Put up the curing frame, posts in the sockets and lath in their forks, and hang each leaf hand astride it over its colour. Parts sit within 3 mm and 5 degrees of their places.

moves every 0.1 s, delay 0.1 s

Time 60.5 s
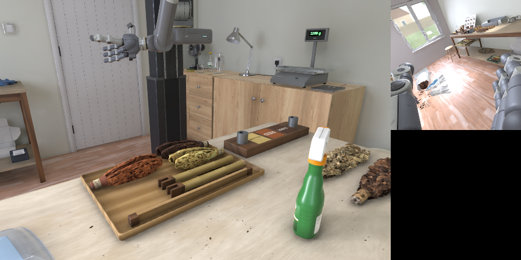C519 R391502557401507489493541591152t500408676i530590678m500590678r470590678e487406540

hold
B504500495
B514500482
B527499465
R501500498 B539498451
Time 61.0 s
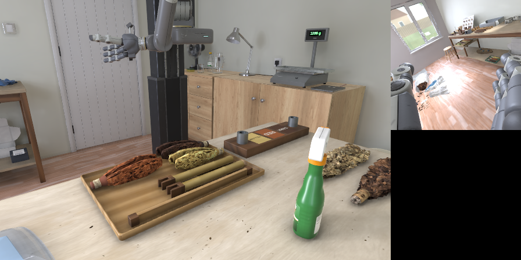C519 R390502557400507495498541591152t500408676i530590678m500590678r470590678e485406534

R500500499 B547498442
B551497437
B550497436
B546498443
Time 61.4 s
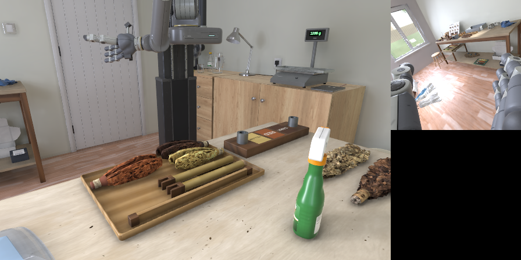C519 R389502554401507514515541590152t500408676i530590678m500590678r470590678e478406515

B538498454
R500500501 B526499467
B512499485
R500500501
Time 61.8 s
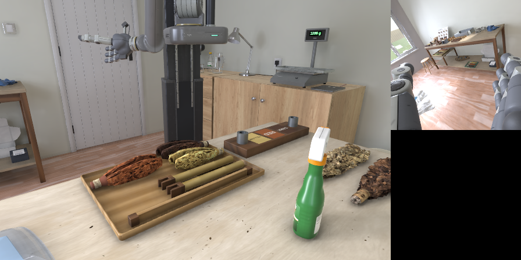C519 R388502552403507524525541588152t500408676i530590678m500590678r470590678e472406504

hold
hold
hold
hold
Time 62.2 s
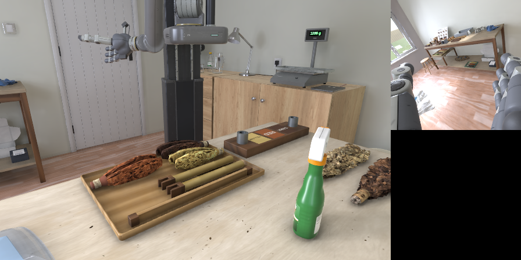C519 R388502553403507524525541588152t500408676i530590678m500590678r470590678e472406504

hold
Ri500501500r500501500 B500500500
Ri500508497r500508497
Ri500517491r500517491
Ri500528483r500528483
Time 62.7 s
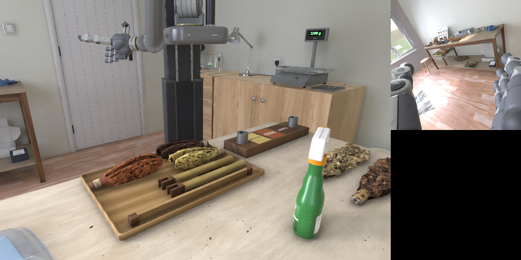C519 R388502553403507524525541588152t500408676i530594677m500590678r470594677e472406504

Ri500524485r500524485
Ri500518487r500518487
Ri500509492r500509492
hold
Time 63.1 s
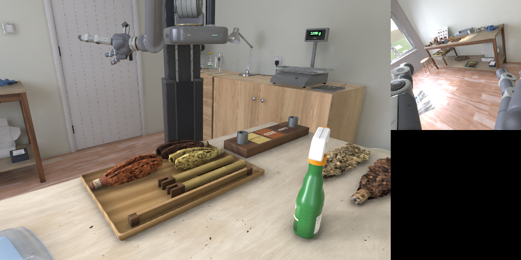C519 R388502553403507524525541588152t500407676i530621660m500590678r470621660e472406504

hold
R504502493497501499500t500506500m500494500
R509504486494503498500t500512500m500488500
R514505477491505497500t500511500
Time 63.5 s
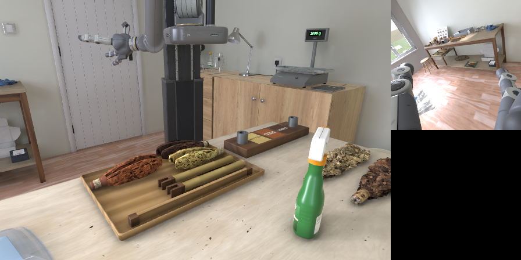C519 R389503551404509525526543586152t500410676i530624657m500587679r470624657e473403506

R518507470488506496500t500510499m500490499
R520508466487507495500t500508499m500489499e503477516
R521509464486507495500t500507500m500489500e501480515
R521509463485507495500t500506500m500488500e502483513
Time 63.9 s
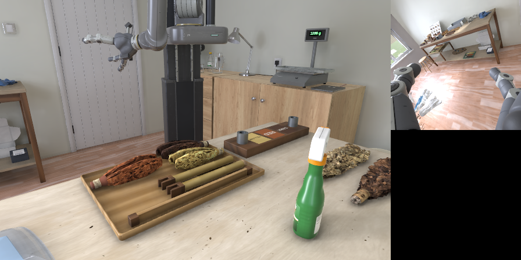C519 R398507537407520531537556574126t500423676i530624657m500572678r470624657e475394512

R522509463485507494500t500507500m500487500e501486511
R522509464485508494500t500507500m500488500e500489509
R522509464485508495500t500508499m500488500e499492507
R522509463485507495500t500508499m500488500
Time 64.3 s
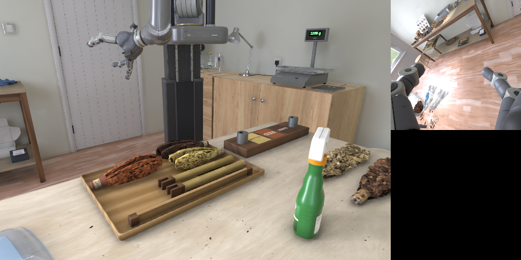C519 R408511521414536535550567554104t500430676i530624657m500558678r470624657e475389516

R521509463485507494500t500509500m500488500
R521510464485507494500t500509500m500488500
R521510464485507495500t500510500m500488500
R522509465485507495500t500510500m500488500
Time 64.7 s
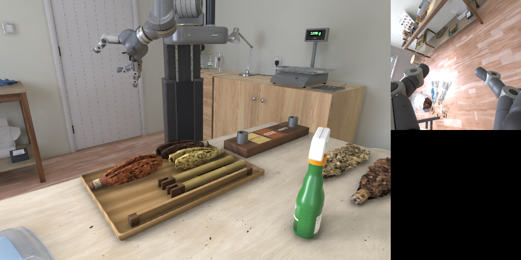C519 R419516505421551534561572532081t500439676i530624657m500544678r470624657e475388517

R522509465485507494500t500510500m500488500e494500502
R522509464485507494500t500511500m500488500e493501501
R521510464485507494500t500512500m500495500e495502499
R522510464485507494500t500512500m500495500e496503498
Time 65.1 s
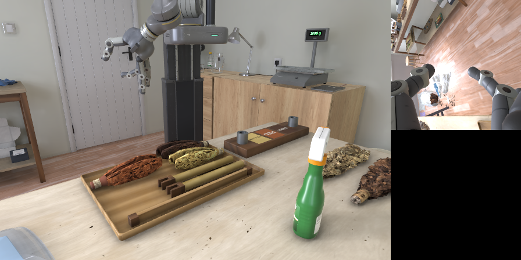C519 R430520489430565529570571508056t500451676i530624657m500530678r470624657e474389516

R522509465485507495500t500512500m500497500e497504498
R522509465485507495500t500512500e497504497
R522510465484507494500t500512500
R522510465484507494500t500503499i500500501m500494498r500500501
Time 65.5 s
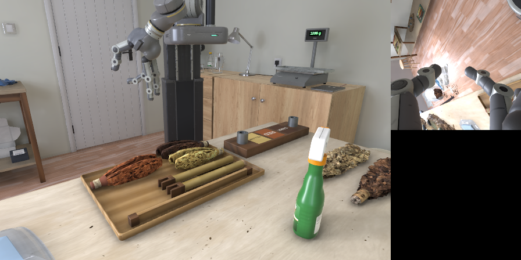C519 R441525473439577520575564483040t500464676i530624657m500527678r470624657e473391515

R521510465485507494500t500511497i500497503m500481494r500497503
R522510465485507494500t500502500i500500501m500498500r500500501
R522510465485507495500t500510498i500496504m500490497r500496504
R522510465485506495500t500500501i500501499m500511503r500501499e498508494
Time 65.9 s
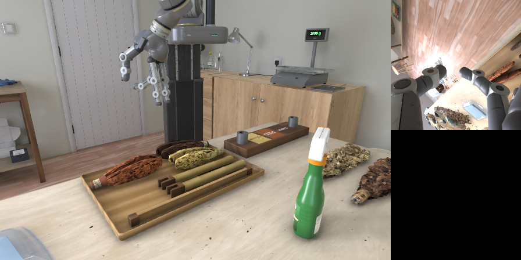C519 R451530457448585508577551461022t500471675i530624658m500517676r470624658e473395512

R522510465484506494500t500500501i500501499r500501499
R522510466484507494500m500510503
R523510465485507494500
R523511465485506495500
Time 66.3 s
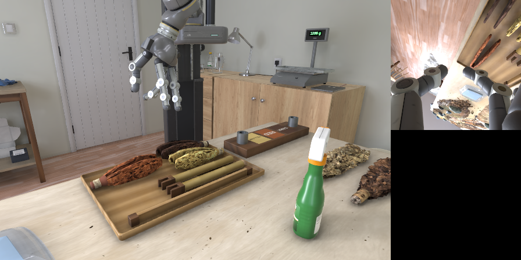C519 R462534441456590493575533442030t500472676i530624657m500525678r470624657e474399508

R522511465484506495500
R522510466484507495500e506512491
R522511466485507495500
R522514466485506494500
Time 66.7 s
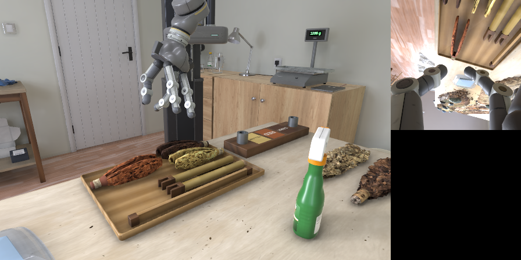C519 R472539425462590478569512429031t500472676i530624657m500526678r470624657e478405504

R521518467485506495500
R516525475488504497500
R510531484492502498500
R505528492496501499500
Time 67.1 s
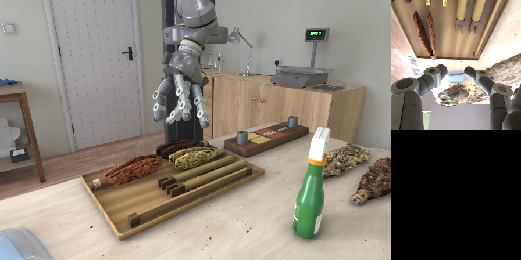C519 R481548412465587464563493423031t500472676i530624657m500526678r470624657e484415498

R501520498
R499510501
R499503501
hold
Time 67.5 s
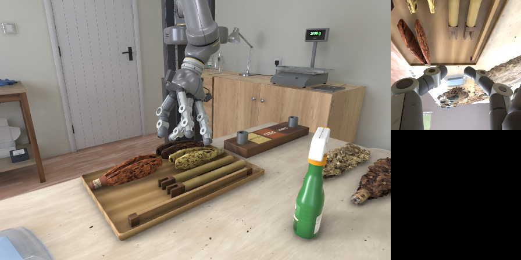C519 R482555411466586463562491422031t500472676i530624657m500526678r470624657e485419496

hold
hold
R500505500e496505500
R500513500e496513500
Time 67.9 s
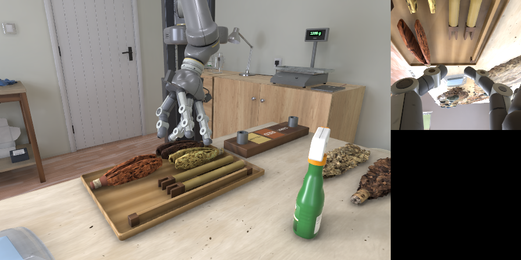C519 R482556411466586462563491423031t500472676i530624657m500526678r470624657e485420496

R499521500e499519500
R500523500e501521500
R500520500e500520500
R500518500e500518501
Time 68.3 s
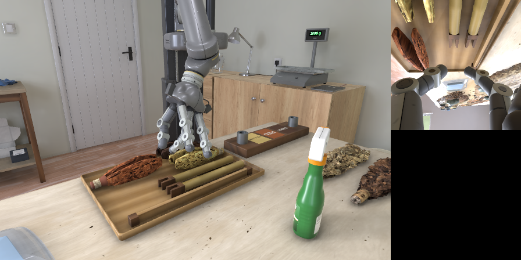C519 R482566411466586463563491423031t500472676i530624657m500526678r470624657e485430495

R500515500e499516502
R500509500e499511502
hold
hold
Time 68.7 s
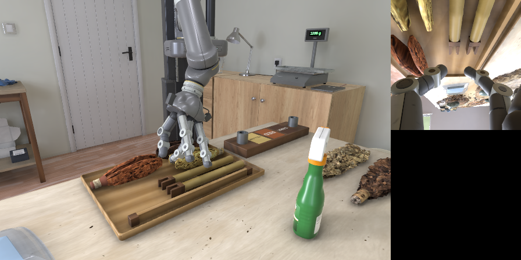C519 R482570411466586462563491422031t500472676i530624657m500526678r470624657e484435496

hold
hold
R500502500
R501509501
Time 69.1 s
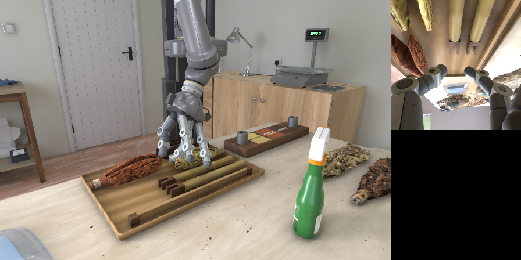C519 R482571411466586462563491422031t500472676i530624657m500526678r470624657e485435496

R502518502
R502528503
R502533504
R502528503
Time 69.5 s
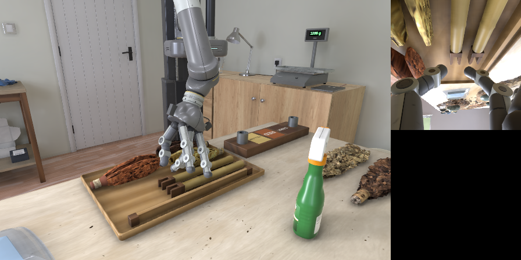C519 R483582412466586463563491422031t500472676i530624657m500526678r470624657e487443493

R500519502
R497511505499503499500
R496505507499505499500
R497504504500503500500
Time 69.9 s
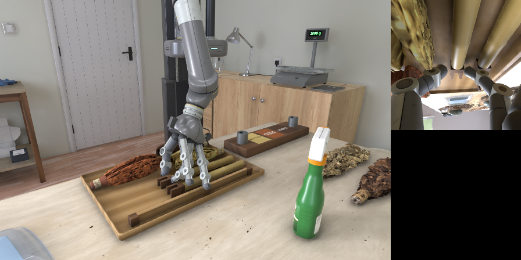C519 R482588414465586463559490420031t500472676i530624657m500526678r470624657e488447492

R500505501
hold
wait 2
Rt500505500m500495500
hold
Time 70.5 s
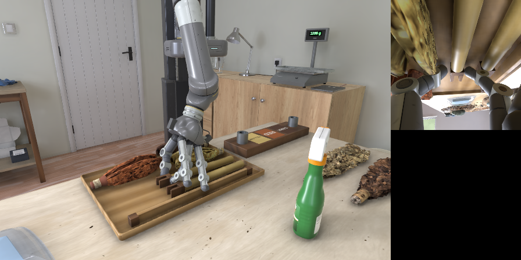C519 R482589415464586464559491420031t500472676i530624657m500526678r470624657e488448492

Rm500495500
R500501499t500505500m500494500
Rt500501500m500497499
Rt500503499i500495505m500494498r500495505
R500496500i500493506r500493506
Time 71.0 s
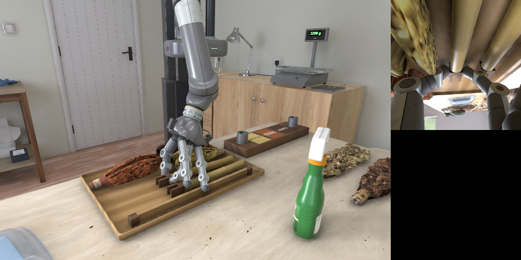C519 R482589415464586464559491420023t500476676i530624657m500522679r470624657e488448492

R500487500t500505499i500493506m500493498r500493506
R501474500501500498500t500504499i500494505m500494498r500494505e490479506
R503463502503500496500i500495504r500495504e481471510
R504454502505500493500
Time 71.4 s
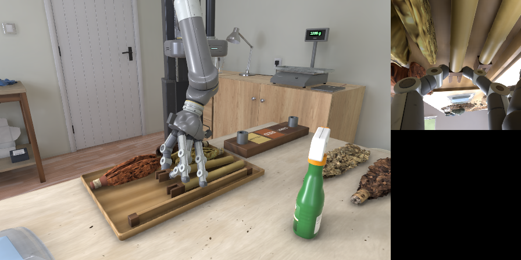C519 R482581415466587465559491420022t500476676i530617664m500521678r470617664e484439494

R506450504507500491500i500499501r500499500
R506447504508500490500
R507447504508499490500r500499500
R507447504508499489500t500504499i500501499r500496503e470478520
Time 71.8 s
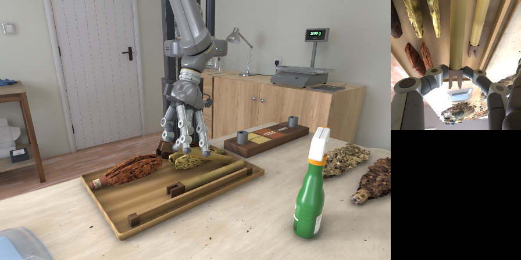C519 R485559417478594474558491419022t500476676i530615665m500521678r470614665e472424502

R508447505508500489500t500505499m500493498r500494504e471483519
R509448507508500489500i500499500
R513450510509499488500r500496502
R518453513510499487500
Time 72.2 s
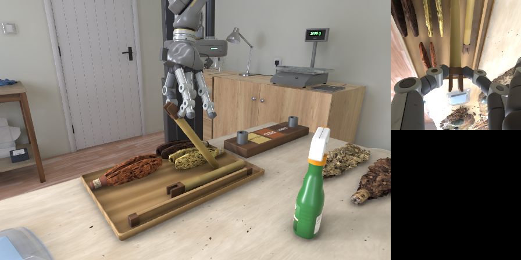C519 R489536420493599485557492419022t500476676i530612668m500521678r470609669e462417510

R523456517510499487500
R527462522510499486500
R532469525510500486500
R535476528510500487500e491498506
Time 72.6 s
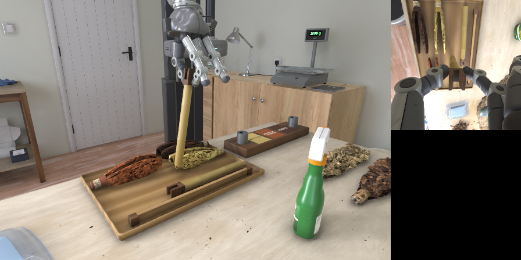C519 R500518429512599500557492418022t500476676i530609670m500521678r470607670e458412515

R537483530510499487500r500499501
R538489532510499488500
R539494533509499489500
R540497533508499489500
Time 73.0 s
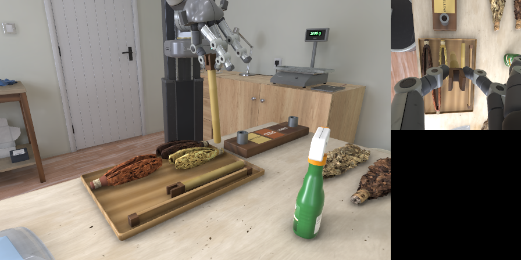C519 R517511444529595514557494418022t500476676i530609670m500521678r470607670e456411517

R540498534508500488500
R539498533508500489500e490508499
R540498533508499489500
R540498533508499489500
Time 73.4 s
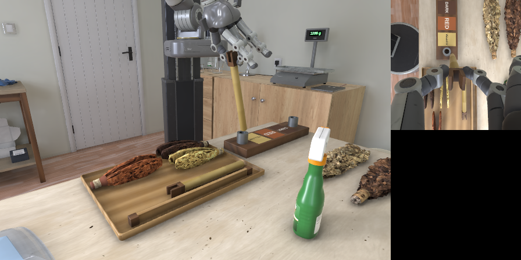C519 R535510459543587525557495418022t500476676i530609670m500521678r470606670e452413517

R539498533508499489500
R539498533508499489500
R539499533508500489500
R540499533508500489500e492520491
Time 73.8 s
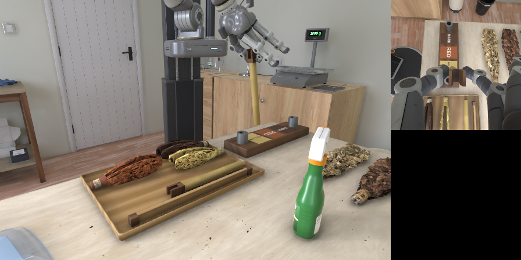C519 R552509475556575535557496418022t500476676i530609670m500521678r470606670e451418515

R540499534508500489500e493523489
R538499532507499489500
R536499530507499490500
R530499525506500491500
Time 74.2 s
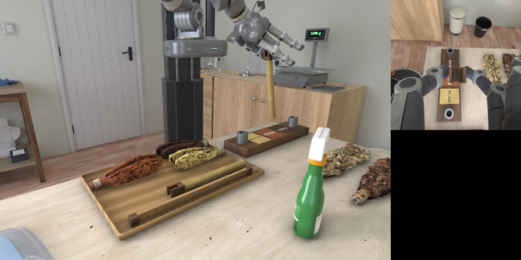C519 R569509490566561544558497418022t500476676i530609670m500521678r470606670e450427510

R522499518504500493500
R512499511503500496500
R505500504
hold
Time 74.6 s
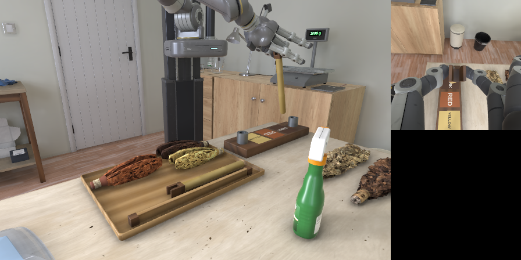C519 R577508497570553548558498418022t500476676i530608670m500521678r470606670e450431507

R499500500
hold
hold
R508500506499500501500t500507497i500507495m500490496r500501499
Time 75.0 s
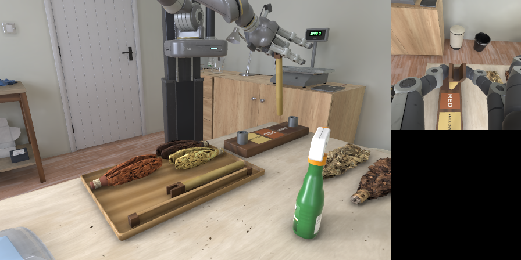C519 R577508497570553548558498418022t500476676i530608670m500521678r470606670e450431507

R517501513498500502500t500517493m500476490r500502499
R527501522497500504500t500527488i500505496m500461480r500499500
R534501528496500505500t500530485i500500499m500455475r500495503
R538501532495501506500i500498501r500492505
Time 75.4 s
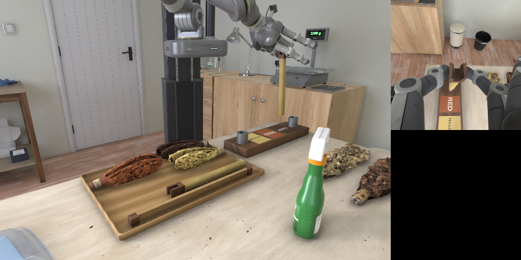C519 R586509505568557546558497418019t500478675i530611668m500521678r470606670e459425506

R540501533495501506500i500499501r500492504
R538504531496500504500m500455475r500493503
R534508527497500503500i500502498r500495502
R525509520
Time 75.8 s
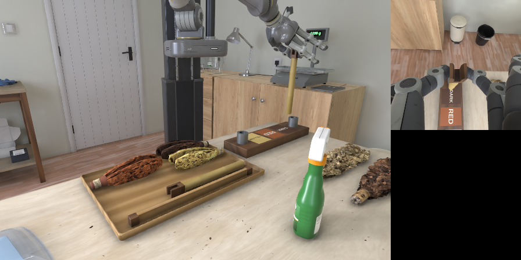C519 R603511519563565542558497419019t500479675i530607671m500521678r470597675e477417506

R516507513
R507504505
hold
Rr500499501
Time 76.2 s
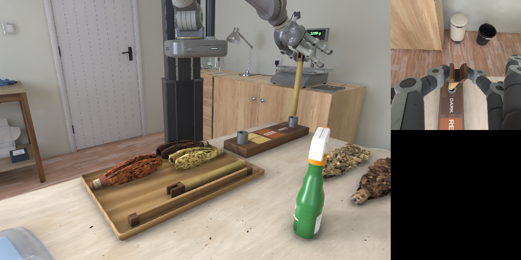C519 R609514524562566541558496418019t500479675i530602674m500521678r470596676e481417505

hold
hold
R499501498
R499503496
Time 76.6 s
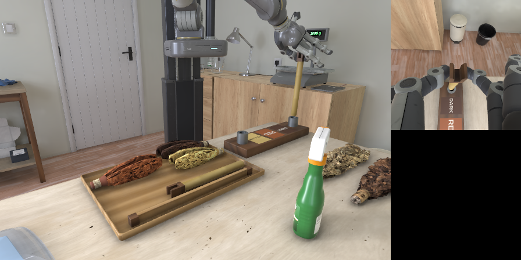C519 R609513524563566541558496418019t500479675i530602674m500521678r470595676e481417505

R499503497
R500504499
R500506500
R500508500
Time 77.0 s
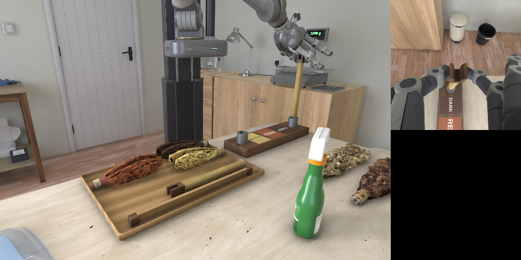C519 R609515523563566541558496418019t500479675i530602674m500521678r470595676e482419504

hold
hold
hold
hold
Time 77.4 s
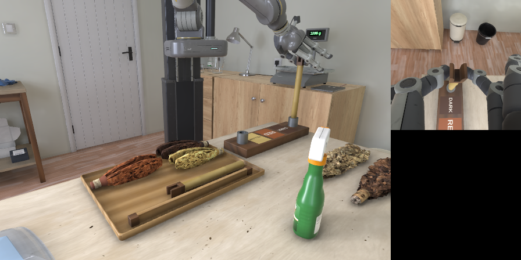C519 R609517523563566541558496418019t500479675i530602674m500521678r470595676e482420503

R500508504498501501500
R501516507497502501500
R501518505
R500517501
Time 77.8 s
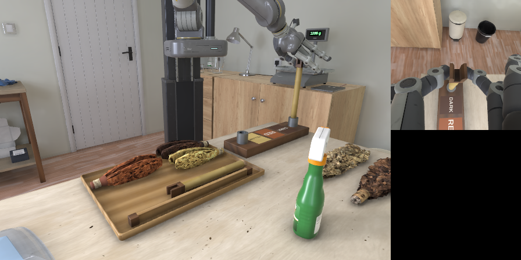C519 R609522525563568539556495418019t500479675i530602674m500521678r470595676e484420503

R499510500
R500503500
R500500501t500526488i500506496m500458477r500499500
Rt500521491i500504498m500465483r500497501
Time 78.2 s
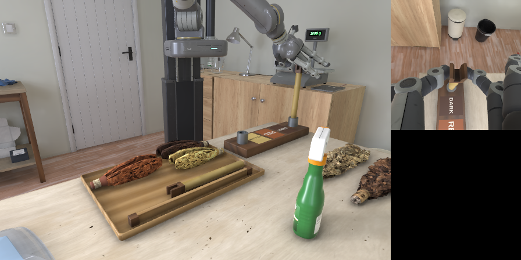C519 R609525525563568538556495418019t500479675i530602674m500521678r470595676e485422502

Rt500514495i500503499m500476490r500497501
R500500500499500501500t500505498i500501500m500491497r500500501
R500500500498500502500t500499500i500498501m500501500r500502499
R500500500498500502500t500498500m500502500r500502499
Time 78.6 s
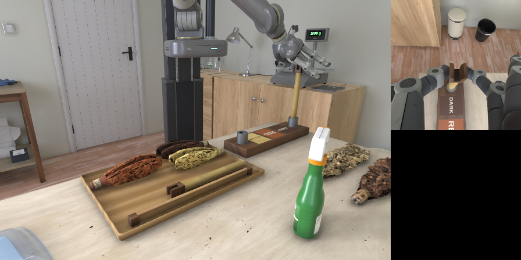C519 R609525525562569538556494418021t500477675i530603673m500521678r470593677e486420503

R499499499499500502500t500497500i500498501m500502500
R493497495t500497500i500500501m500502500
R486495490500500499500t500497500i500503499m500502500r500506497
R476495482500500499500i500507496r500509496
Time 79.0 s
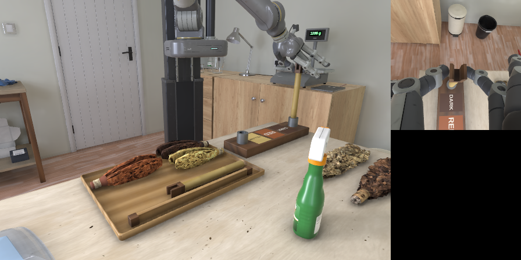C519 R607525523561570537557494418027t500474675i530602674m500524678r470595676e483418504

R469497475500500501500i500514491r500516491e471502504
R467503470497500504500t500499500i500515489r500516490
R466509468495500507500i500513490r500516489
R466512466494500509500i500509493r500514490
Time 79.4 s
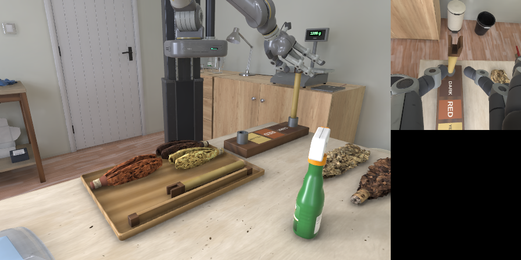C519 R594525511559573534556493418030t500473675i530614666m500525678r470611668e474416507

R467513466493500510500i500509492r500510492
R466514466493500511500i500507494r500507494
R467514466493500511500
R467514466492500510500
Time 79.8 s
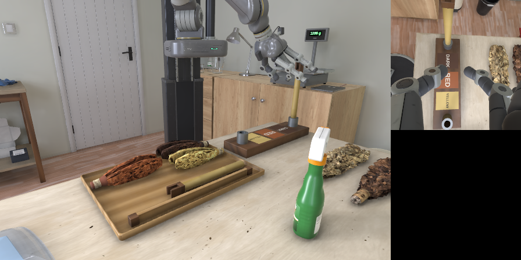C519 R578531495547584526557493418030t500473675i530623658m500526678r470623658e476411510

R466514466492500510500i500501499
R466514466493501510500
R467513466493501510500
R467514466492500511500
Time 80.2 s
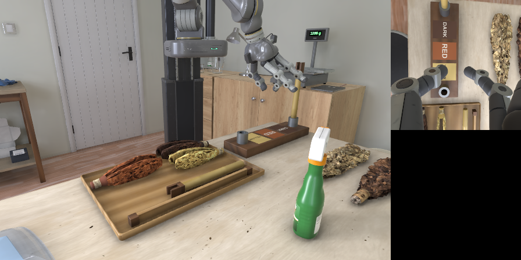C519 R563538479535592516558492419030t500472675i530624658m500526678r470624657e479408512

R466514467492500511500e511498499
R467514467492500510500
R467514466492500510500
R467514466492500510500
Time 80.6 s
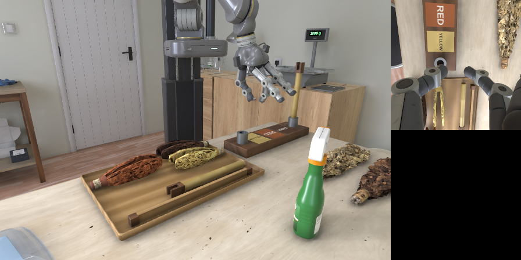C519 R548544463521598505559491420030t500472675i530623658m500526678r470624657e484409511

R467514466492501510500
R467515467492501510500
R467515467493500510500
R467515466493500511500
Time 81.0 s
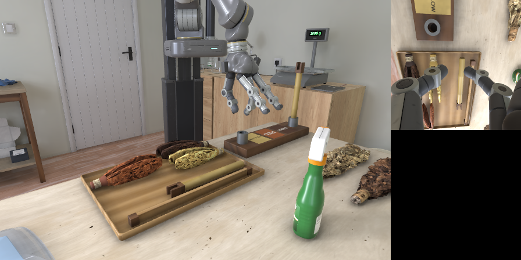C519 R533551447507600493560491420030t500472675i530623658m500526678r470624657e489412508

R467515466492500511500
R467515467492500510500e513513491
R467514466492501510500e512515491
R467515466492500510500
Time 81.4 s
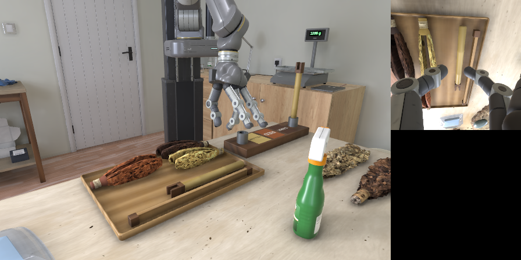C519 R518557431491598483561491421030t500472675i530623658m500526678r470624657e494418504

R467515467492500510500
R467515467492500510500
R468516466492500510500
R468519468492500510500
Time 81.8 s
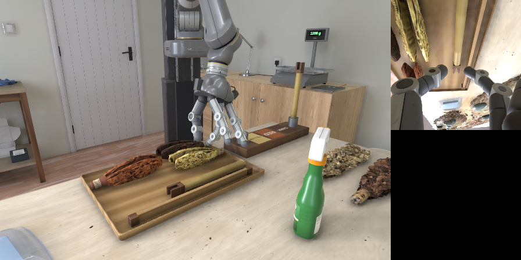C519 R503563416477593472562491422030t500472675i530623658m500526678r470624657e500428499

R472522471492500509500
R479528478494500506500
R487532486496500504500
R494529493
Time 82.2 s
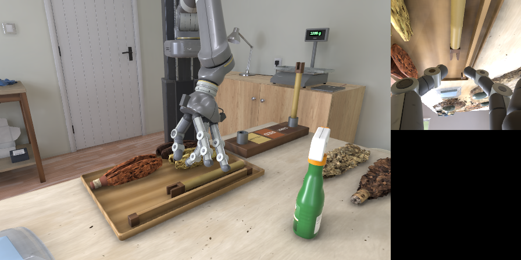C519 R491574404467587464562491422030t500472675i530623658m500526678r470624657e505442494

R499522498
R501512501
hold
hold
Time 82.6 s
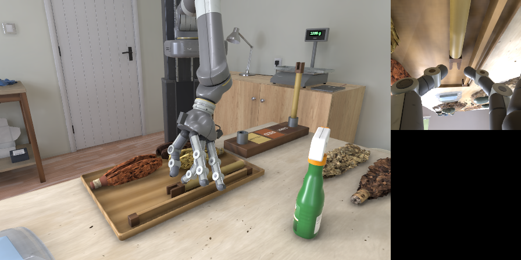C519 R490582402466586463562491422030t500472675i530623658m500526678r470624657e507448493

hold
R500508500
R499515501
R499517501
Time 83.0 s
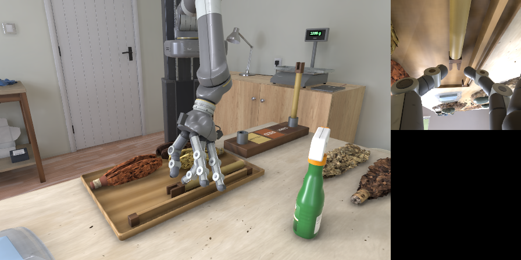C519 R490584403466586463562491422030t500472675i530623658m500526678r470624657e507450493

R500514501
R499509502
R498504503500501501500e499503499
hold
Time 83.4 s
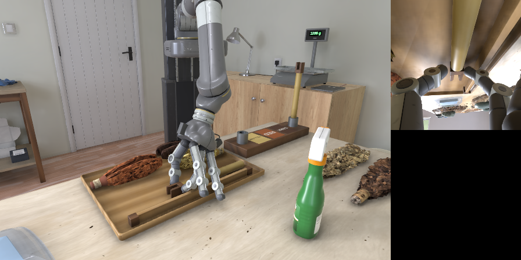C519 R490589403466586463562491422030t500473675i530623658m500526678r470624657e507454492

Rt500499501
hold
hold
Rt500504500m500494499
Rt500505500m500494500
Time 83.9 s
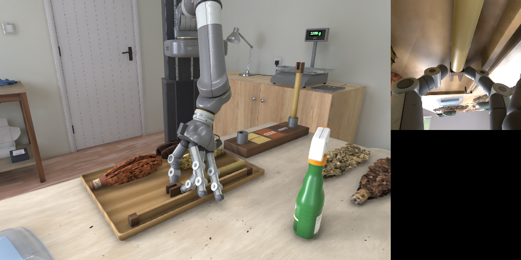C519 R490589404465586463562491422029t500473676i530623658m500525678r470624657e507454492

hold
Rt500501500m500499500
Rt500502499i500500499m500495498r500498502
Rt500503499i500497503m500494498r500495505
R500496500t500504499i500495504m500493498r500493506
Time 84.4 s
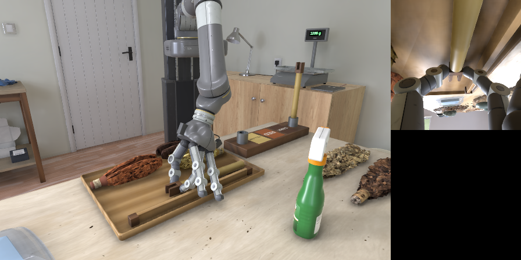C519 R490589404465586463562491422023t500475676i530622660m500522678r470624658e507454492

R500487500i500496503m500495498r500492506
R501475500501500497500r500495504
R502465501505500493500i500496503r500494504
R502460502508500490500i500496503r500495504
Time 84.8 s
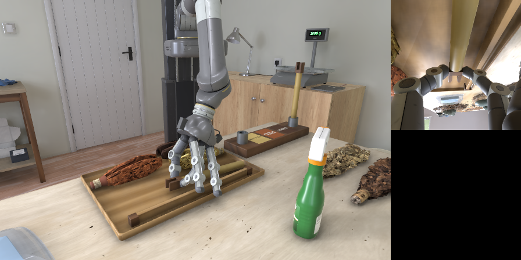C519 R490582404468588464562491422022t500476676i530616664m500521678r470616664e502444493

R503459503510500487500
R505459504511500485500
R505458503512500485500
R505459503512499485500i500498501m500494499
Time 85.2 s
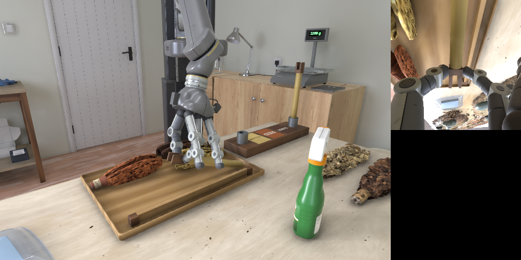C519 R492564406485597478560491420022t500476676i530613666m500521678r470611668e482435496

R505460503512499484500t500504499i500497502
R506461504512500484500i500497502r500499500
R506462506511500484500i500496502m500494498
R507464508511499484500r500498501
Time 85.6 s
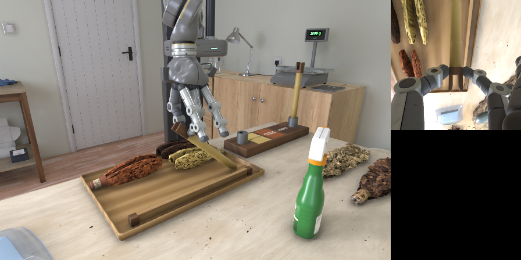C519 R495546408507600496559492420022t500476676i530610668m500521678r470610668e472434498

R508465510512499485500i500497502r500497502
R510468511512500485500
R511470513512500484500
R511472516512499484500
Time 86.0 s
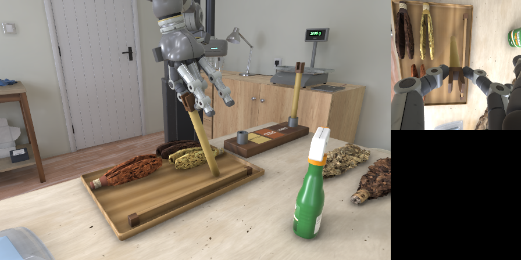C519 R500531413529595513558493419022t500476676i530607670m500521678r470607670e468437498

R512474518512499485500
R514475520512500485500e491512498
R515478522512500485500
R515480525512499484500
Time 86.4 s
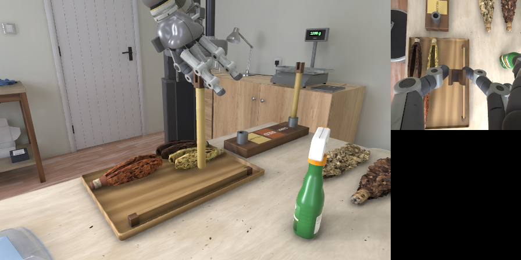C519 R506520422548583529557495418022t500476676i530607670m500521678r470607670e464440498

R517481526512499484500
R517484527512499485500
R517486527511499486500
R514489523509500489500
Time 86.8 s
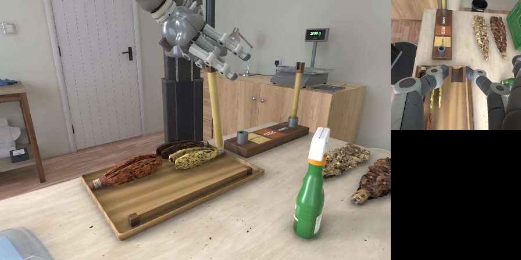C519 R513511433564564542558496418022t500476676i530607670m500521678r470607670e459441499

R510492517507500492500
R506495510505499495500
R503498504
R501500501501500499500
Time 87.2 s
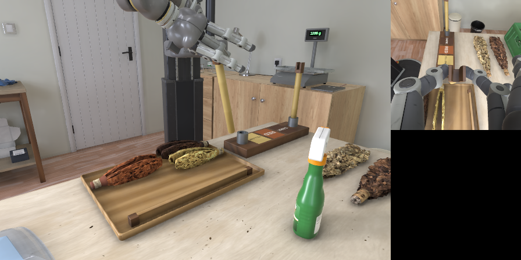C519 R517508440570553548558498418022t500476676i530607670m500521678r470607670e457441500

hold
hold
R505500506499500501500t500511496i500502499m500484494r500501499
R510500514498500502500t500521491i500501499m500469485
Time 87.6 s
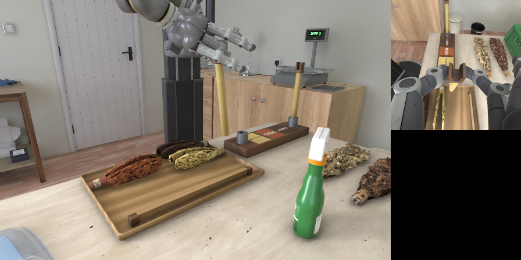C519 R517508440570553548558498418022t500476676i530607670m500521678r470607670e457440501

R516499522497500503500t500531486i500498501m500456475r500497502
R521499528497500503500t500530486i500496502m500456475r500493504
R525500532497500504500i500493504r500492505
R526500535496500505500i500493504
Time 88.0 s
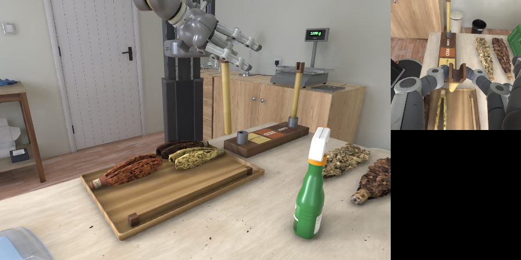C519 R525509451568558546558497418019t500478675i530605671m500520677r470603672e455426508

R527500537496500505500i500493503r500495502
R527501536496501505500
R526505530497500503500i500496502
R524508524498500502500i500497501r500497501
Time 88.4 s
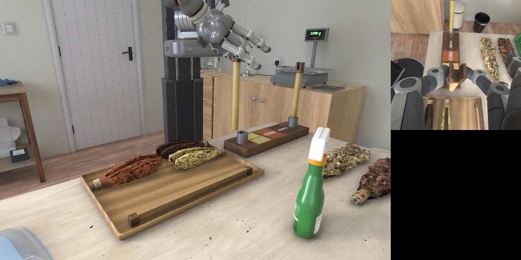C519 R537510467563565541557496418019t500478675i530597675m500520677r470597675e457412515

R519508516
R512506510
R506503504t500526488i500499501m500459478
Rt500521491i500497502m500466483r500496502
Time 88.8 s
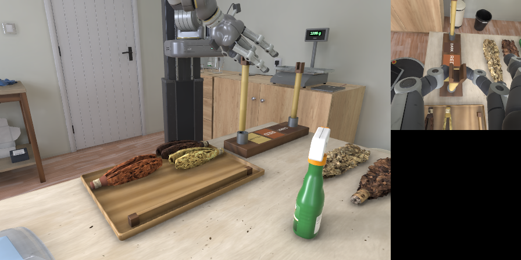C519 R544513474563567541558496418019t500478675i530594676m500520677r470595676e459411516

R500500500t500518492m500470486r500497502
Rt500521491i500499500m500465483r500499501
Rt500526488m500459478
R499501501t500529486i500502499m500456475r500502499
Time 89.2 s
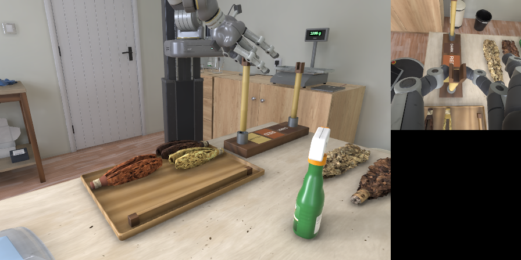C519 R544513474563567541558496418019t500478675i530592677m500520677r470593677e459411516

R499502501
R499503501
R500504500
R500506500
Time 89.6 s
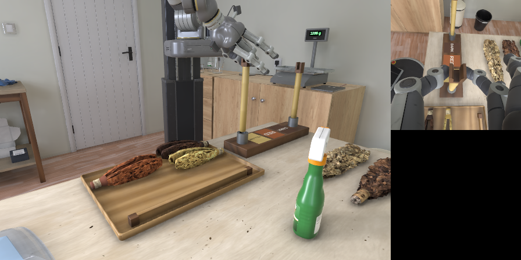C519 R544514474563566541558496418019t500478675i530594676m500520677r470594677e459411515

R500507500
R500505500
hold
hold
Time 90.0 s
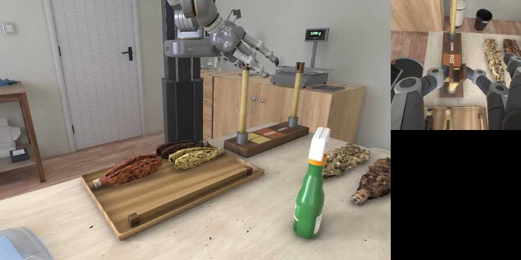C519 R544517474563566541558496418019t500478675i530594676m500520677r470594677e459413514

hold
R500508500e497507496
R500517500
R500520499
R501517500
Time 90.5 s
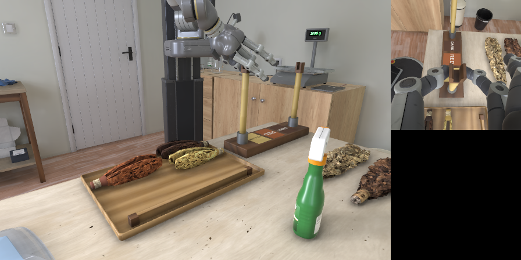C519 R544522474563566541558496418019t500478675i530594676m500520677r470594677e458417512

R501510501
hold
hold
R500500500500500501500
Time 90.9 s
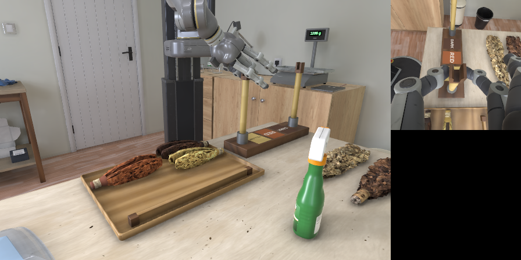C519 R544525474563566541558496418019t500478675i530594676m500520677r470594677e458418511

hold
Rt500522491m500465483
R500500500499499501500t500508498m500487496
R500500500498499502500t500499500m500501500
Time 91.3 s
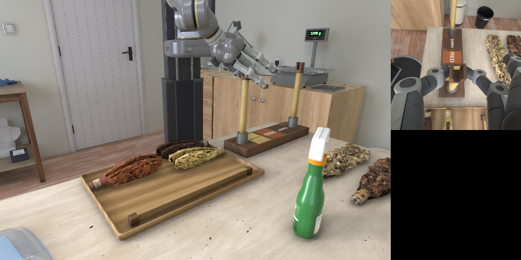C519 R544525474562567541558496418019t500478675i530594676m500520677r470594677e458418511

R501500500498500502500t500498500m500502500
R499500500499501502500t500497500m500503500
R493498495
R486496489500500499500t500498500
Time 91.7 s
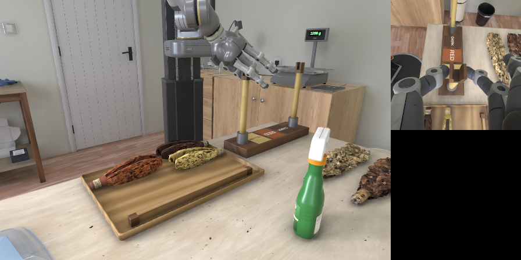C519 R543525474560570539558496418025t500475675i530594676m500524678r470594677e459416512

R479496481500500500500i500504498m500501500r500504498
R475500475498500503500t500498500i500516491m500501500r500516491
R478507472495500508500i500517491r500520489
R483514471492500512500i500516490m500501500r500520488
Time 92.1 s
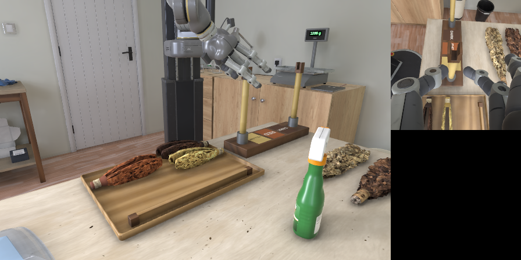C519 R534525464558572537558496418028t500473676i530602672m500525678r470603672e459417511

R486518471490500514500t500499500i500515490m500501500r500515489
R488519472489500514500i500513490r500510491
R488519473489500515500i500510492r500507494
R488518473489500515500r500505496
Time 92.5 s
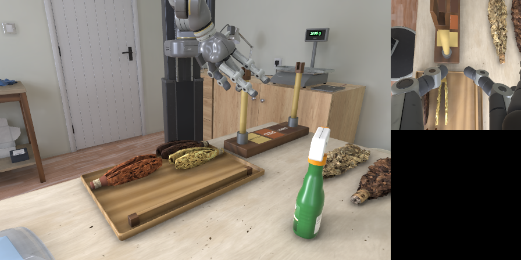C519 R527533451542587525559495419030t500472676i530620661m500526678r470621660e468416508

R488518473489500515500i500503497
R488519472489500515500
R488519472489500514500
R489519473489500514500
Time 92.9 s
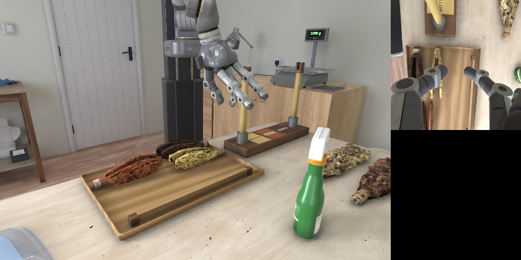C519 R522542438522597511560495420030t500472676i530624657m500526678r470625657e479417505

R488520474489500515500
R488521473489500515500
R489520472489500515500
R488520473489500515500
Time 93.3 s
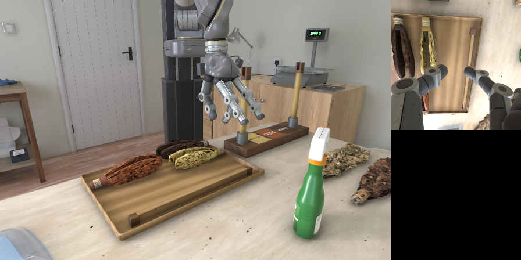C519 R516551426501600495561495421030t500472676i530624657m500526678r470625657e492421502

R488520473489500514500
R488520473489500514500
R488521473489499515500e536523493
R489522473489499515500e536527494
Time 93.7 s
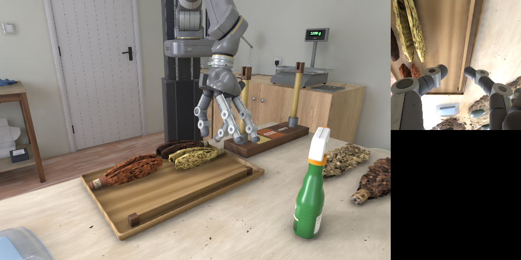C519 R510559413481596480562496421030t500472676i530624657m500526678r470625657e506430499

R489525474489500514500e537533494
R489529476490500513500e536539495
R492533481492499511500e528541496
R495534488494499507500
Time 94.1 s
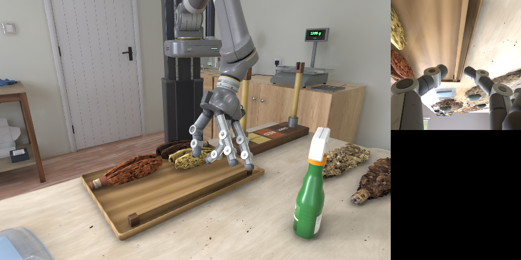C519 R505571401463586466563497422030t500472676i530624657m500526678r470625657e519447496

R497528495496500504500
R499520499
R501511500
hold
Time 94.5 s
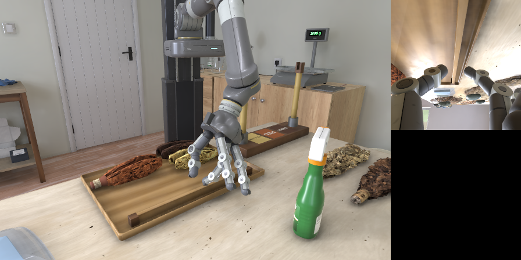C519 R504582399459583462563496422030t500472676i530624657m500526678r470625657e522456495

hold
hold
hold
hold
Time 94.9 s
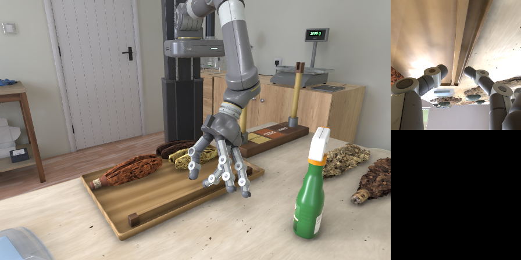C519 R504582399459583462563496422030t500472676i530624657m500526678r470625657e522456495

R498505501t500504500m500496500
R498510502m500495500
R498513502t500504500m500495500
R499512501t500500501m500499500
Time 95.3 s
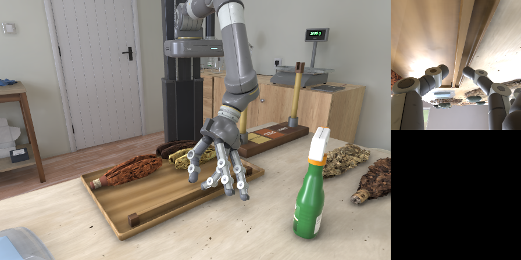C519 R503586399459583462563496422023t500475676i530624657m500522678r470625657e522459495

R500511501t500506499i500498502m500491497r500499501
R500509500t500503500i500501500m500498500r500500499
R500506500t500506498i500498502m500492497r500499501
Rt500510497i500494505m500485495r500495504
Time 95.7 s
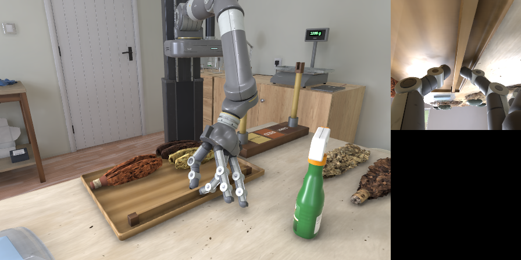C519 R503590399459583462563496422015t500479675i530625657m500517677r470622659e522463495

Rt500499501i500500499m500502501r500504497
Ri500502498r500503497
Rm500509503
Rt500497501m500505501
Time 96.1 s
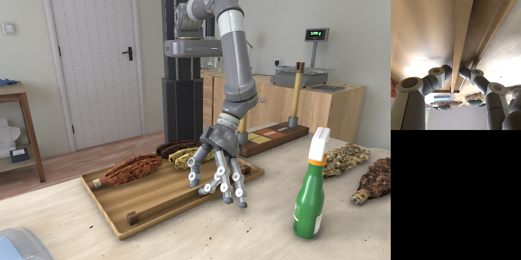C519 R503590399459583462563496422015t500480676i530624657m500518678r470624657e522462495

Rt500503500m500496500
Rt500505500m500495500
hold
Rt500505500m500495500
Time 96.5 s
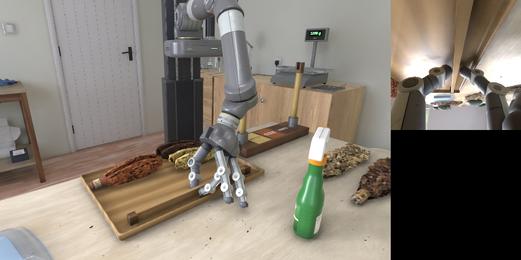C519 R503590399459583462563496422010t500482676i530625657m500515678r470624657e522462495

Rt500505500m500495500
Rt500501500m500499500
Rt500511495i500497503m500483492r500497503
Rt500521489i500494505m500467481r500493506
R500499500t500523488i500493506m500465480
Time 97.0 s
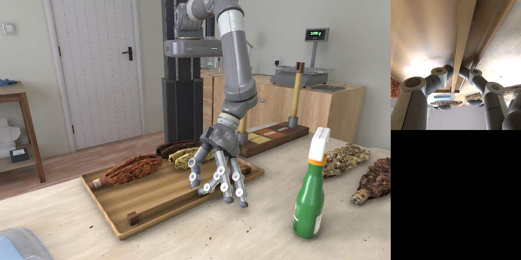C519 R503590399459583462563496422004t500485675i530623659m500513678r470622659e522463495

R500491500t500517492i500492506m500473486r500492506
R500481500t500512495i500492506m500479491r500492506
R502470502i500492506r500492506
R503461504i500492505r500492505
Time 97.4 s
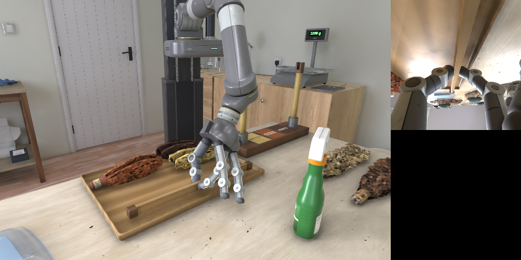C519 R504582400459583462563496423004t500486675i530613666m500513678r470613667e523455496

R504455506t500514494i500492505m500477489r500492505
R505451507t500517492i500492505m500472486r500492505
R506450508t500520490i500492505m500468482r500492505
R506450508t500523488i500492505m500464479r500492504
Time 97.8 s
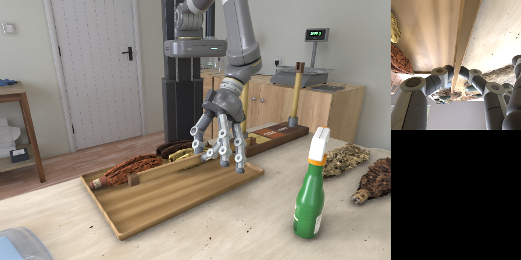C519 R506561403459583461563495423004t500486675i530604672m500513678r470603672e524436501

R506450508t500526486i500492504m500461476r500495502
R506450508t500528485m500458473r500497501
R506451510r500496501e493465518
R508451512i500497501
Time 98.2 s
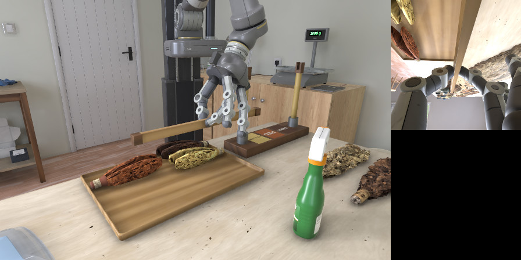C519 R509539407459583461563495423003t500486675i530596676m500513677r470597675e522419509

R510453514r500497501
R514455518
R517458522
R521462526
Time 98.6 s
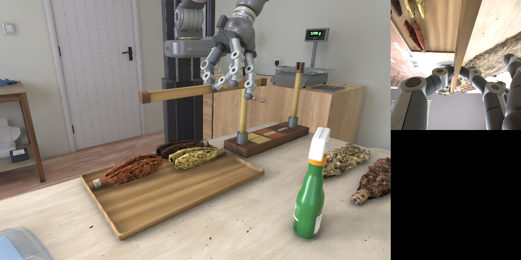C519 R514518415459583461563495423003t500486675i530594676m500513677r470594676e521405520

R524468531
R526474534
R529481536
R530487538
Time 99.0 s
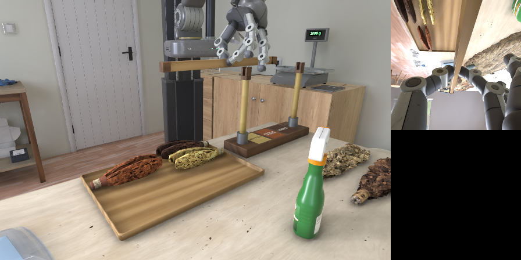C519 R525506430459583461563495423003t500487675i530594676m500513677r470594676e523394533

R531492539
R532496540
R531500540
R531501540
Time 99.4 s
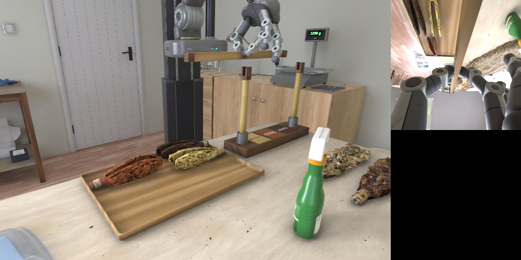C519 R539504448459583462563495423003t500487675i530594676m500513677r470594676e526389544

R531501540
R531501540t500524487m500461476
R531501539t500520490i500498501m500467481r500498501
R531501539t500515493m500474486
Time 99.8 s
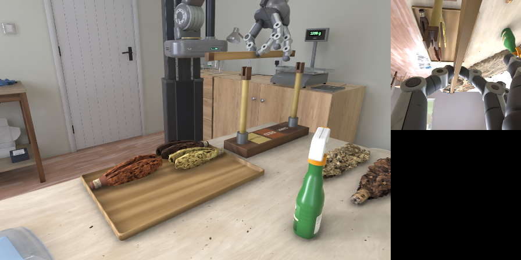C519 R552505467459583462563495423003t500486675i530594676m500513677r470594676e530387552

R531501540t500516493i500499501m500472486
R531502540t500512495i500499500m500479490
R531502538i500501500
R529503536r500501500
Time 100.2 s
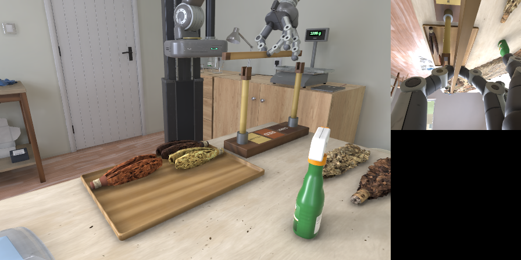C519 R566505485459583462563496423004t500486675i530593677m500513678r470593677e533386558

R527506534
R524508529
R518508522
R512507515
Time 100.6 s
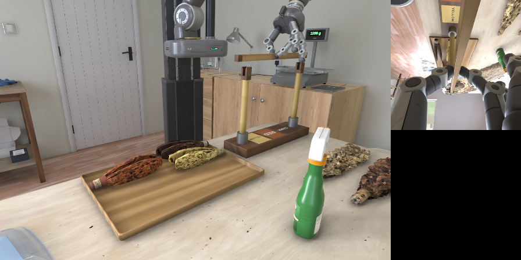C519 R576509498459583462563496422004t500486675i530594677m500513678r470594677e538388561

R506504507
hold
hold
R499499500
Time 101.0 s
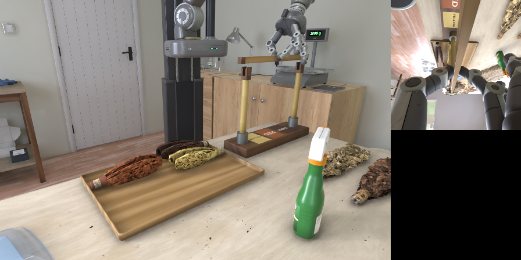C519 R578510500459583462563496422004t500486675i530594677m500513678r470594677e540388562

hold
hold
R499503499499500499500
R498506499497499498500
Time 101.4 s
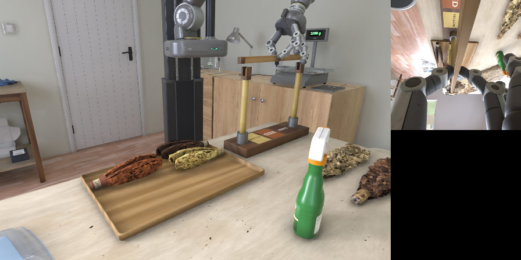C519 R577510500459583462563495422004t500486675i530594677m500513678r470594677e539388562

R498509499498499498500
R500510500
R500512500
R500513500500499500500
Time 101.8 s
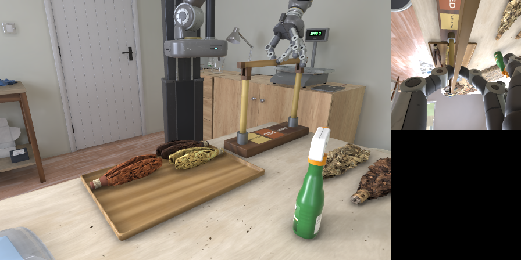C519 R577515500461583460563493423004t500486675i530594677m500513678r470594677e541389561

R499513501
R500512501
R500507500
hold
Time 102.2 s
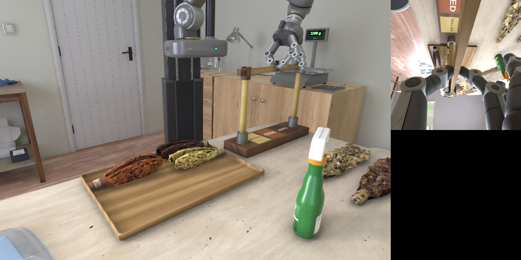C519 R577520500461583460564493424004t500486675i530594677m500513678r470594677e543391560

hold
hold
hold
R500500499500500499500t500509496m500484493
R500500499501500498500t500503499m500494498
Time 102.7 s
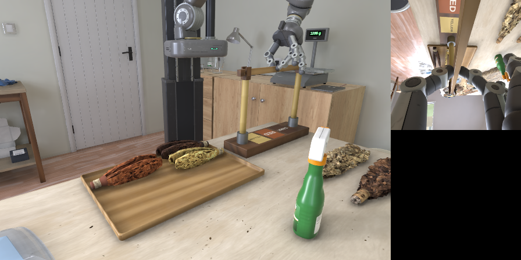C519 R577520500461583460564493424004t500486675i530594677m500513678r470594677e543391560

R500499500502500498500t500499500m500501500
R499498500502500498500t500498500m500502500
R498491499t500497500m500503500
R497482498499500501500t500496500m500503500
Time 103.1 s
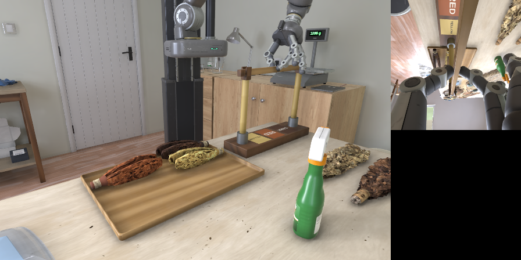C519 R577519500464585461564492423009t500484676i530594677m500515678r470594677e540389560

R490473494498500502500t500487500i500515492m500512500r500515492
R483469489498500502500t500486500i500517491m500513500r500517491
R470478481i500517490r500517490
R460490475i500516489r500516489
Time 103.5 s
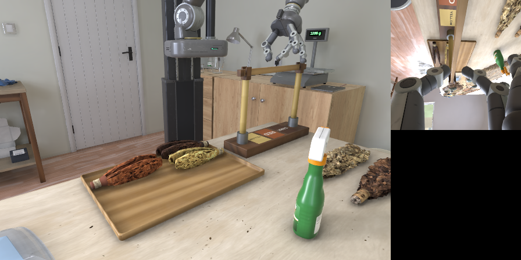C519 R571507496462583459564492424030t500473676i530607670m500526678r470607670e532384562

R457496473501501501500i500513490r500514489
R457497473i500511491r500511491
R457497473500500500500i500507494r500507495
R457497473500500499500
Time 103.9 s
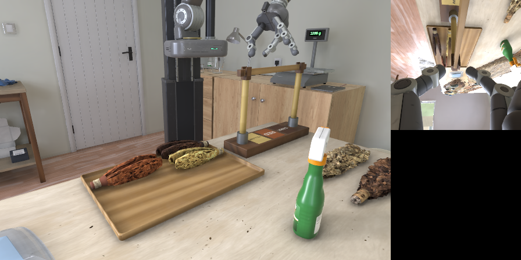C519 R552505483461583461564493423037t500468676i530622659m500529678r470622659e524381560

R456498473
R456499473501500500500
R457503473
R458507473
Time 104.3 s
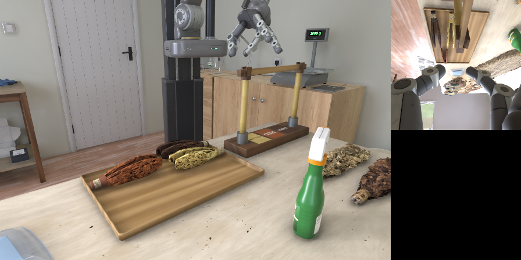C519 R533505470462584462564494423038t500468676i530625657m500529678r470624657e518380557

R459512475
R459517476500500500500
R461522477
R462525478500500499500
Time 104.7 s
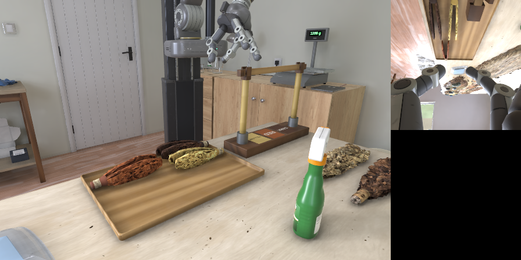C519 R515511458462584462563494423038t500468676i530625657m500529678r470624657e517383548

R463526479500500499500
R463527479
R464528479500500500500
R463528479
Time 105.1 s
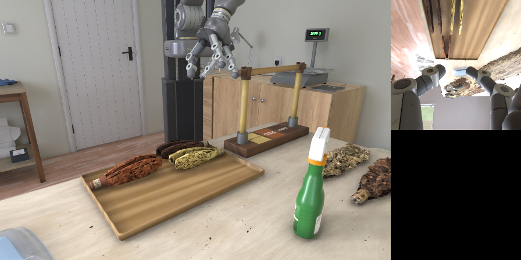C519 R498523448462585463563494423038t500468676i530625657m500529678r470624657e516390535

R463527479500500499500
R463527479
R463527478
R464527478500500500500
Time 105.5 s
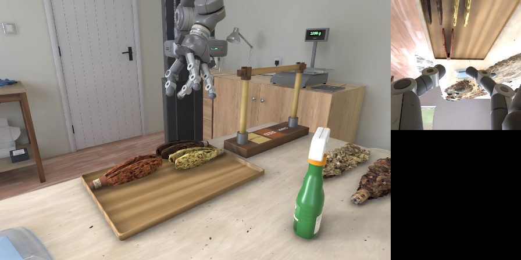C519 R482536438463585464563495422038t500468676i530625657m500529678r470624657e513400522

R464527479
R463528479500499499500
R463528479
R463527478500500500500
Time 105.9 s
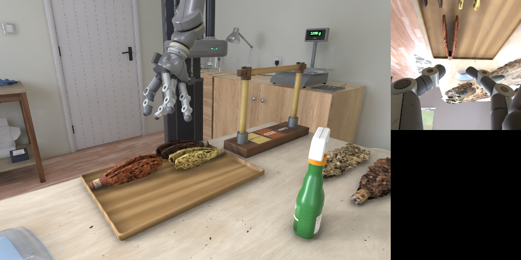C519 R465549428463586465563495422038t500468676i530625657m500529678r470624657e503412509

R464527478500500500500
R464528479
R466529480
R471531482500500499500
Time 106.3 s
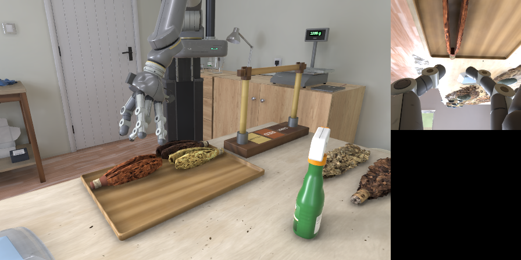C519 R449561418463586466563496422038t500468676i530625657m500529678r470624657e491426500

R479533487
R487534492
R495528496e497525491
R500519498
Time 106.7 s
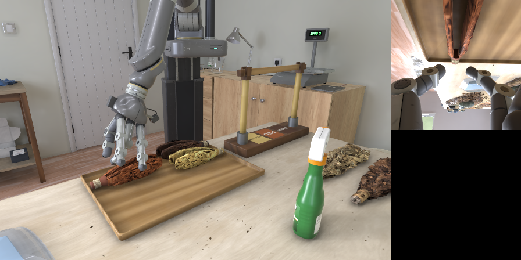C519 R440576413463587467562496422038t500468676i530625657m500529678r470624657e484439494

R501510499
hold
hold
hold
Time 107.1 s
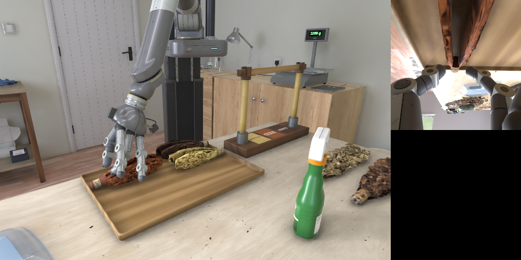C519 R440580413464587466562496422038t500468676i530625657m500529678r470624657e485442494

R501505500
R501511500
R501514499
R500514499
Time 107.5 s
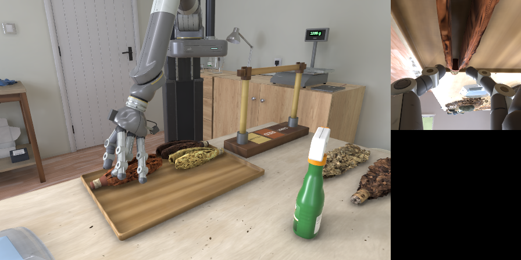C519 R441583413464587466563496422038t500468676i530625657m500529678r470624657e485445493

R500513500
R500511501
R500505500
hold
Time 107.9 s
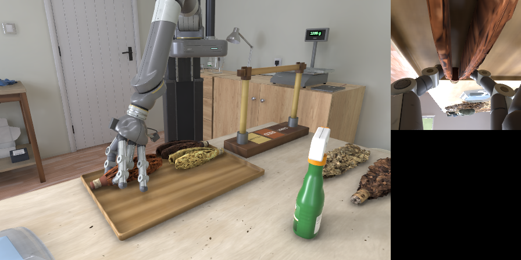C519 R441588413464587466562496422038t500468676i530625657m500529678r470624657e486449492

R500500500
hold
Rt500504500m500496500
Rm500495500
Rt500504500m500495500
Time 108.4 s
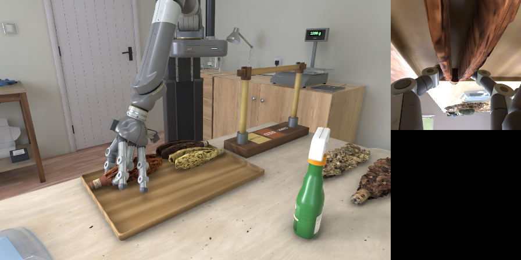C519 R441588413464587466563495422033t500470676i530625657m500527678r470624657e486449492

Rt500504500m500495500
Rt500501500i500499501m500497499
Rt500503499i500495505m500495498r500496503
R500498500i500493506r500494505
R500491500t500504499m500494498r500493506
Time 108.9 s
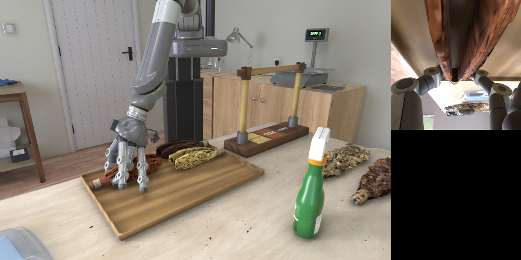C519 R441588413464587466563495422030t500472676i530621660m500525678r470621660e486449492

R501481501i500496504r500492506
R502469502502500498500r500492506
R505461504503500496500
R506454505504500494500i500499501r500495503
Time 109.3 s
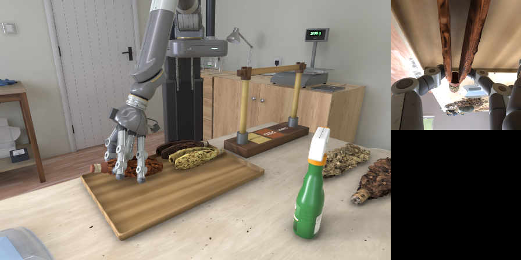C519 R442576414466588467563495422029t500472676i530616664m500525678r470613667e481437495

R509450506506500492500i500496503r500496502
R510448507507500491500
R511449508507500491500i500499500r500499501
R515452511506501491500i500499500
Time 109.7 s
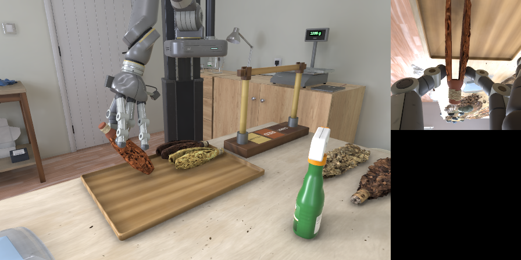C519 R446554417476594476562496422029t500472676i530612667m500524678r470609669e467421506

R519454514506501491500i500499501
R523458518507500490500i500496503m500495499
R526462521508500490500
R529466523507500491500i500500499
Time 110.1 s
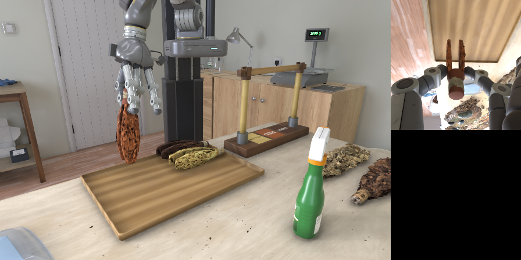C519 R456535425489598485561495421028t500472676i530610669m500524678r470609669e463409516

R533470526507500491500i500501499e496481520
R535473528507500491500i500499500
R534475529507500491500
R535476529507500491500
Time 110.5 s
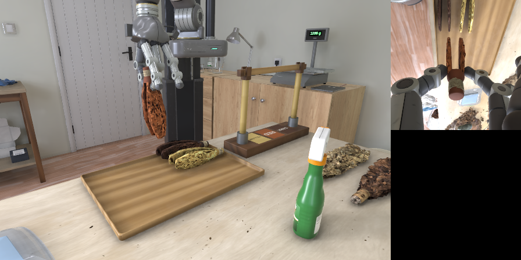C519 R471523438501600494561495421028t500472676i530609669m500524678r470609669e462400525

R536476529507500491500
R536476528507501491500
R535476528507501491500
R535476529507500491500
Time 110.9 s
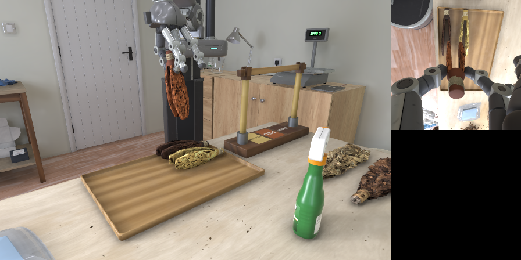C519 R486512451513599504560495420028t500472676i530608669m500524678r470609669e465393533

R536476529507500491500
R536477528506500491500
R536477528507500491500e502490515
R536477528507500491500
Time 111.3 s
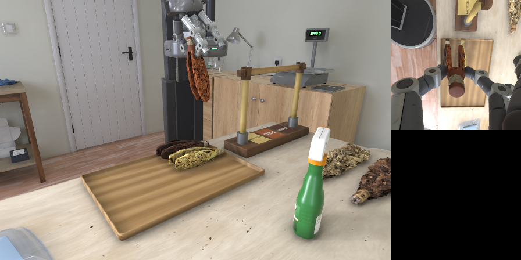C519 R502502465525596513560495420028t500472676i530608669m500524678r470609669e467387540

R536477527507500491500
R537477528507500491500
R538478527507500491500
R538478527507500491500
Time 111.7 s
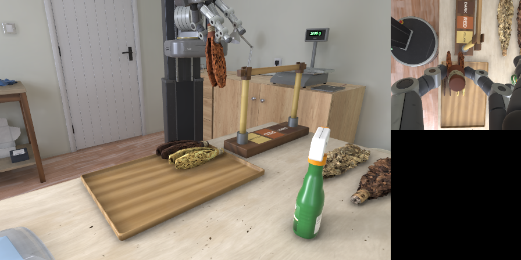C519 R518492478536591522559496419028t500473676i530608669m500524678r470609669e470383547

R537478527507500491500
R538478526506500491500
R539478526506500491500
R539479526507500491500e505496509
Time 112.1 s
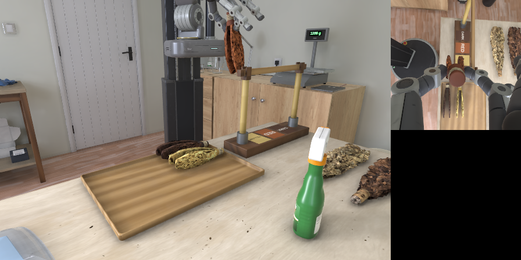C519 R534482490547583529559496419028t500473676i530608669m500524678r470609669e475379553

R539479526507500491500e504496508
R538480524507500491500
R540482521507500491500
R541488511506500491500
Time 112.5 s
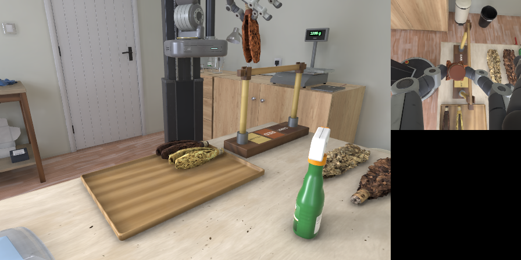C519 R552473502556573538558497419028t500473676i530608669m500524678r470609669e477378556

R541493501506500491500
R539499493506500492500
R535503488505500493500
R527503489503501494500
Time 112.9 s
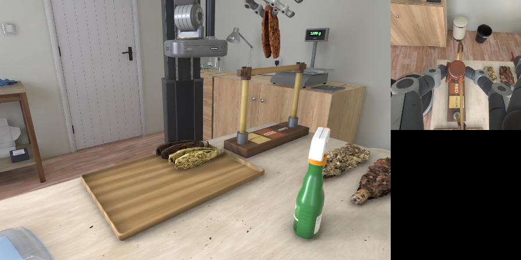C519 R569472500564563544559498419028t500473676i530608669m500524678r470609669e476383543

R519502491502501496500
R509501495
R502501498m500496499
Ri500501500r500501499
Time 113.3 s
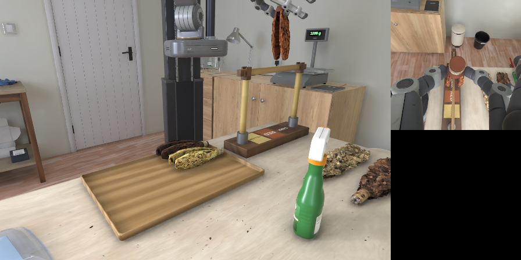C519 R575473498566560545558498419028t500473676i530608669m500524678r470609669e476386537

Ri500501499
Ri500501499
R501501499498500502500
R501503499496500504500
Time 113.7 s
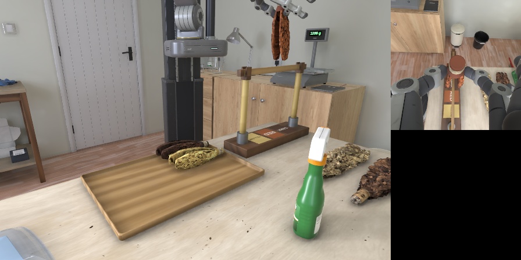C519 R575473498565561544558497419028t500473676i530609668m500524678r470609668e476386538

R501505500495501507500
R501510500494501510500
R501523500495500507500
R501535499498500503500t500504499
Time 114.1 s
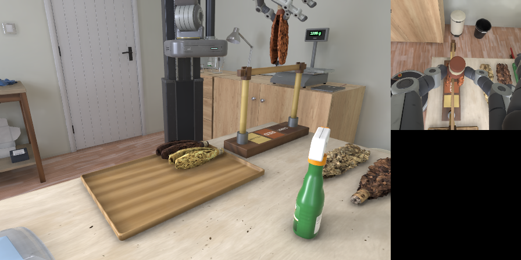C519 R575479498558572538558497418028t500473676i530610668m500524678r470610668e481384540

R500541498t500503499
R499543499i500500501m500495499
R500543501t500504499i500498502m500494499r500498501
R500543501i500495503m500493498r500496503
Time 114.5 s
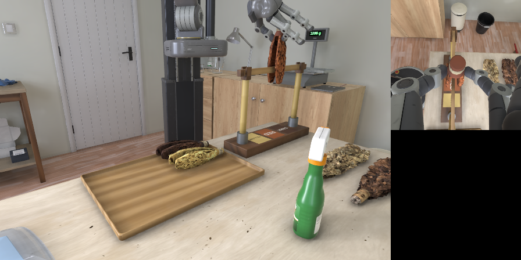C519 R575498498558572539558497419028t500473676i530610668m500524678r470609668e480391529

R499541500499500501500t500505499i500495503r500493504
R500537500t500506498i500494503m500492497r500492505
R500530500i500492504
R500523500m500491497r500493503
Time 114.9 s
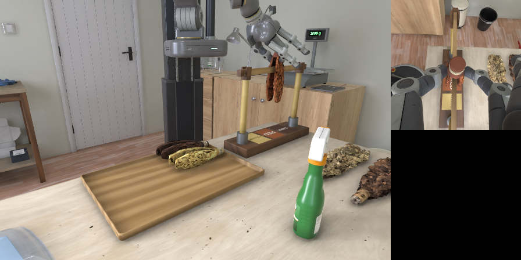C519 R575515498557572539558498419027t500473675i530603672m500523678r470602673e480399519

R499517500i500493504
R499512500
R500506500t500505499i500497501m500493498r500498501
Rt500503499i500503498m500496499r500503499
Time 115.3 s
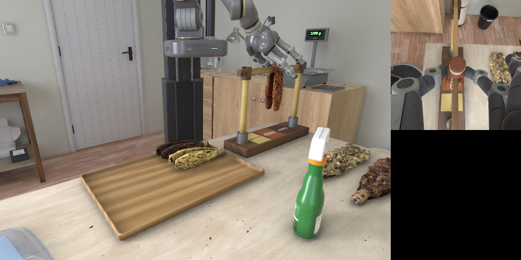C519 R575521498557572538558497419027t500474675i530596676m500523678r470596675e480403516

Ri500508496r500508497
Ri500511495r500510495
Rt500502499i500506497m500497499r500506497
R500500501499500501500t500501500i500497501m500499500r500497501
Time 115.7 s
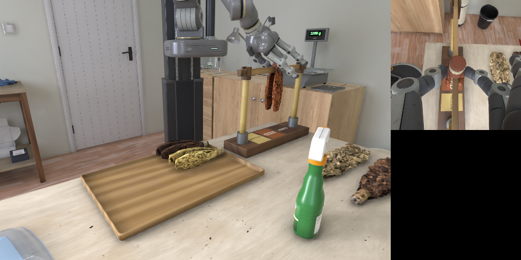C519 R575521498557573538558497419028t500473675i530605671m500524678r470605671e480402516

Rt500499500i500493503m500501500r500493503
R501500500499500502500t500498500i500493503m500502500
R500498500498500502500t500496500m500503500
R499491500499500501500i500498501m500503500
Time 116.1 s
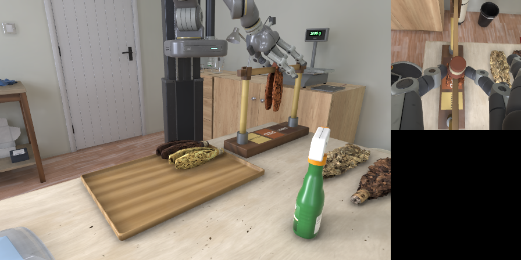C519 R575521498555575537558497419031t500471675i530598674m500526678r470599674e482401518

R498481499i500506497m500503500r500506497
R497469497501500499500i500514492r500513492
R494461496502500498500i500516490r500516490
R483465489i500516490m500501500r500515490e488489516
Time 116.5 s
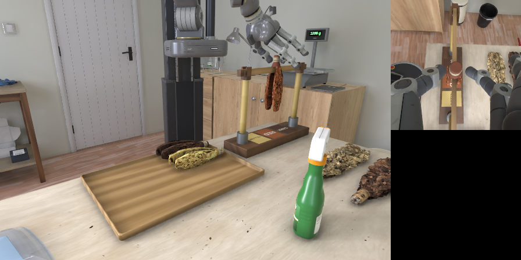C519 R574508497556574537558497418037t500469676i530608669m500529678r470609668e480394525

R472473481t500499500i500512492r500511493
R463485475500500501500i500509494r500508494
R458495472499499502500i500507494r500507495
R457500471499499502500r500505496
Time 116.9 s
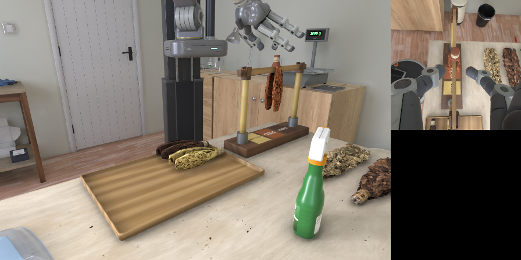C519 R559500486555575536558497419038t500468676i530623659m500529678r470621660e474393528

R456500471499500502500
R456500471499500502500r500501499
R457500472498500502500i500503497
R458504472498500503500i500503497
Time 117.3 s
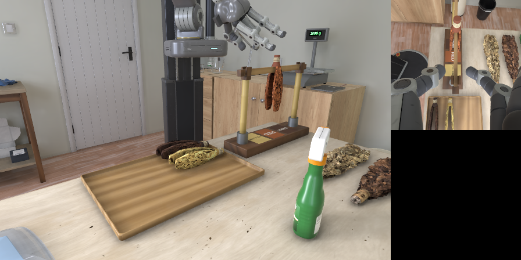C519 R539500472554577534558496418038t500468676i530620661m500529678r470623659e468396526

R459510473498499503500
R463522475498499503500i500503497
R469533480498500503500i500503497
R478542486498500503500i500503497
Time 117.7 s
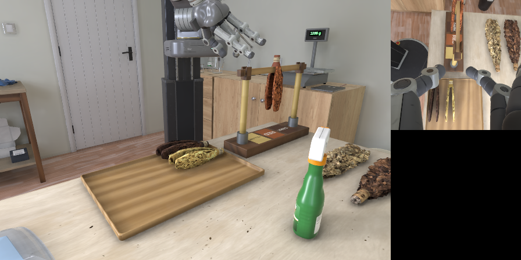C519 R523509461550580533559496419038t500468676i530618663m500529678r470623659e464404520

R485547491498500503500i500503497
R490550494498500503500
R491551495497500503500e493525484
R491550495
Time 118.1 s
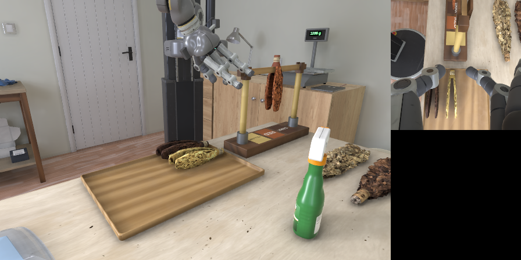C519 R517532458547583531559497420038t500468676i530616665m500529678r470623659e461415512

R491550495498501502500
R491550495497501503500i500506495
R492550496497500503500
R492548496
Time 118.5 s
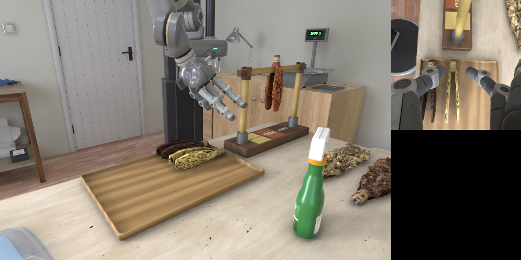C519 R513554455545585529559496419038t500468676i530617663m500529678r470623659e460429504

R493547496498500502500i500505496
R495544497i500505496
R498538499i500505496
R499530500498500501500i500504496
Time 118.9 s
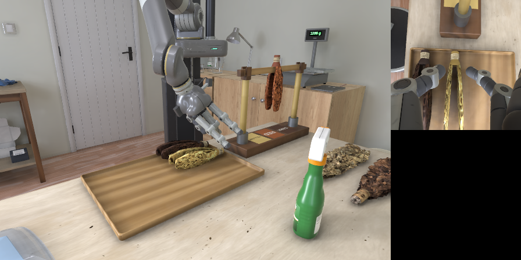C519 R511574454543586528559496420038t500468676i530622660m500529678r470623659e460443499

R499521500
R500510500
R500503500
hold
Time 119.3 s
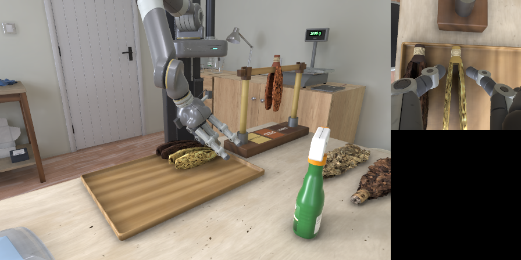C519 R511580454543586527559495420038t500468676i530624657m500529678r470623659e460446498

hold
R500505500
R500511499
R500514499
R500514500
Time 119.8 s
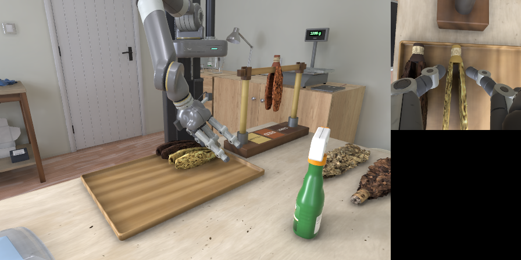C519 R511583453543586526559495420038t500468676i530624657m500529678r470623659e460450497

R501513500
R501510500
R500506501
R500501500500500500500
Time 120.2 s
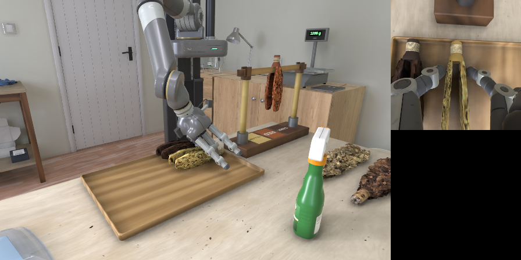C519 R511588454543586527559496420038t500468676i530624657m500529678r470623659e461454496

hold
hold
R500500500t500504500m500495499
hold
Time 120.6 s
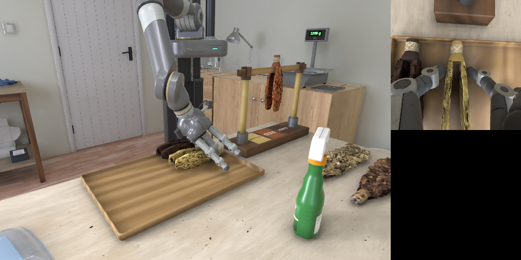C519 R511588454543586527559496420037t500469676i530624657m500529678r470623659e461454496

Rt500504500m500495500
Rt500504500m500496500
Rt500501500m500499500
Rt500503499i500495504m500495498r500499501
R500498500i500493506r500496503
R500491500t500504499i500492506m500494498r500494505
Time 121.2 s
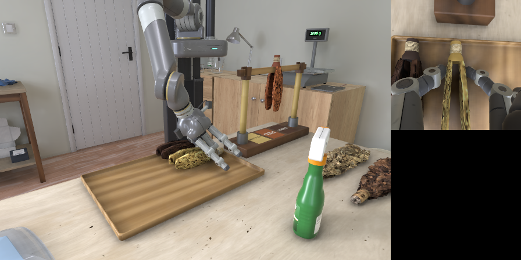C519 R511588454543586527559496420030t500472676i530622659m500525678r470622659e461453496

R500481500i500493506r500495504
R499468500i500492506r500494505
R499459499501500499500i500493505
R499452499502500498500i500493504
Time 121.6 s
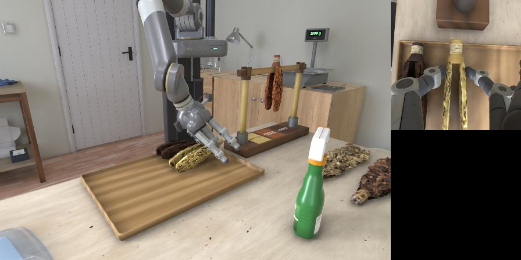C519 R511577453543586526559495420029t500472676i530613666m500525678r470616665e460443499

R498449499503500497500i500495503r500499500
R498447500
R499448501502500497500e495471515
R500448504503500497500e494473516
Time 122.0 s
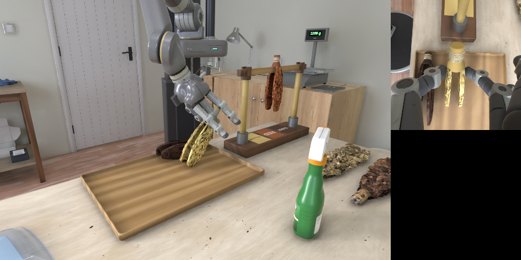C519 R510555453546584528559495419029t500472676i530607669m500525678r470610669e458429505

R499449507503500497500
R499449510503499497500
R500449513502499497500
R500450516502500497500
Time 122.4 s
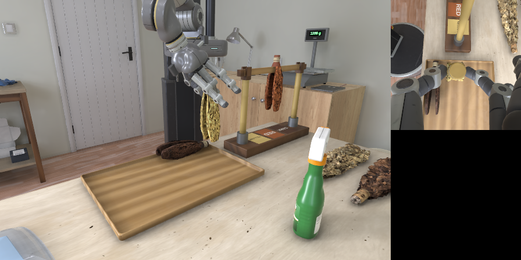C519 R510531457549581531559495419029t500473676i530607670m500524678r470608670e457415514

R500451518503500497500
R502452520503500497500
R503453521503500498500
R508454523503499497500
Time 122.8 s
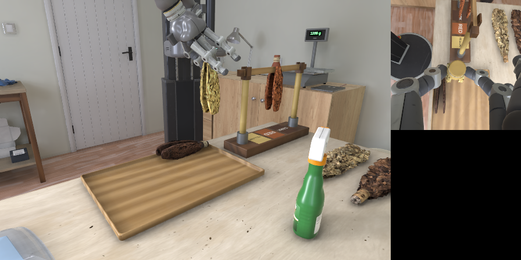C519 R510510465552579533558496419029t500473676i530607670m500524678r470608670e458401526

R513456524503499497500
R519458523503500497500
R525461524503500497500
R530465524503499497500
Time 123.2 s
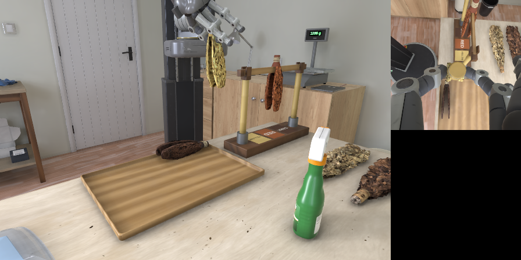C519 R517490476555576535558496419029t500473676i530607670m500524678r470608670e463389538

R533468524503499497500
R535471522503500497500
R538473519502500497500
R540480511502500497500
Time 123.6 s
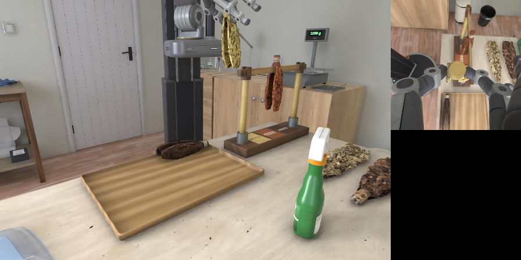C519 R531476487557573538558496419029t500473676i530607670m500524678r470608670e471382548

R541489502502500497500e505502493
R540497493502500497500
R535501488502500497500
R528502489
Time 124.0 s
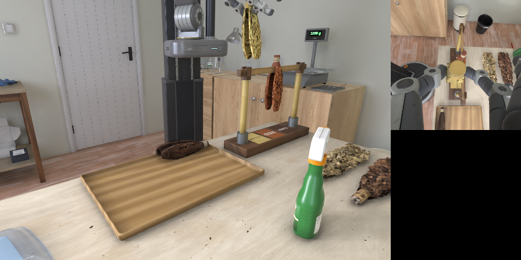C519 R549472487560570540558497419029t500473676i530607670m500524678r470608670e473385542

R520502491500501498500
R509501495500501499500
hold
R499500500
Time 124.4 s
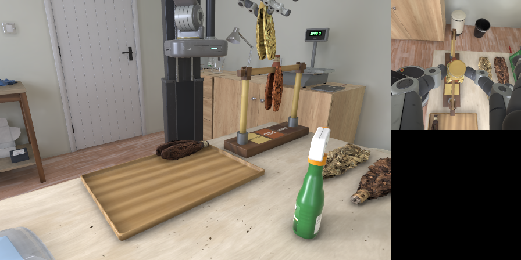C519 R557472485561568541558497419029t500473676i530607670m500524678r470608670e474387538

hold
Rt500504499i500499501m500493498
R501502500498500502500t500505499i500495503m500492498r500504497
R501503499497500505500i500492504r500502498
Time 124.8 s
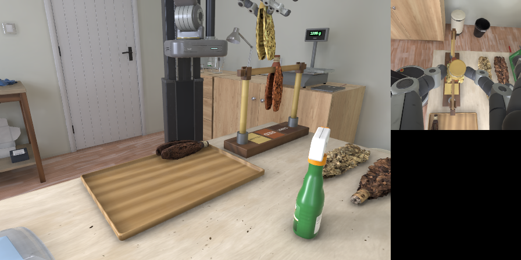C519 R557473485561569540558497419028t500473676i530607670m500524678r470608670e475386538

R502505500495500508500i500493504m500492498r500501499
R502510500493500510500i500493503r500501499
R502521500495501509500t500506499i500495503
R501532500497500505500t500506498i500496502
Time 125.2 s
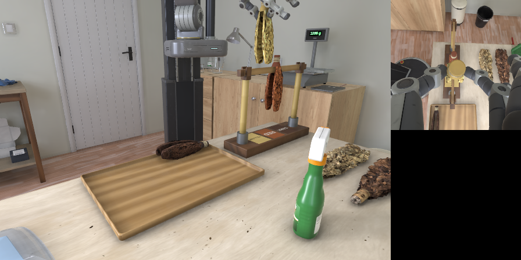C519 R557477484552579534558497419028t500473676i530598674m500524678r470604673e480384541

R500541499498500502500i500497501r500504497
R500544499
R500544501
R500544500
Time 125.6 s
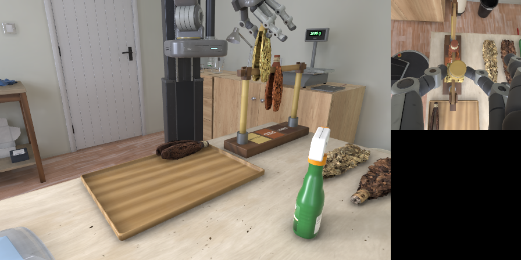C519 R558496484549581533558497419028t500473676i530594676m500524678r470602674e479389532

R499543500
R499539500
R500532501
R500524501
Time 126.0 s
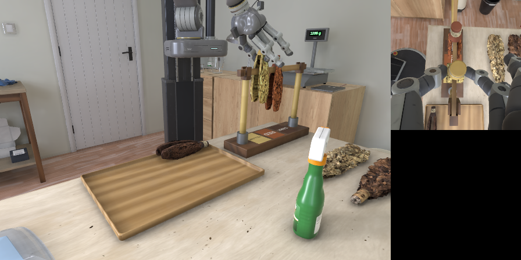C519 R557514484549581533558498419028t500473675i530594676m500524678r470602674e478397523

R500517500
R500513500
R499507500
hold
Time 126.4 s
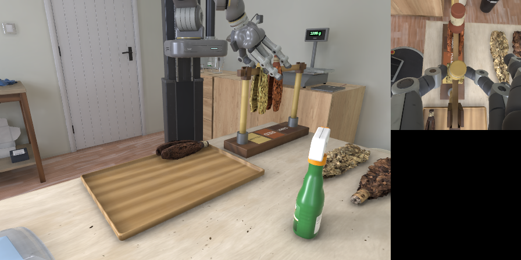C519 R558522484549581533558497419028t500474675i530594676m500524678r470602674e478400520

hold
hold
R501500500500500501500t500504499m500493498r500505497
R501500500499500502500t500501500m500498500r500502499
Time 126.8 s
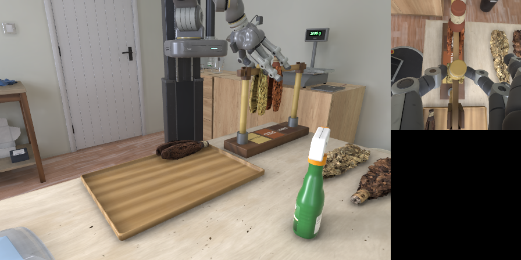C519 R557522484549581532558497419028t500473675i530594676m500524678r470602674e478400520

R500500500498500503500t500499500m500501500r500501500
R500498500t500498500m500502500r500499500
R500491500t500496500m500503500
R499482499m500503500r500498501
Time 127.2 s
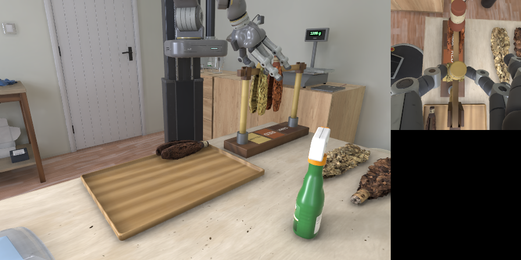C519 R557520484547583531558497419032t500471676i530594676m500526678r470601674e480397522

R497471499501500499500i500510495r500505497
R495463498501500498500i500520489m500502500r500515491
R486463494502500498500t500499500r500515490
R475468491502499498500i500515490r500514490e486494512
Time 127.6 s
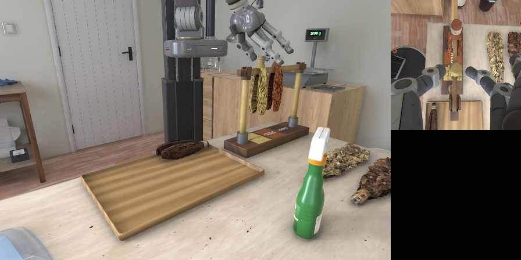C519 R554505483548582531558497419037t500469676i530610668m500529678r470612668e478391529

R463482487502499498500i500512491r500512490
R454494485502500498500i500510492
R451500485r500506495
R451503485501500499500i500504497
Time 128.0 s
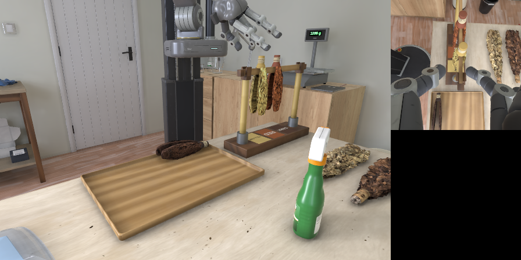C519 R536500476550580533558497419037t500469676i530622659m500529678r470623658e470392531

R454510487501500498500
R457518489
R462530491501499499500
R470539495501499499500
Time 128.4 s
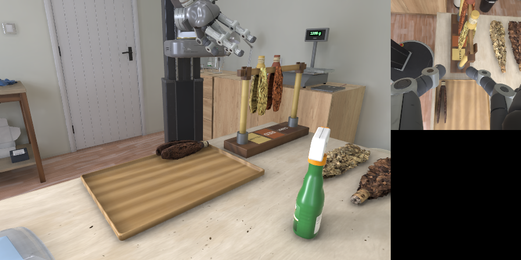C519 R517508471552578534558496419037t500469676i530624657m500529678r470624657e460399526

R479544498501500499500
R484547500
R486548501500500499500r500500499
R487548501
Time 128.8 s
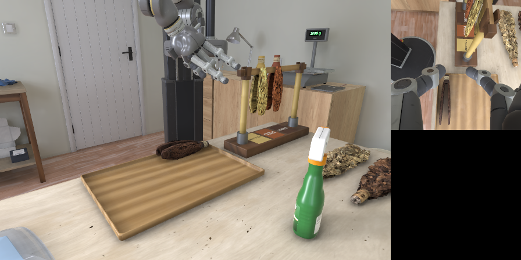C519 R509529470554576536559497419037t500469676i530624657m500529678r470624658e453412518

R486548501500501500500r500501499
R486547501500501499500r500505496
R486548501500500499500r500505496
R486548501r500503497e486537488
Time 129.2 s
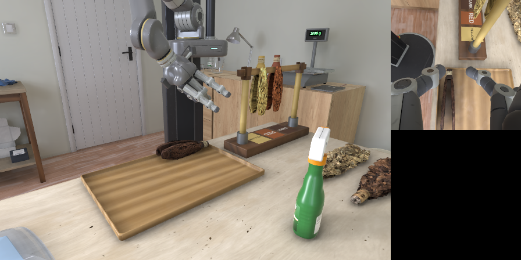C519 R502551470555575537558496419037t500469676i530624657m500529678r470625657e448427511

R488546501500500500500e489536489
R491544501
R494541500500500500500r500503498
R496537500
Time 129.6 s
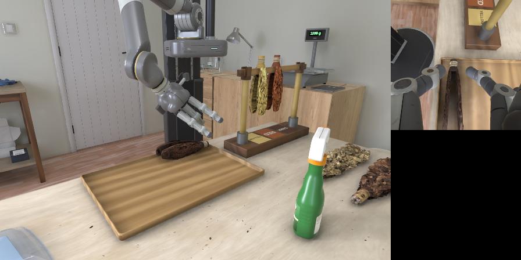C519 R498571470556574538559497419037t500469676i530624657m500529678r470623659e445443505

R498528500r500502498
R500519501
R500510501
hold
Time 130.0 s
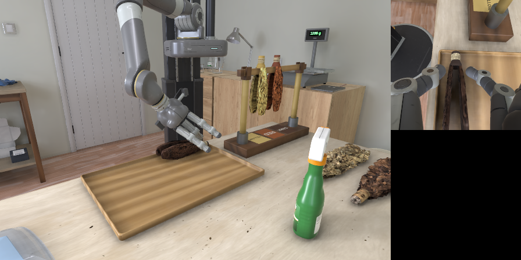C519 R497580471556574538559497419037t500469676i530624657m500529678r470625657e445451504

hold
hold
hold
R501505499
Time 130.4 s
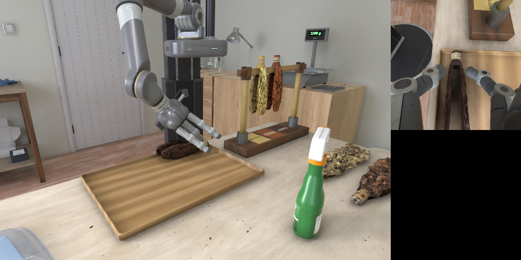C519 R497580471556574537558497419037t500469676i530624657m500529678r470625657e445451504

R501510498
R502514498
R502515498
R501514499
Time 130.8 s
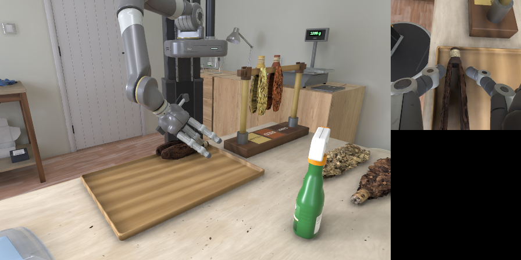C519 R498586470556574537559497419037t500469676i530624657m500529678r470625657e446456502

R500511500
R501506499499501500500
R502502498499502500500
R501500498
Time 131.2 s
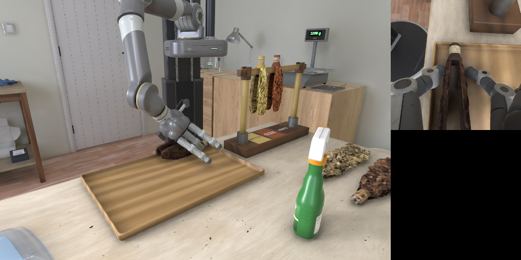C519 R498589469556574536557496418038t500469676i530624657m500529678r470625657e446458502

hold
R500500500
hold
Rt500504500m500495500
Rt500505500
Rm500495500
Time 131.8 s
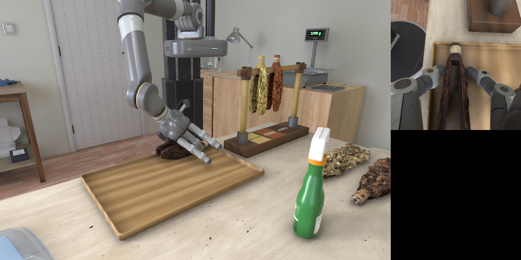C519 R499589469556574536557496418035t500470676i530624657m500527678r470625657e445458502

Rt500505500m500495500
Rt500502500i500499501m500496499r500499501
Rt500502499i500494505m500494498r500494505
R500498500t500504499i500493506m500492498r500493506
R500490500i500492506m500493498r500493506
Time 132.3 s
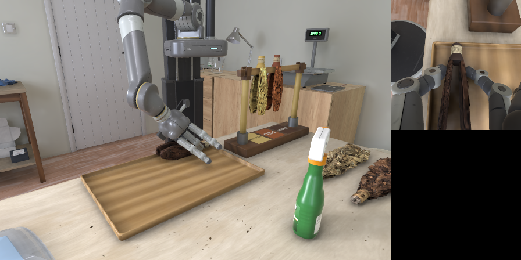C519 R498589469556574536557496418030t500472676i530622660m500525678r470622659e445458502

R500480500i500493506r500492506
R500468500i500494505
R499458500i500495504
R499452500i500500499r500495503
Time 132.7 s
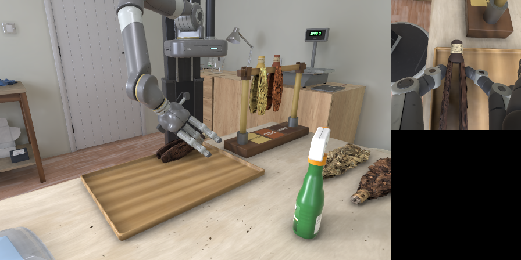C519 R498578469557575535557496418029t500472676i530614666m500524678r470613666e445446505

R499448499
R499447499i500501499
R500447500i500496503r500498501
R503447500
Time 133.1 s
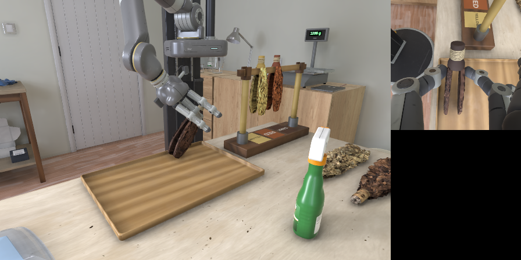C519 R498555469556575535557496418029t500472676i530614666m500524678r470610668e446428511

R505447500
R507448501
R508448503e507470518
R511448503e508471519
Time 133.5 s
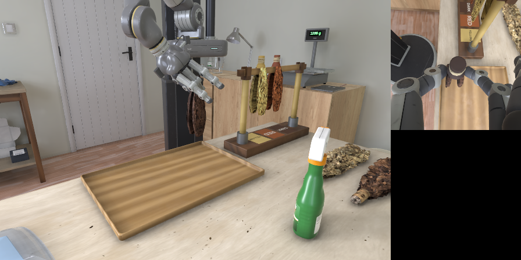C519 R500531469556575535557496418028t500473676i530609669m500524678r470608669e449412520

R513449504
R516450506501499500500
R520452509
R525456513
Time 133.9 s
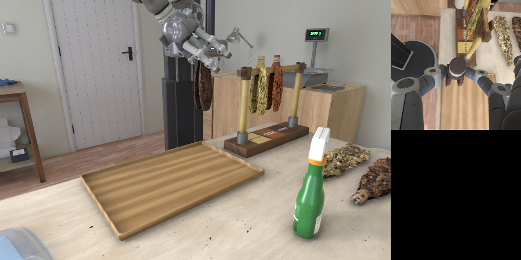C519 R507508472556575536557496418028t500473676i530609669m500524678r470608669e456399529

R529460517
R534466520
R537472524
R540478527
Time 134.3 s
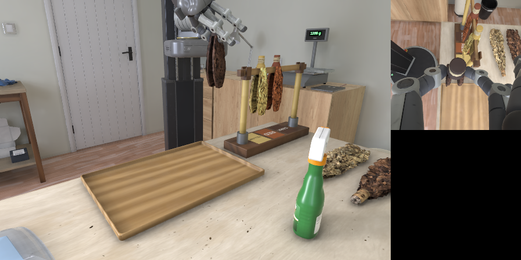C519 R520491480556575536558496418028t500473676i530609669m500524678r470608669e465388540

R541482528
R541484528
R542484529
R541485529500500500500
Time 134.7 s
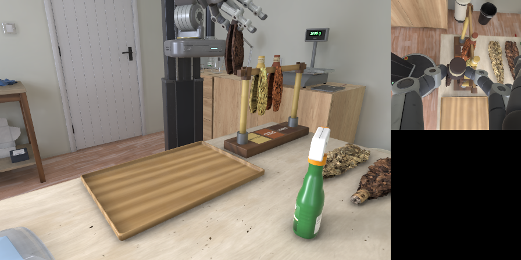C519 R538483493556575536558496418028t500473676i530609669m500524678r470608669e475380551

R541485529
R542484529
R541484529
R542486528
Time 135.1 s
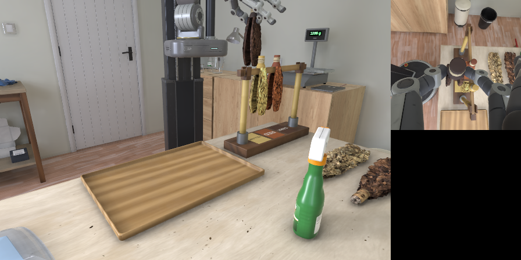C519 R557476507555575536558497418028t500473676i530609669m500524678r470608669e486374563

R543487524
R543490514500499499500
R543495503e498505483
R540499494e494509469
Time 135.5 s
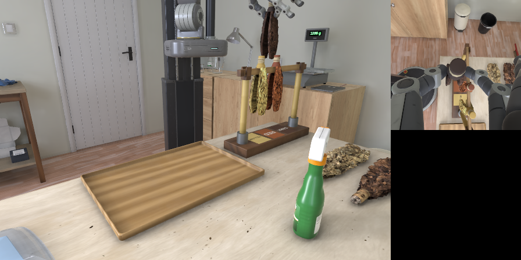C519 R576471517555576536559496419028t500473676i530609669m500524678r470608669e490374563

R536501488
R529502488
R520503491
R510501495499501500500
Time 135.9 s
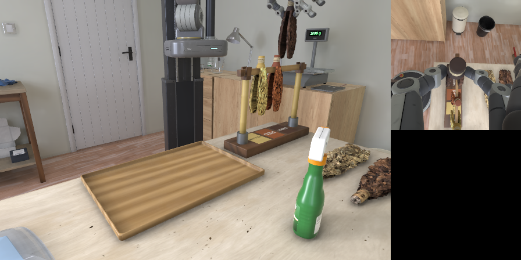C519 R591472513555575537559497419028t500473676i530609669m500524678r470608669e490379550

hold
hold
hold
R500509498501500500500t500505498m500493498
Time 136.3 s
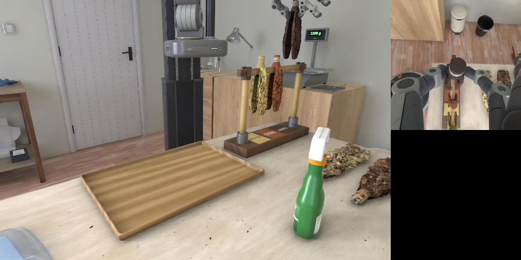C519 R593472513555575536558496419028t500473676i530609669m500524678r470608669e490379550

R501518497t500507498i500498501m500491497r500496503
R501528497501500500500i500496503r500493504
R500536498i500494503m500490497r500492505
R500541500i500494503r500492504
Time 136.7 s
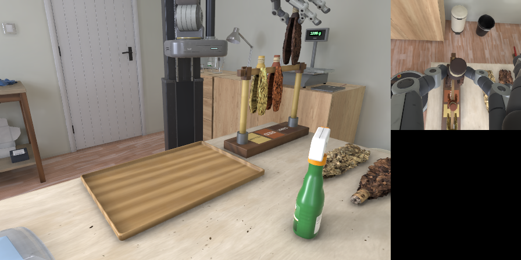C519 R593482511555575537558498419028t500473676i530607671m500524678r470604672e490383541

R500542500i500497502r500493503
R500543500i500495502r500494503
R499543501
R499541500i500497501
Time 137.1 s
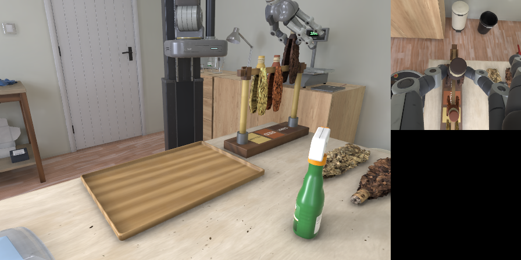C519 R593502512555575538559498419027t500473676i530600674m500524678r470596675e491391529

R500538500i500496502
R500531500
R499523500
R499517500
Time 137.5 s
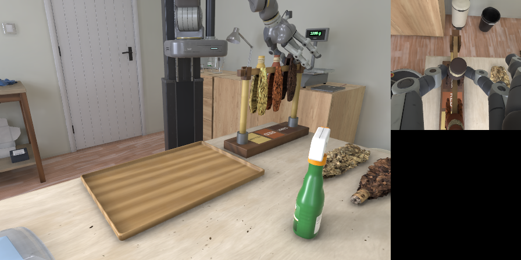C519 R593517512555575537558498419027t500473676i530596676m500524678r470595676e492398520

R500512500
R500506500
R500502500
hold
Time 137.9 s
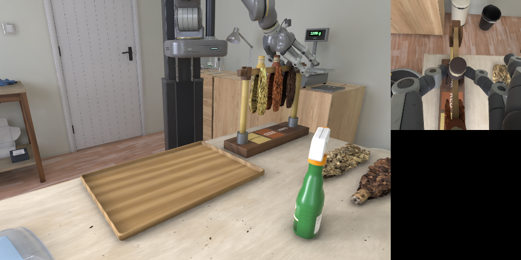C519 R593522512555575537558497419027t500473676i530595676m500524678r470595676e493400518

hold
R500500500500500501500t500505499m500493498
R500500500499500502500t500502500m500498500
R500500500498500502500t500499500m500501500
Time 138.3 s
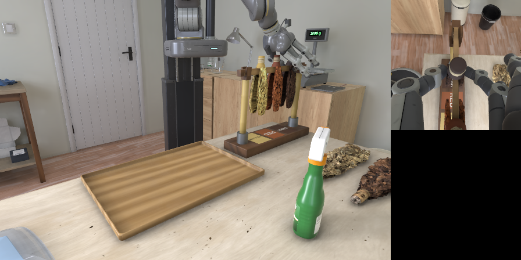C519 R593522512554576537558498419028t500473676i530595676m500524678r470595676e494400519

R500499501498500502500t500498500m500502500
R500493500t500496500m500503500
R499484499500500500500t500495500m500504500
R498473499501500499500t500495500i500514492m500506500r500514492
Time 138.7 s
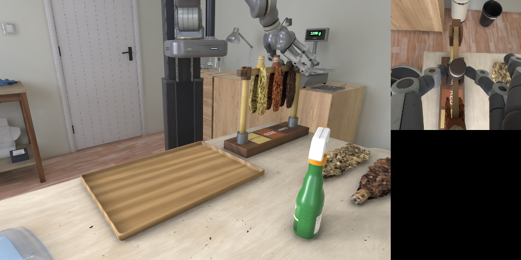C519 R593519511553578535558497419033t500471676i530595676m500527678r470595676e494396522

R496465499502500498500i500520488r500517491
R492462500i500521487r500520487
R487462502501499498500i500516489m500501500r500516489
R478467507i500511491r500513490
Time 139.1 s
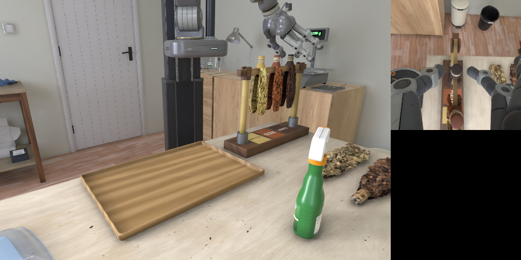C519 R590504511554576536558497419042t500467676i530614665m500532679r470612666e489388533

R470474511i500508494
R469479512r500505496
R471483512502500500500
R477488509
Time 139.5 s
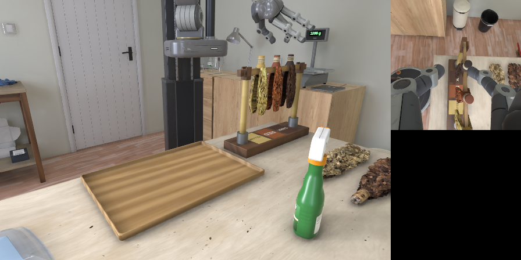C519 R578492515555575536558496419042t500466676i530624657m500532679r470623658e485380548

R485492506r500501499
R493496503
Re496501499
hold
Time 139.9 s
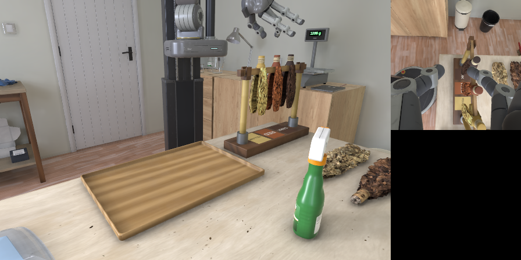C519 R572489517555575537558497419042t500466676i530624657m500532679r470625657e484378553

hold
hold
hold
hold
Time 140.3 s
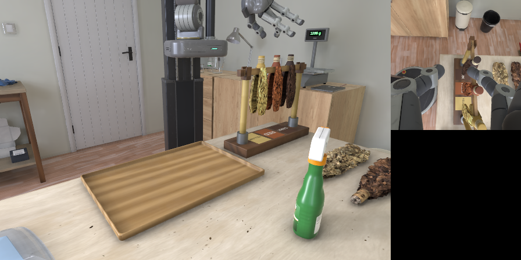C519 R572489517555575537558498419042t500466676i530624657m500532679r470625657e483378552

hold
hold
hold
hold
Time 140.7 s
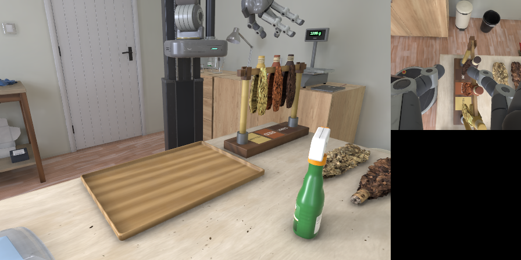C519 R572489517555575537558498419042t500466676i530624657m500532679r470625657e483378552

hold
hold
hold
hold
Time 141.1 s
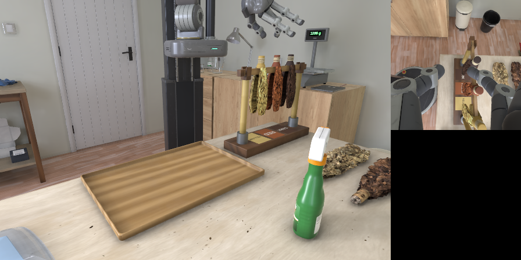C519 R572489517555575537558498419042t500466676i530624657m500532679r470625657e483378552

done
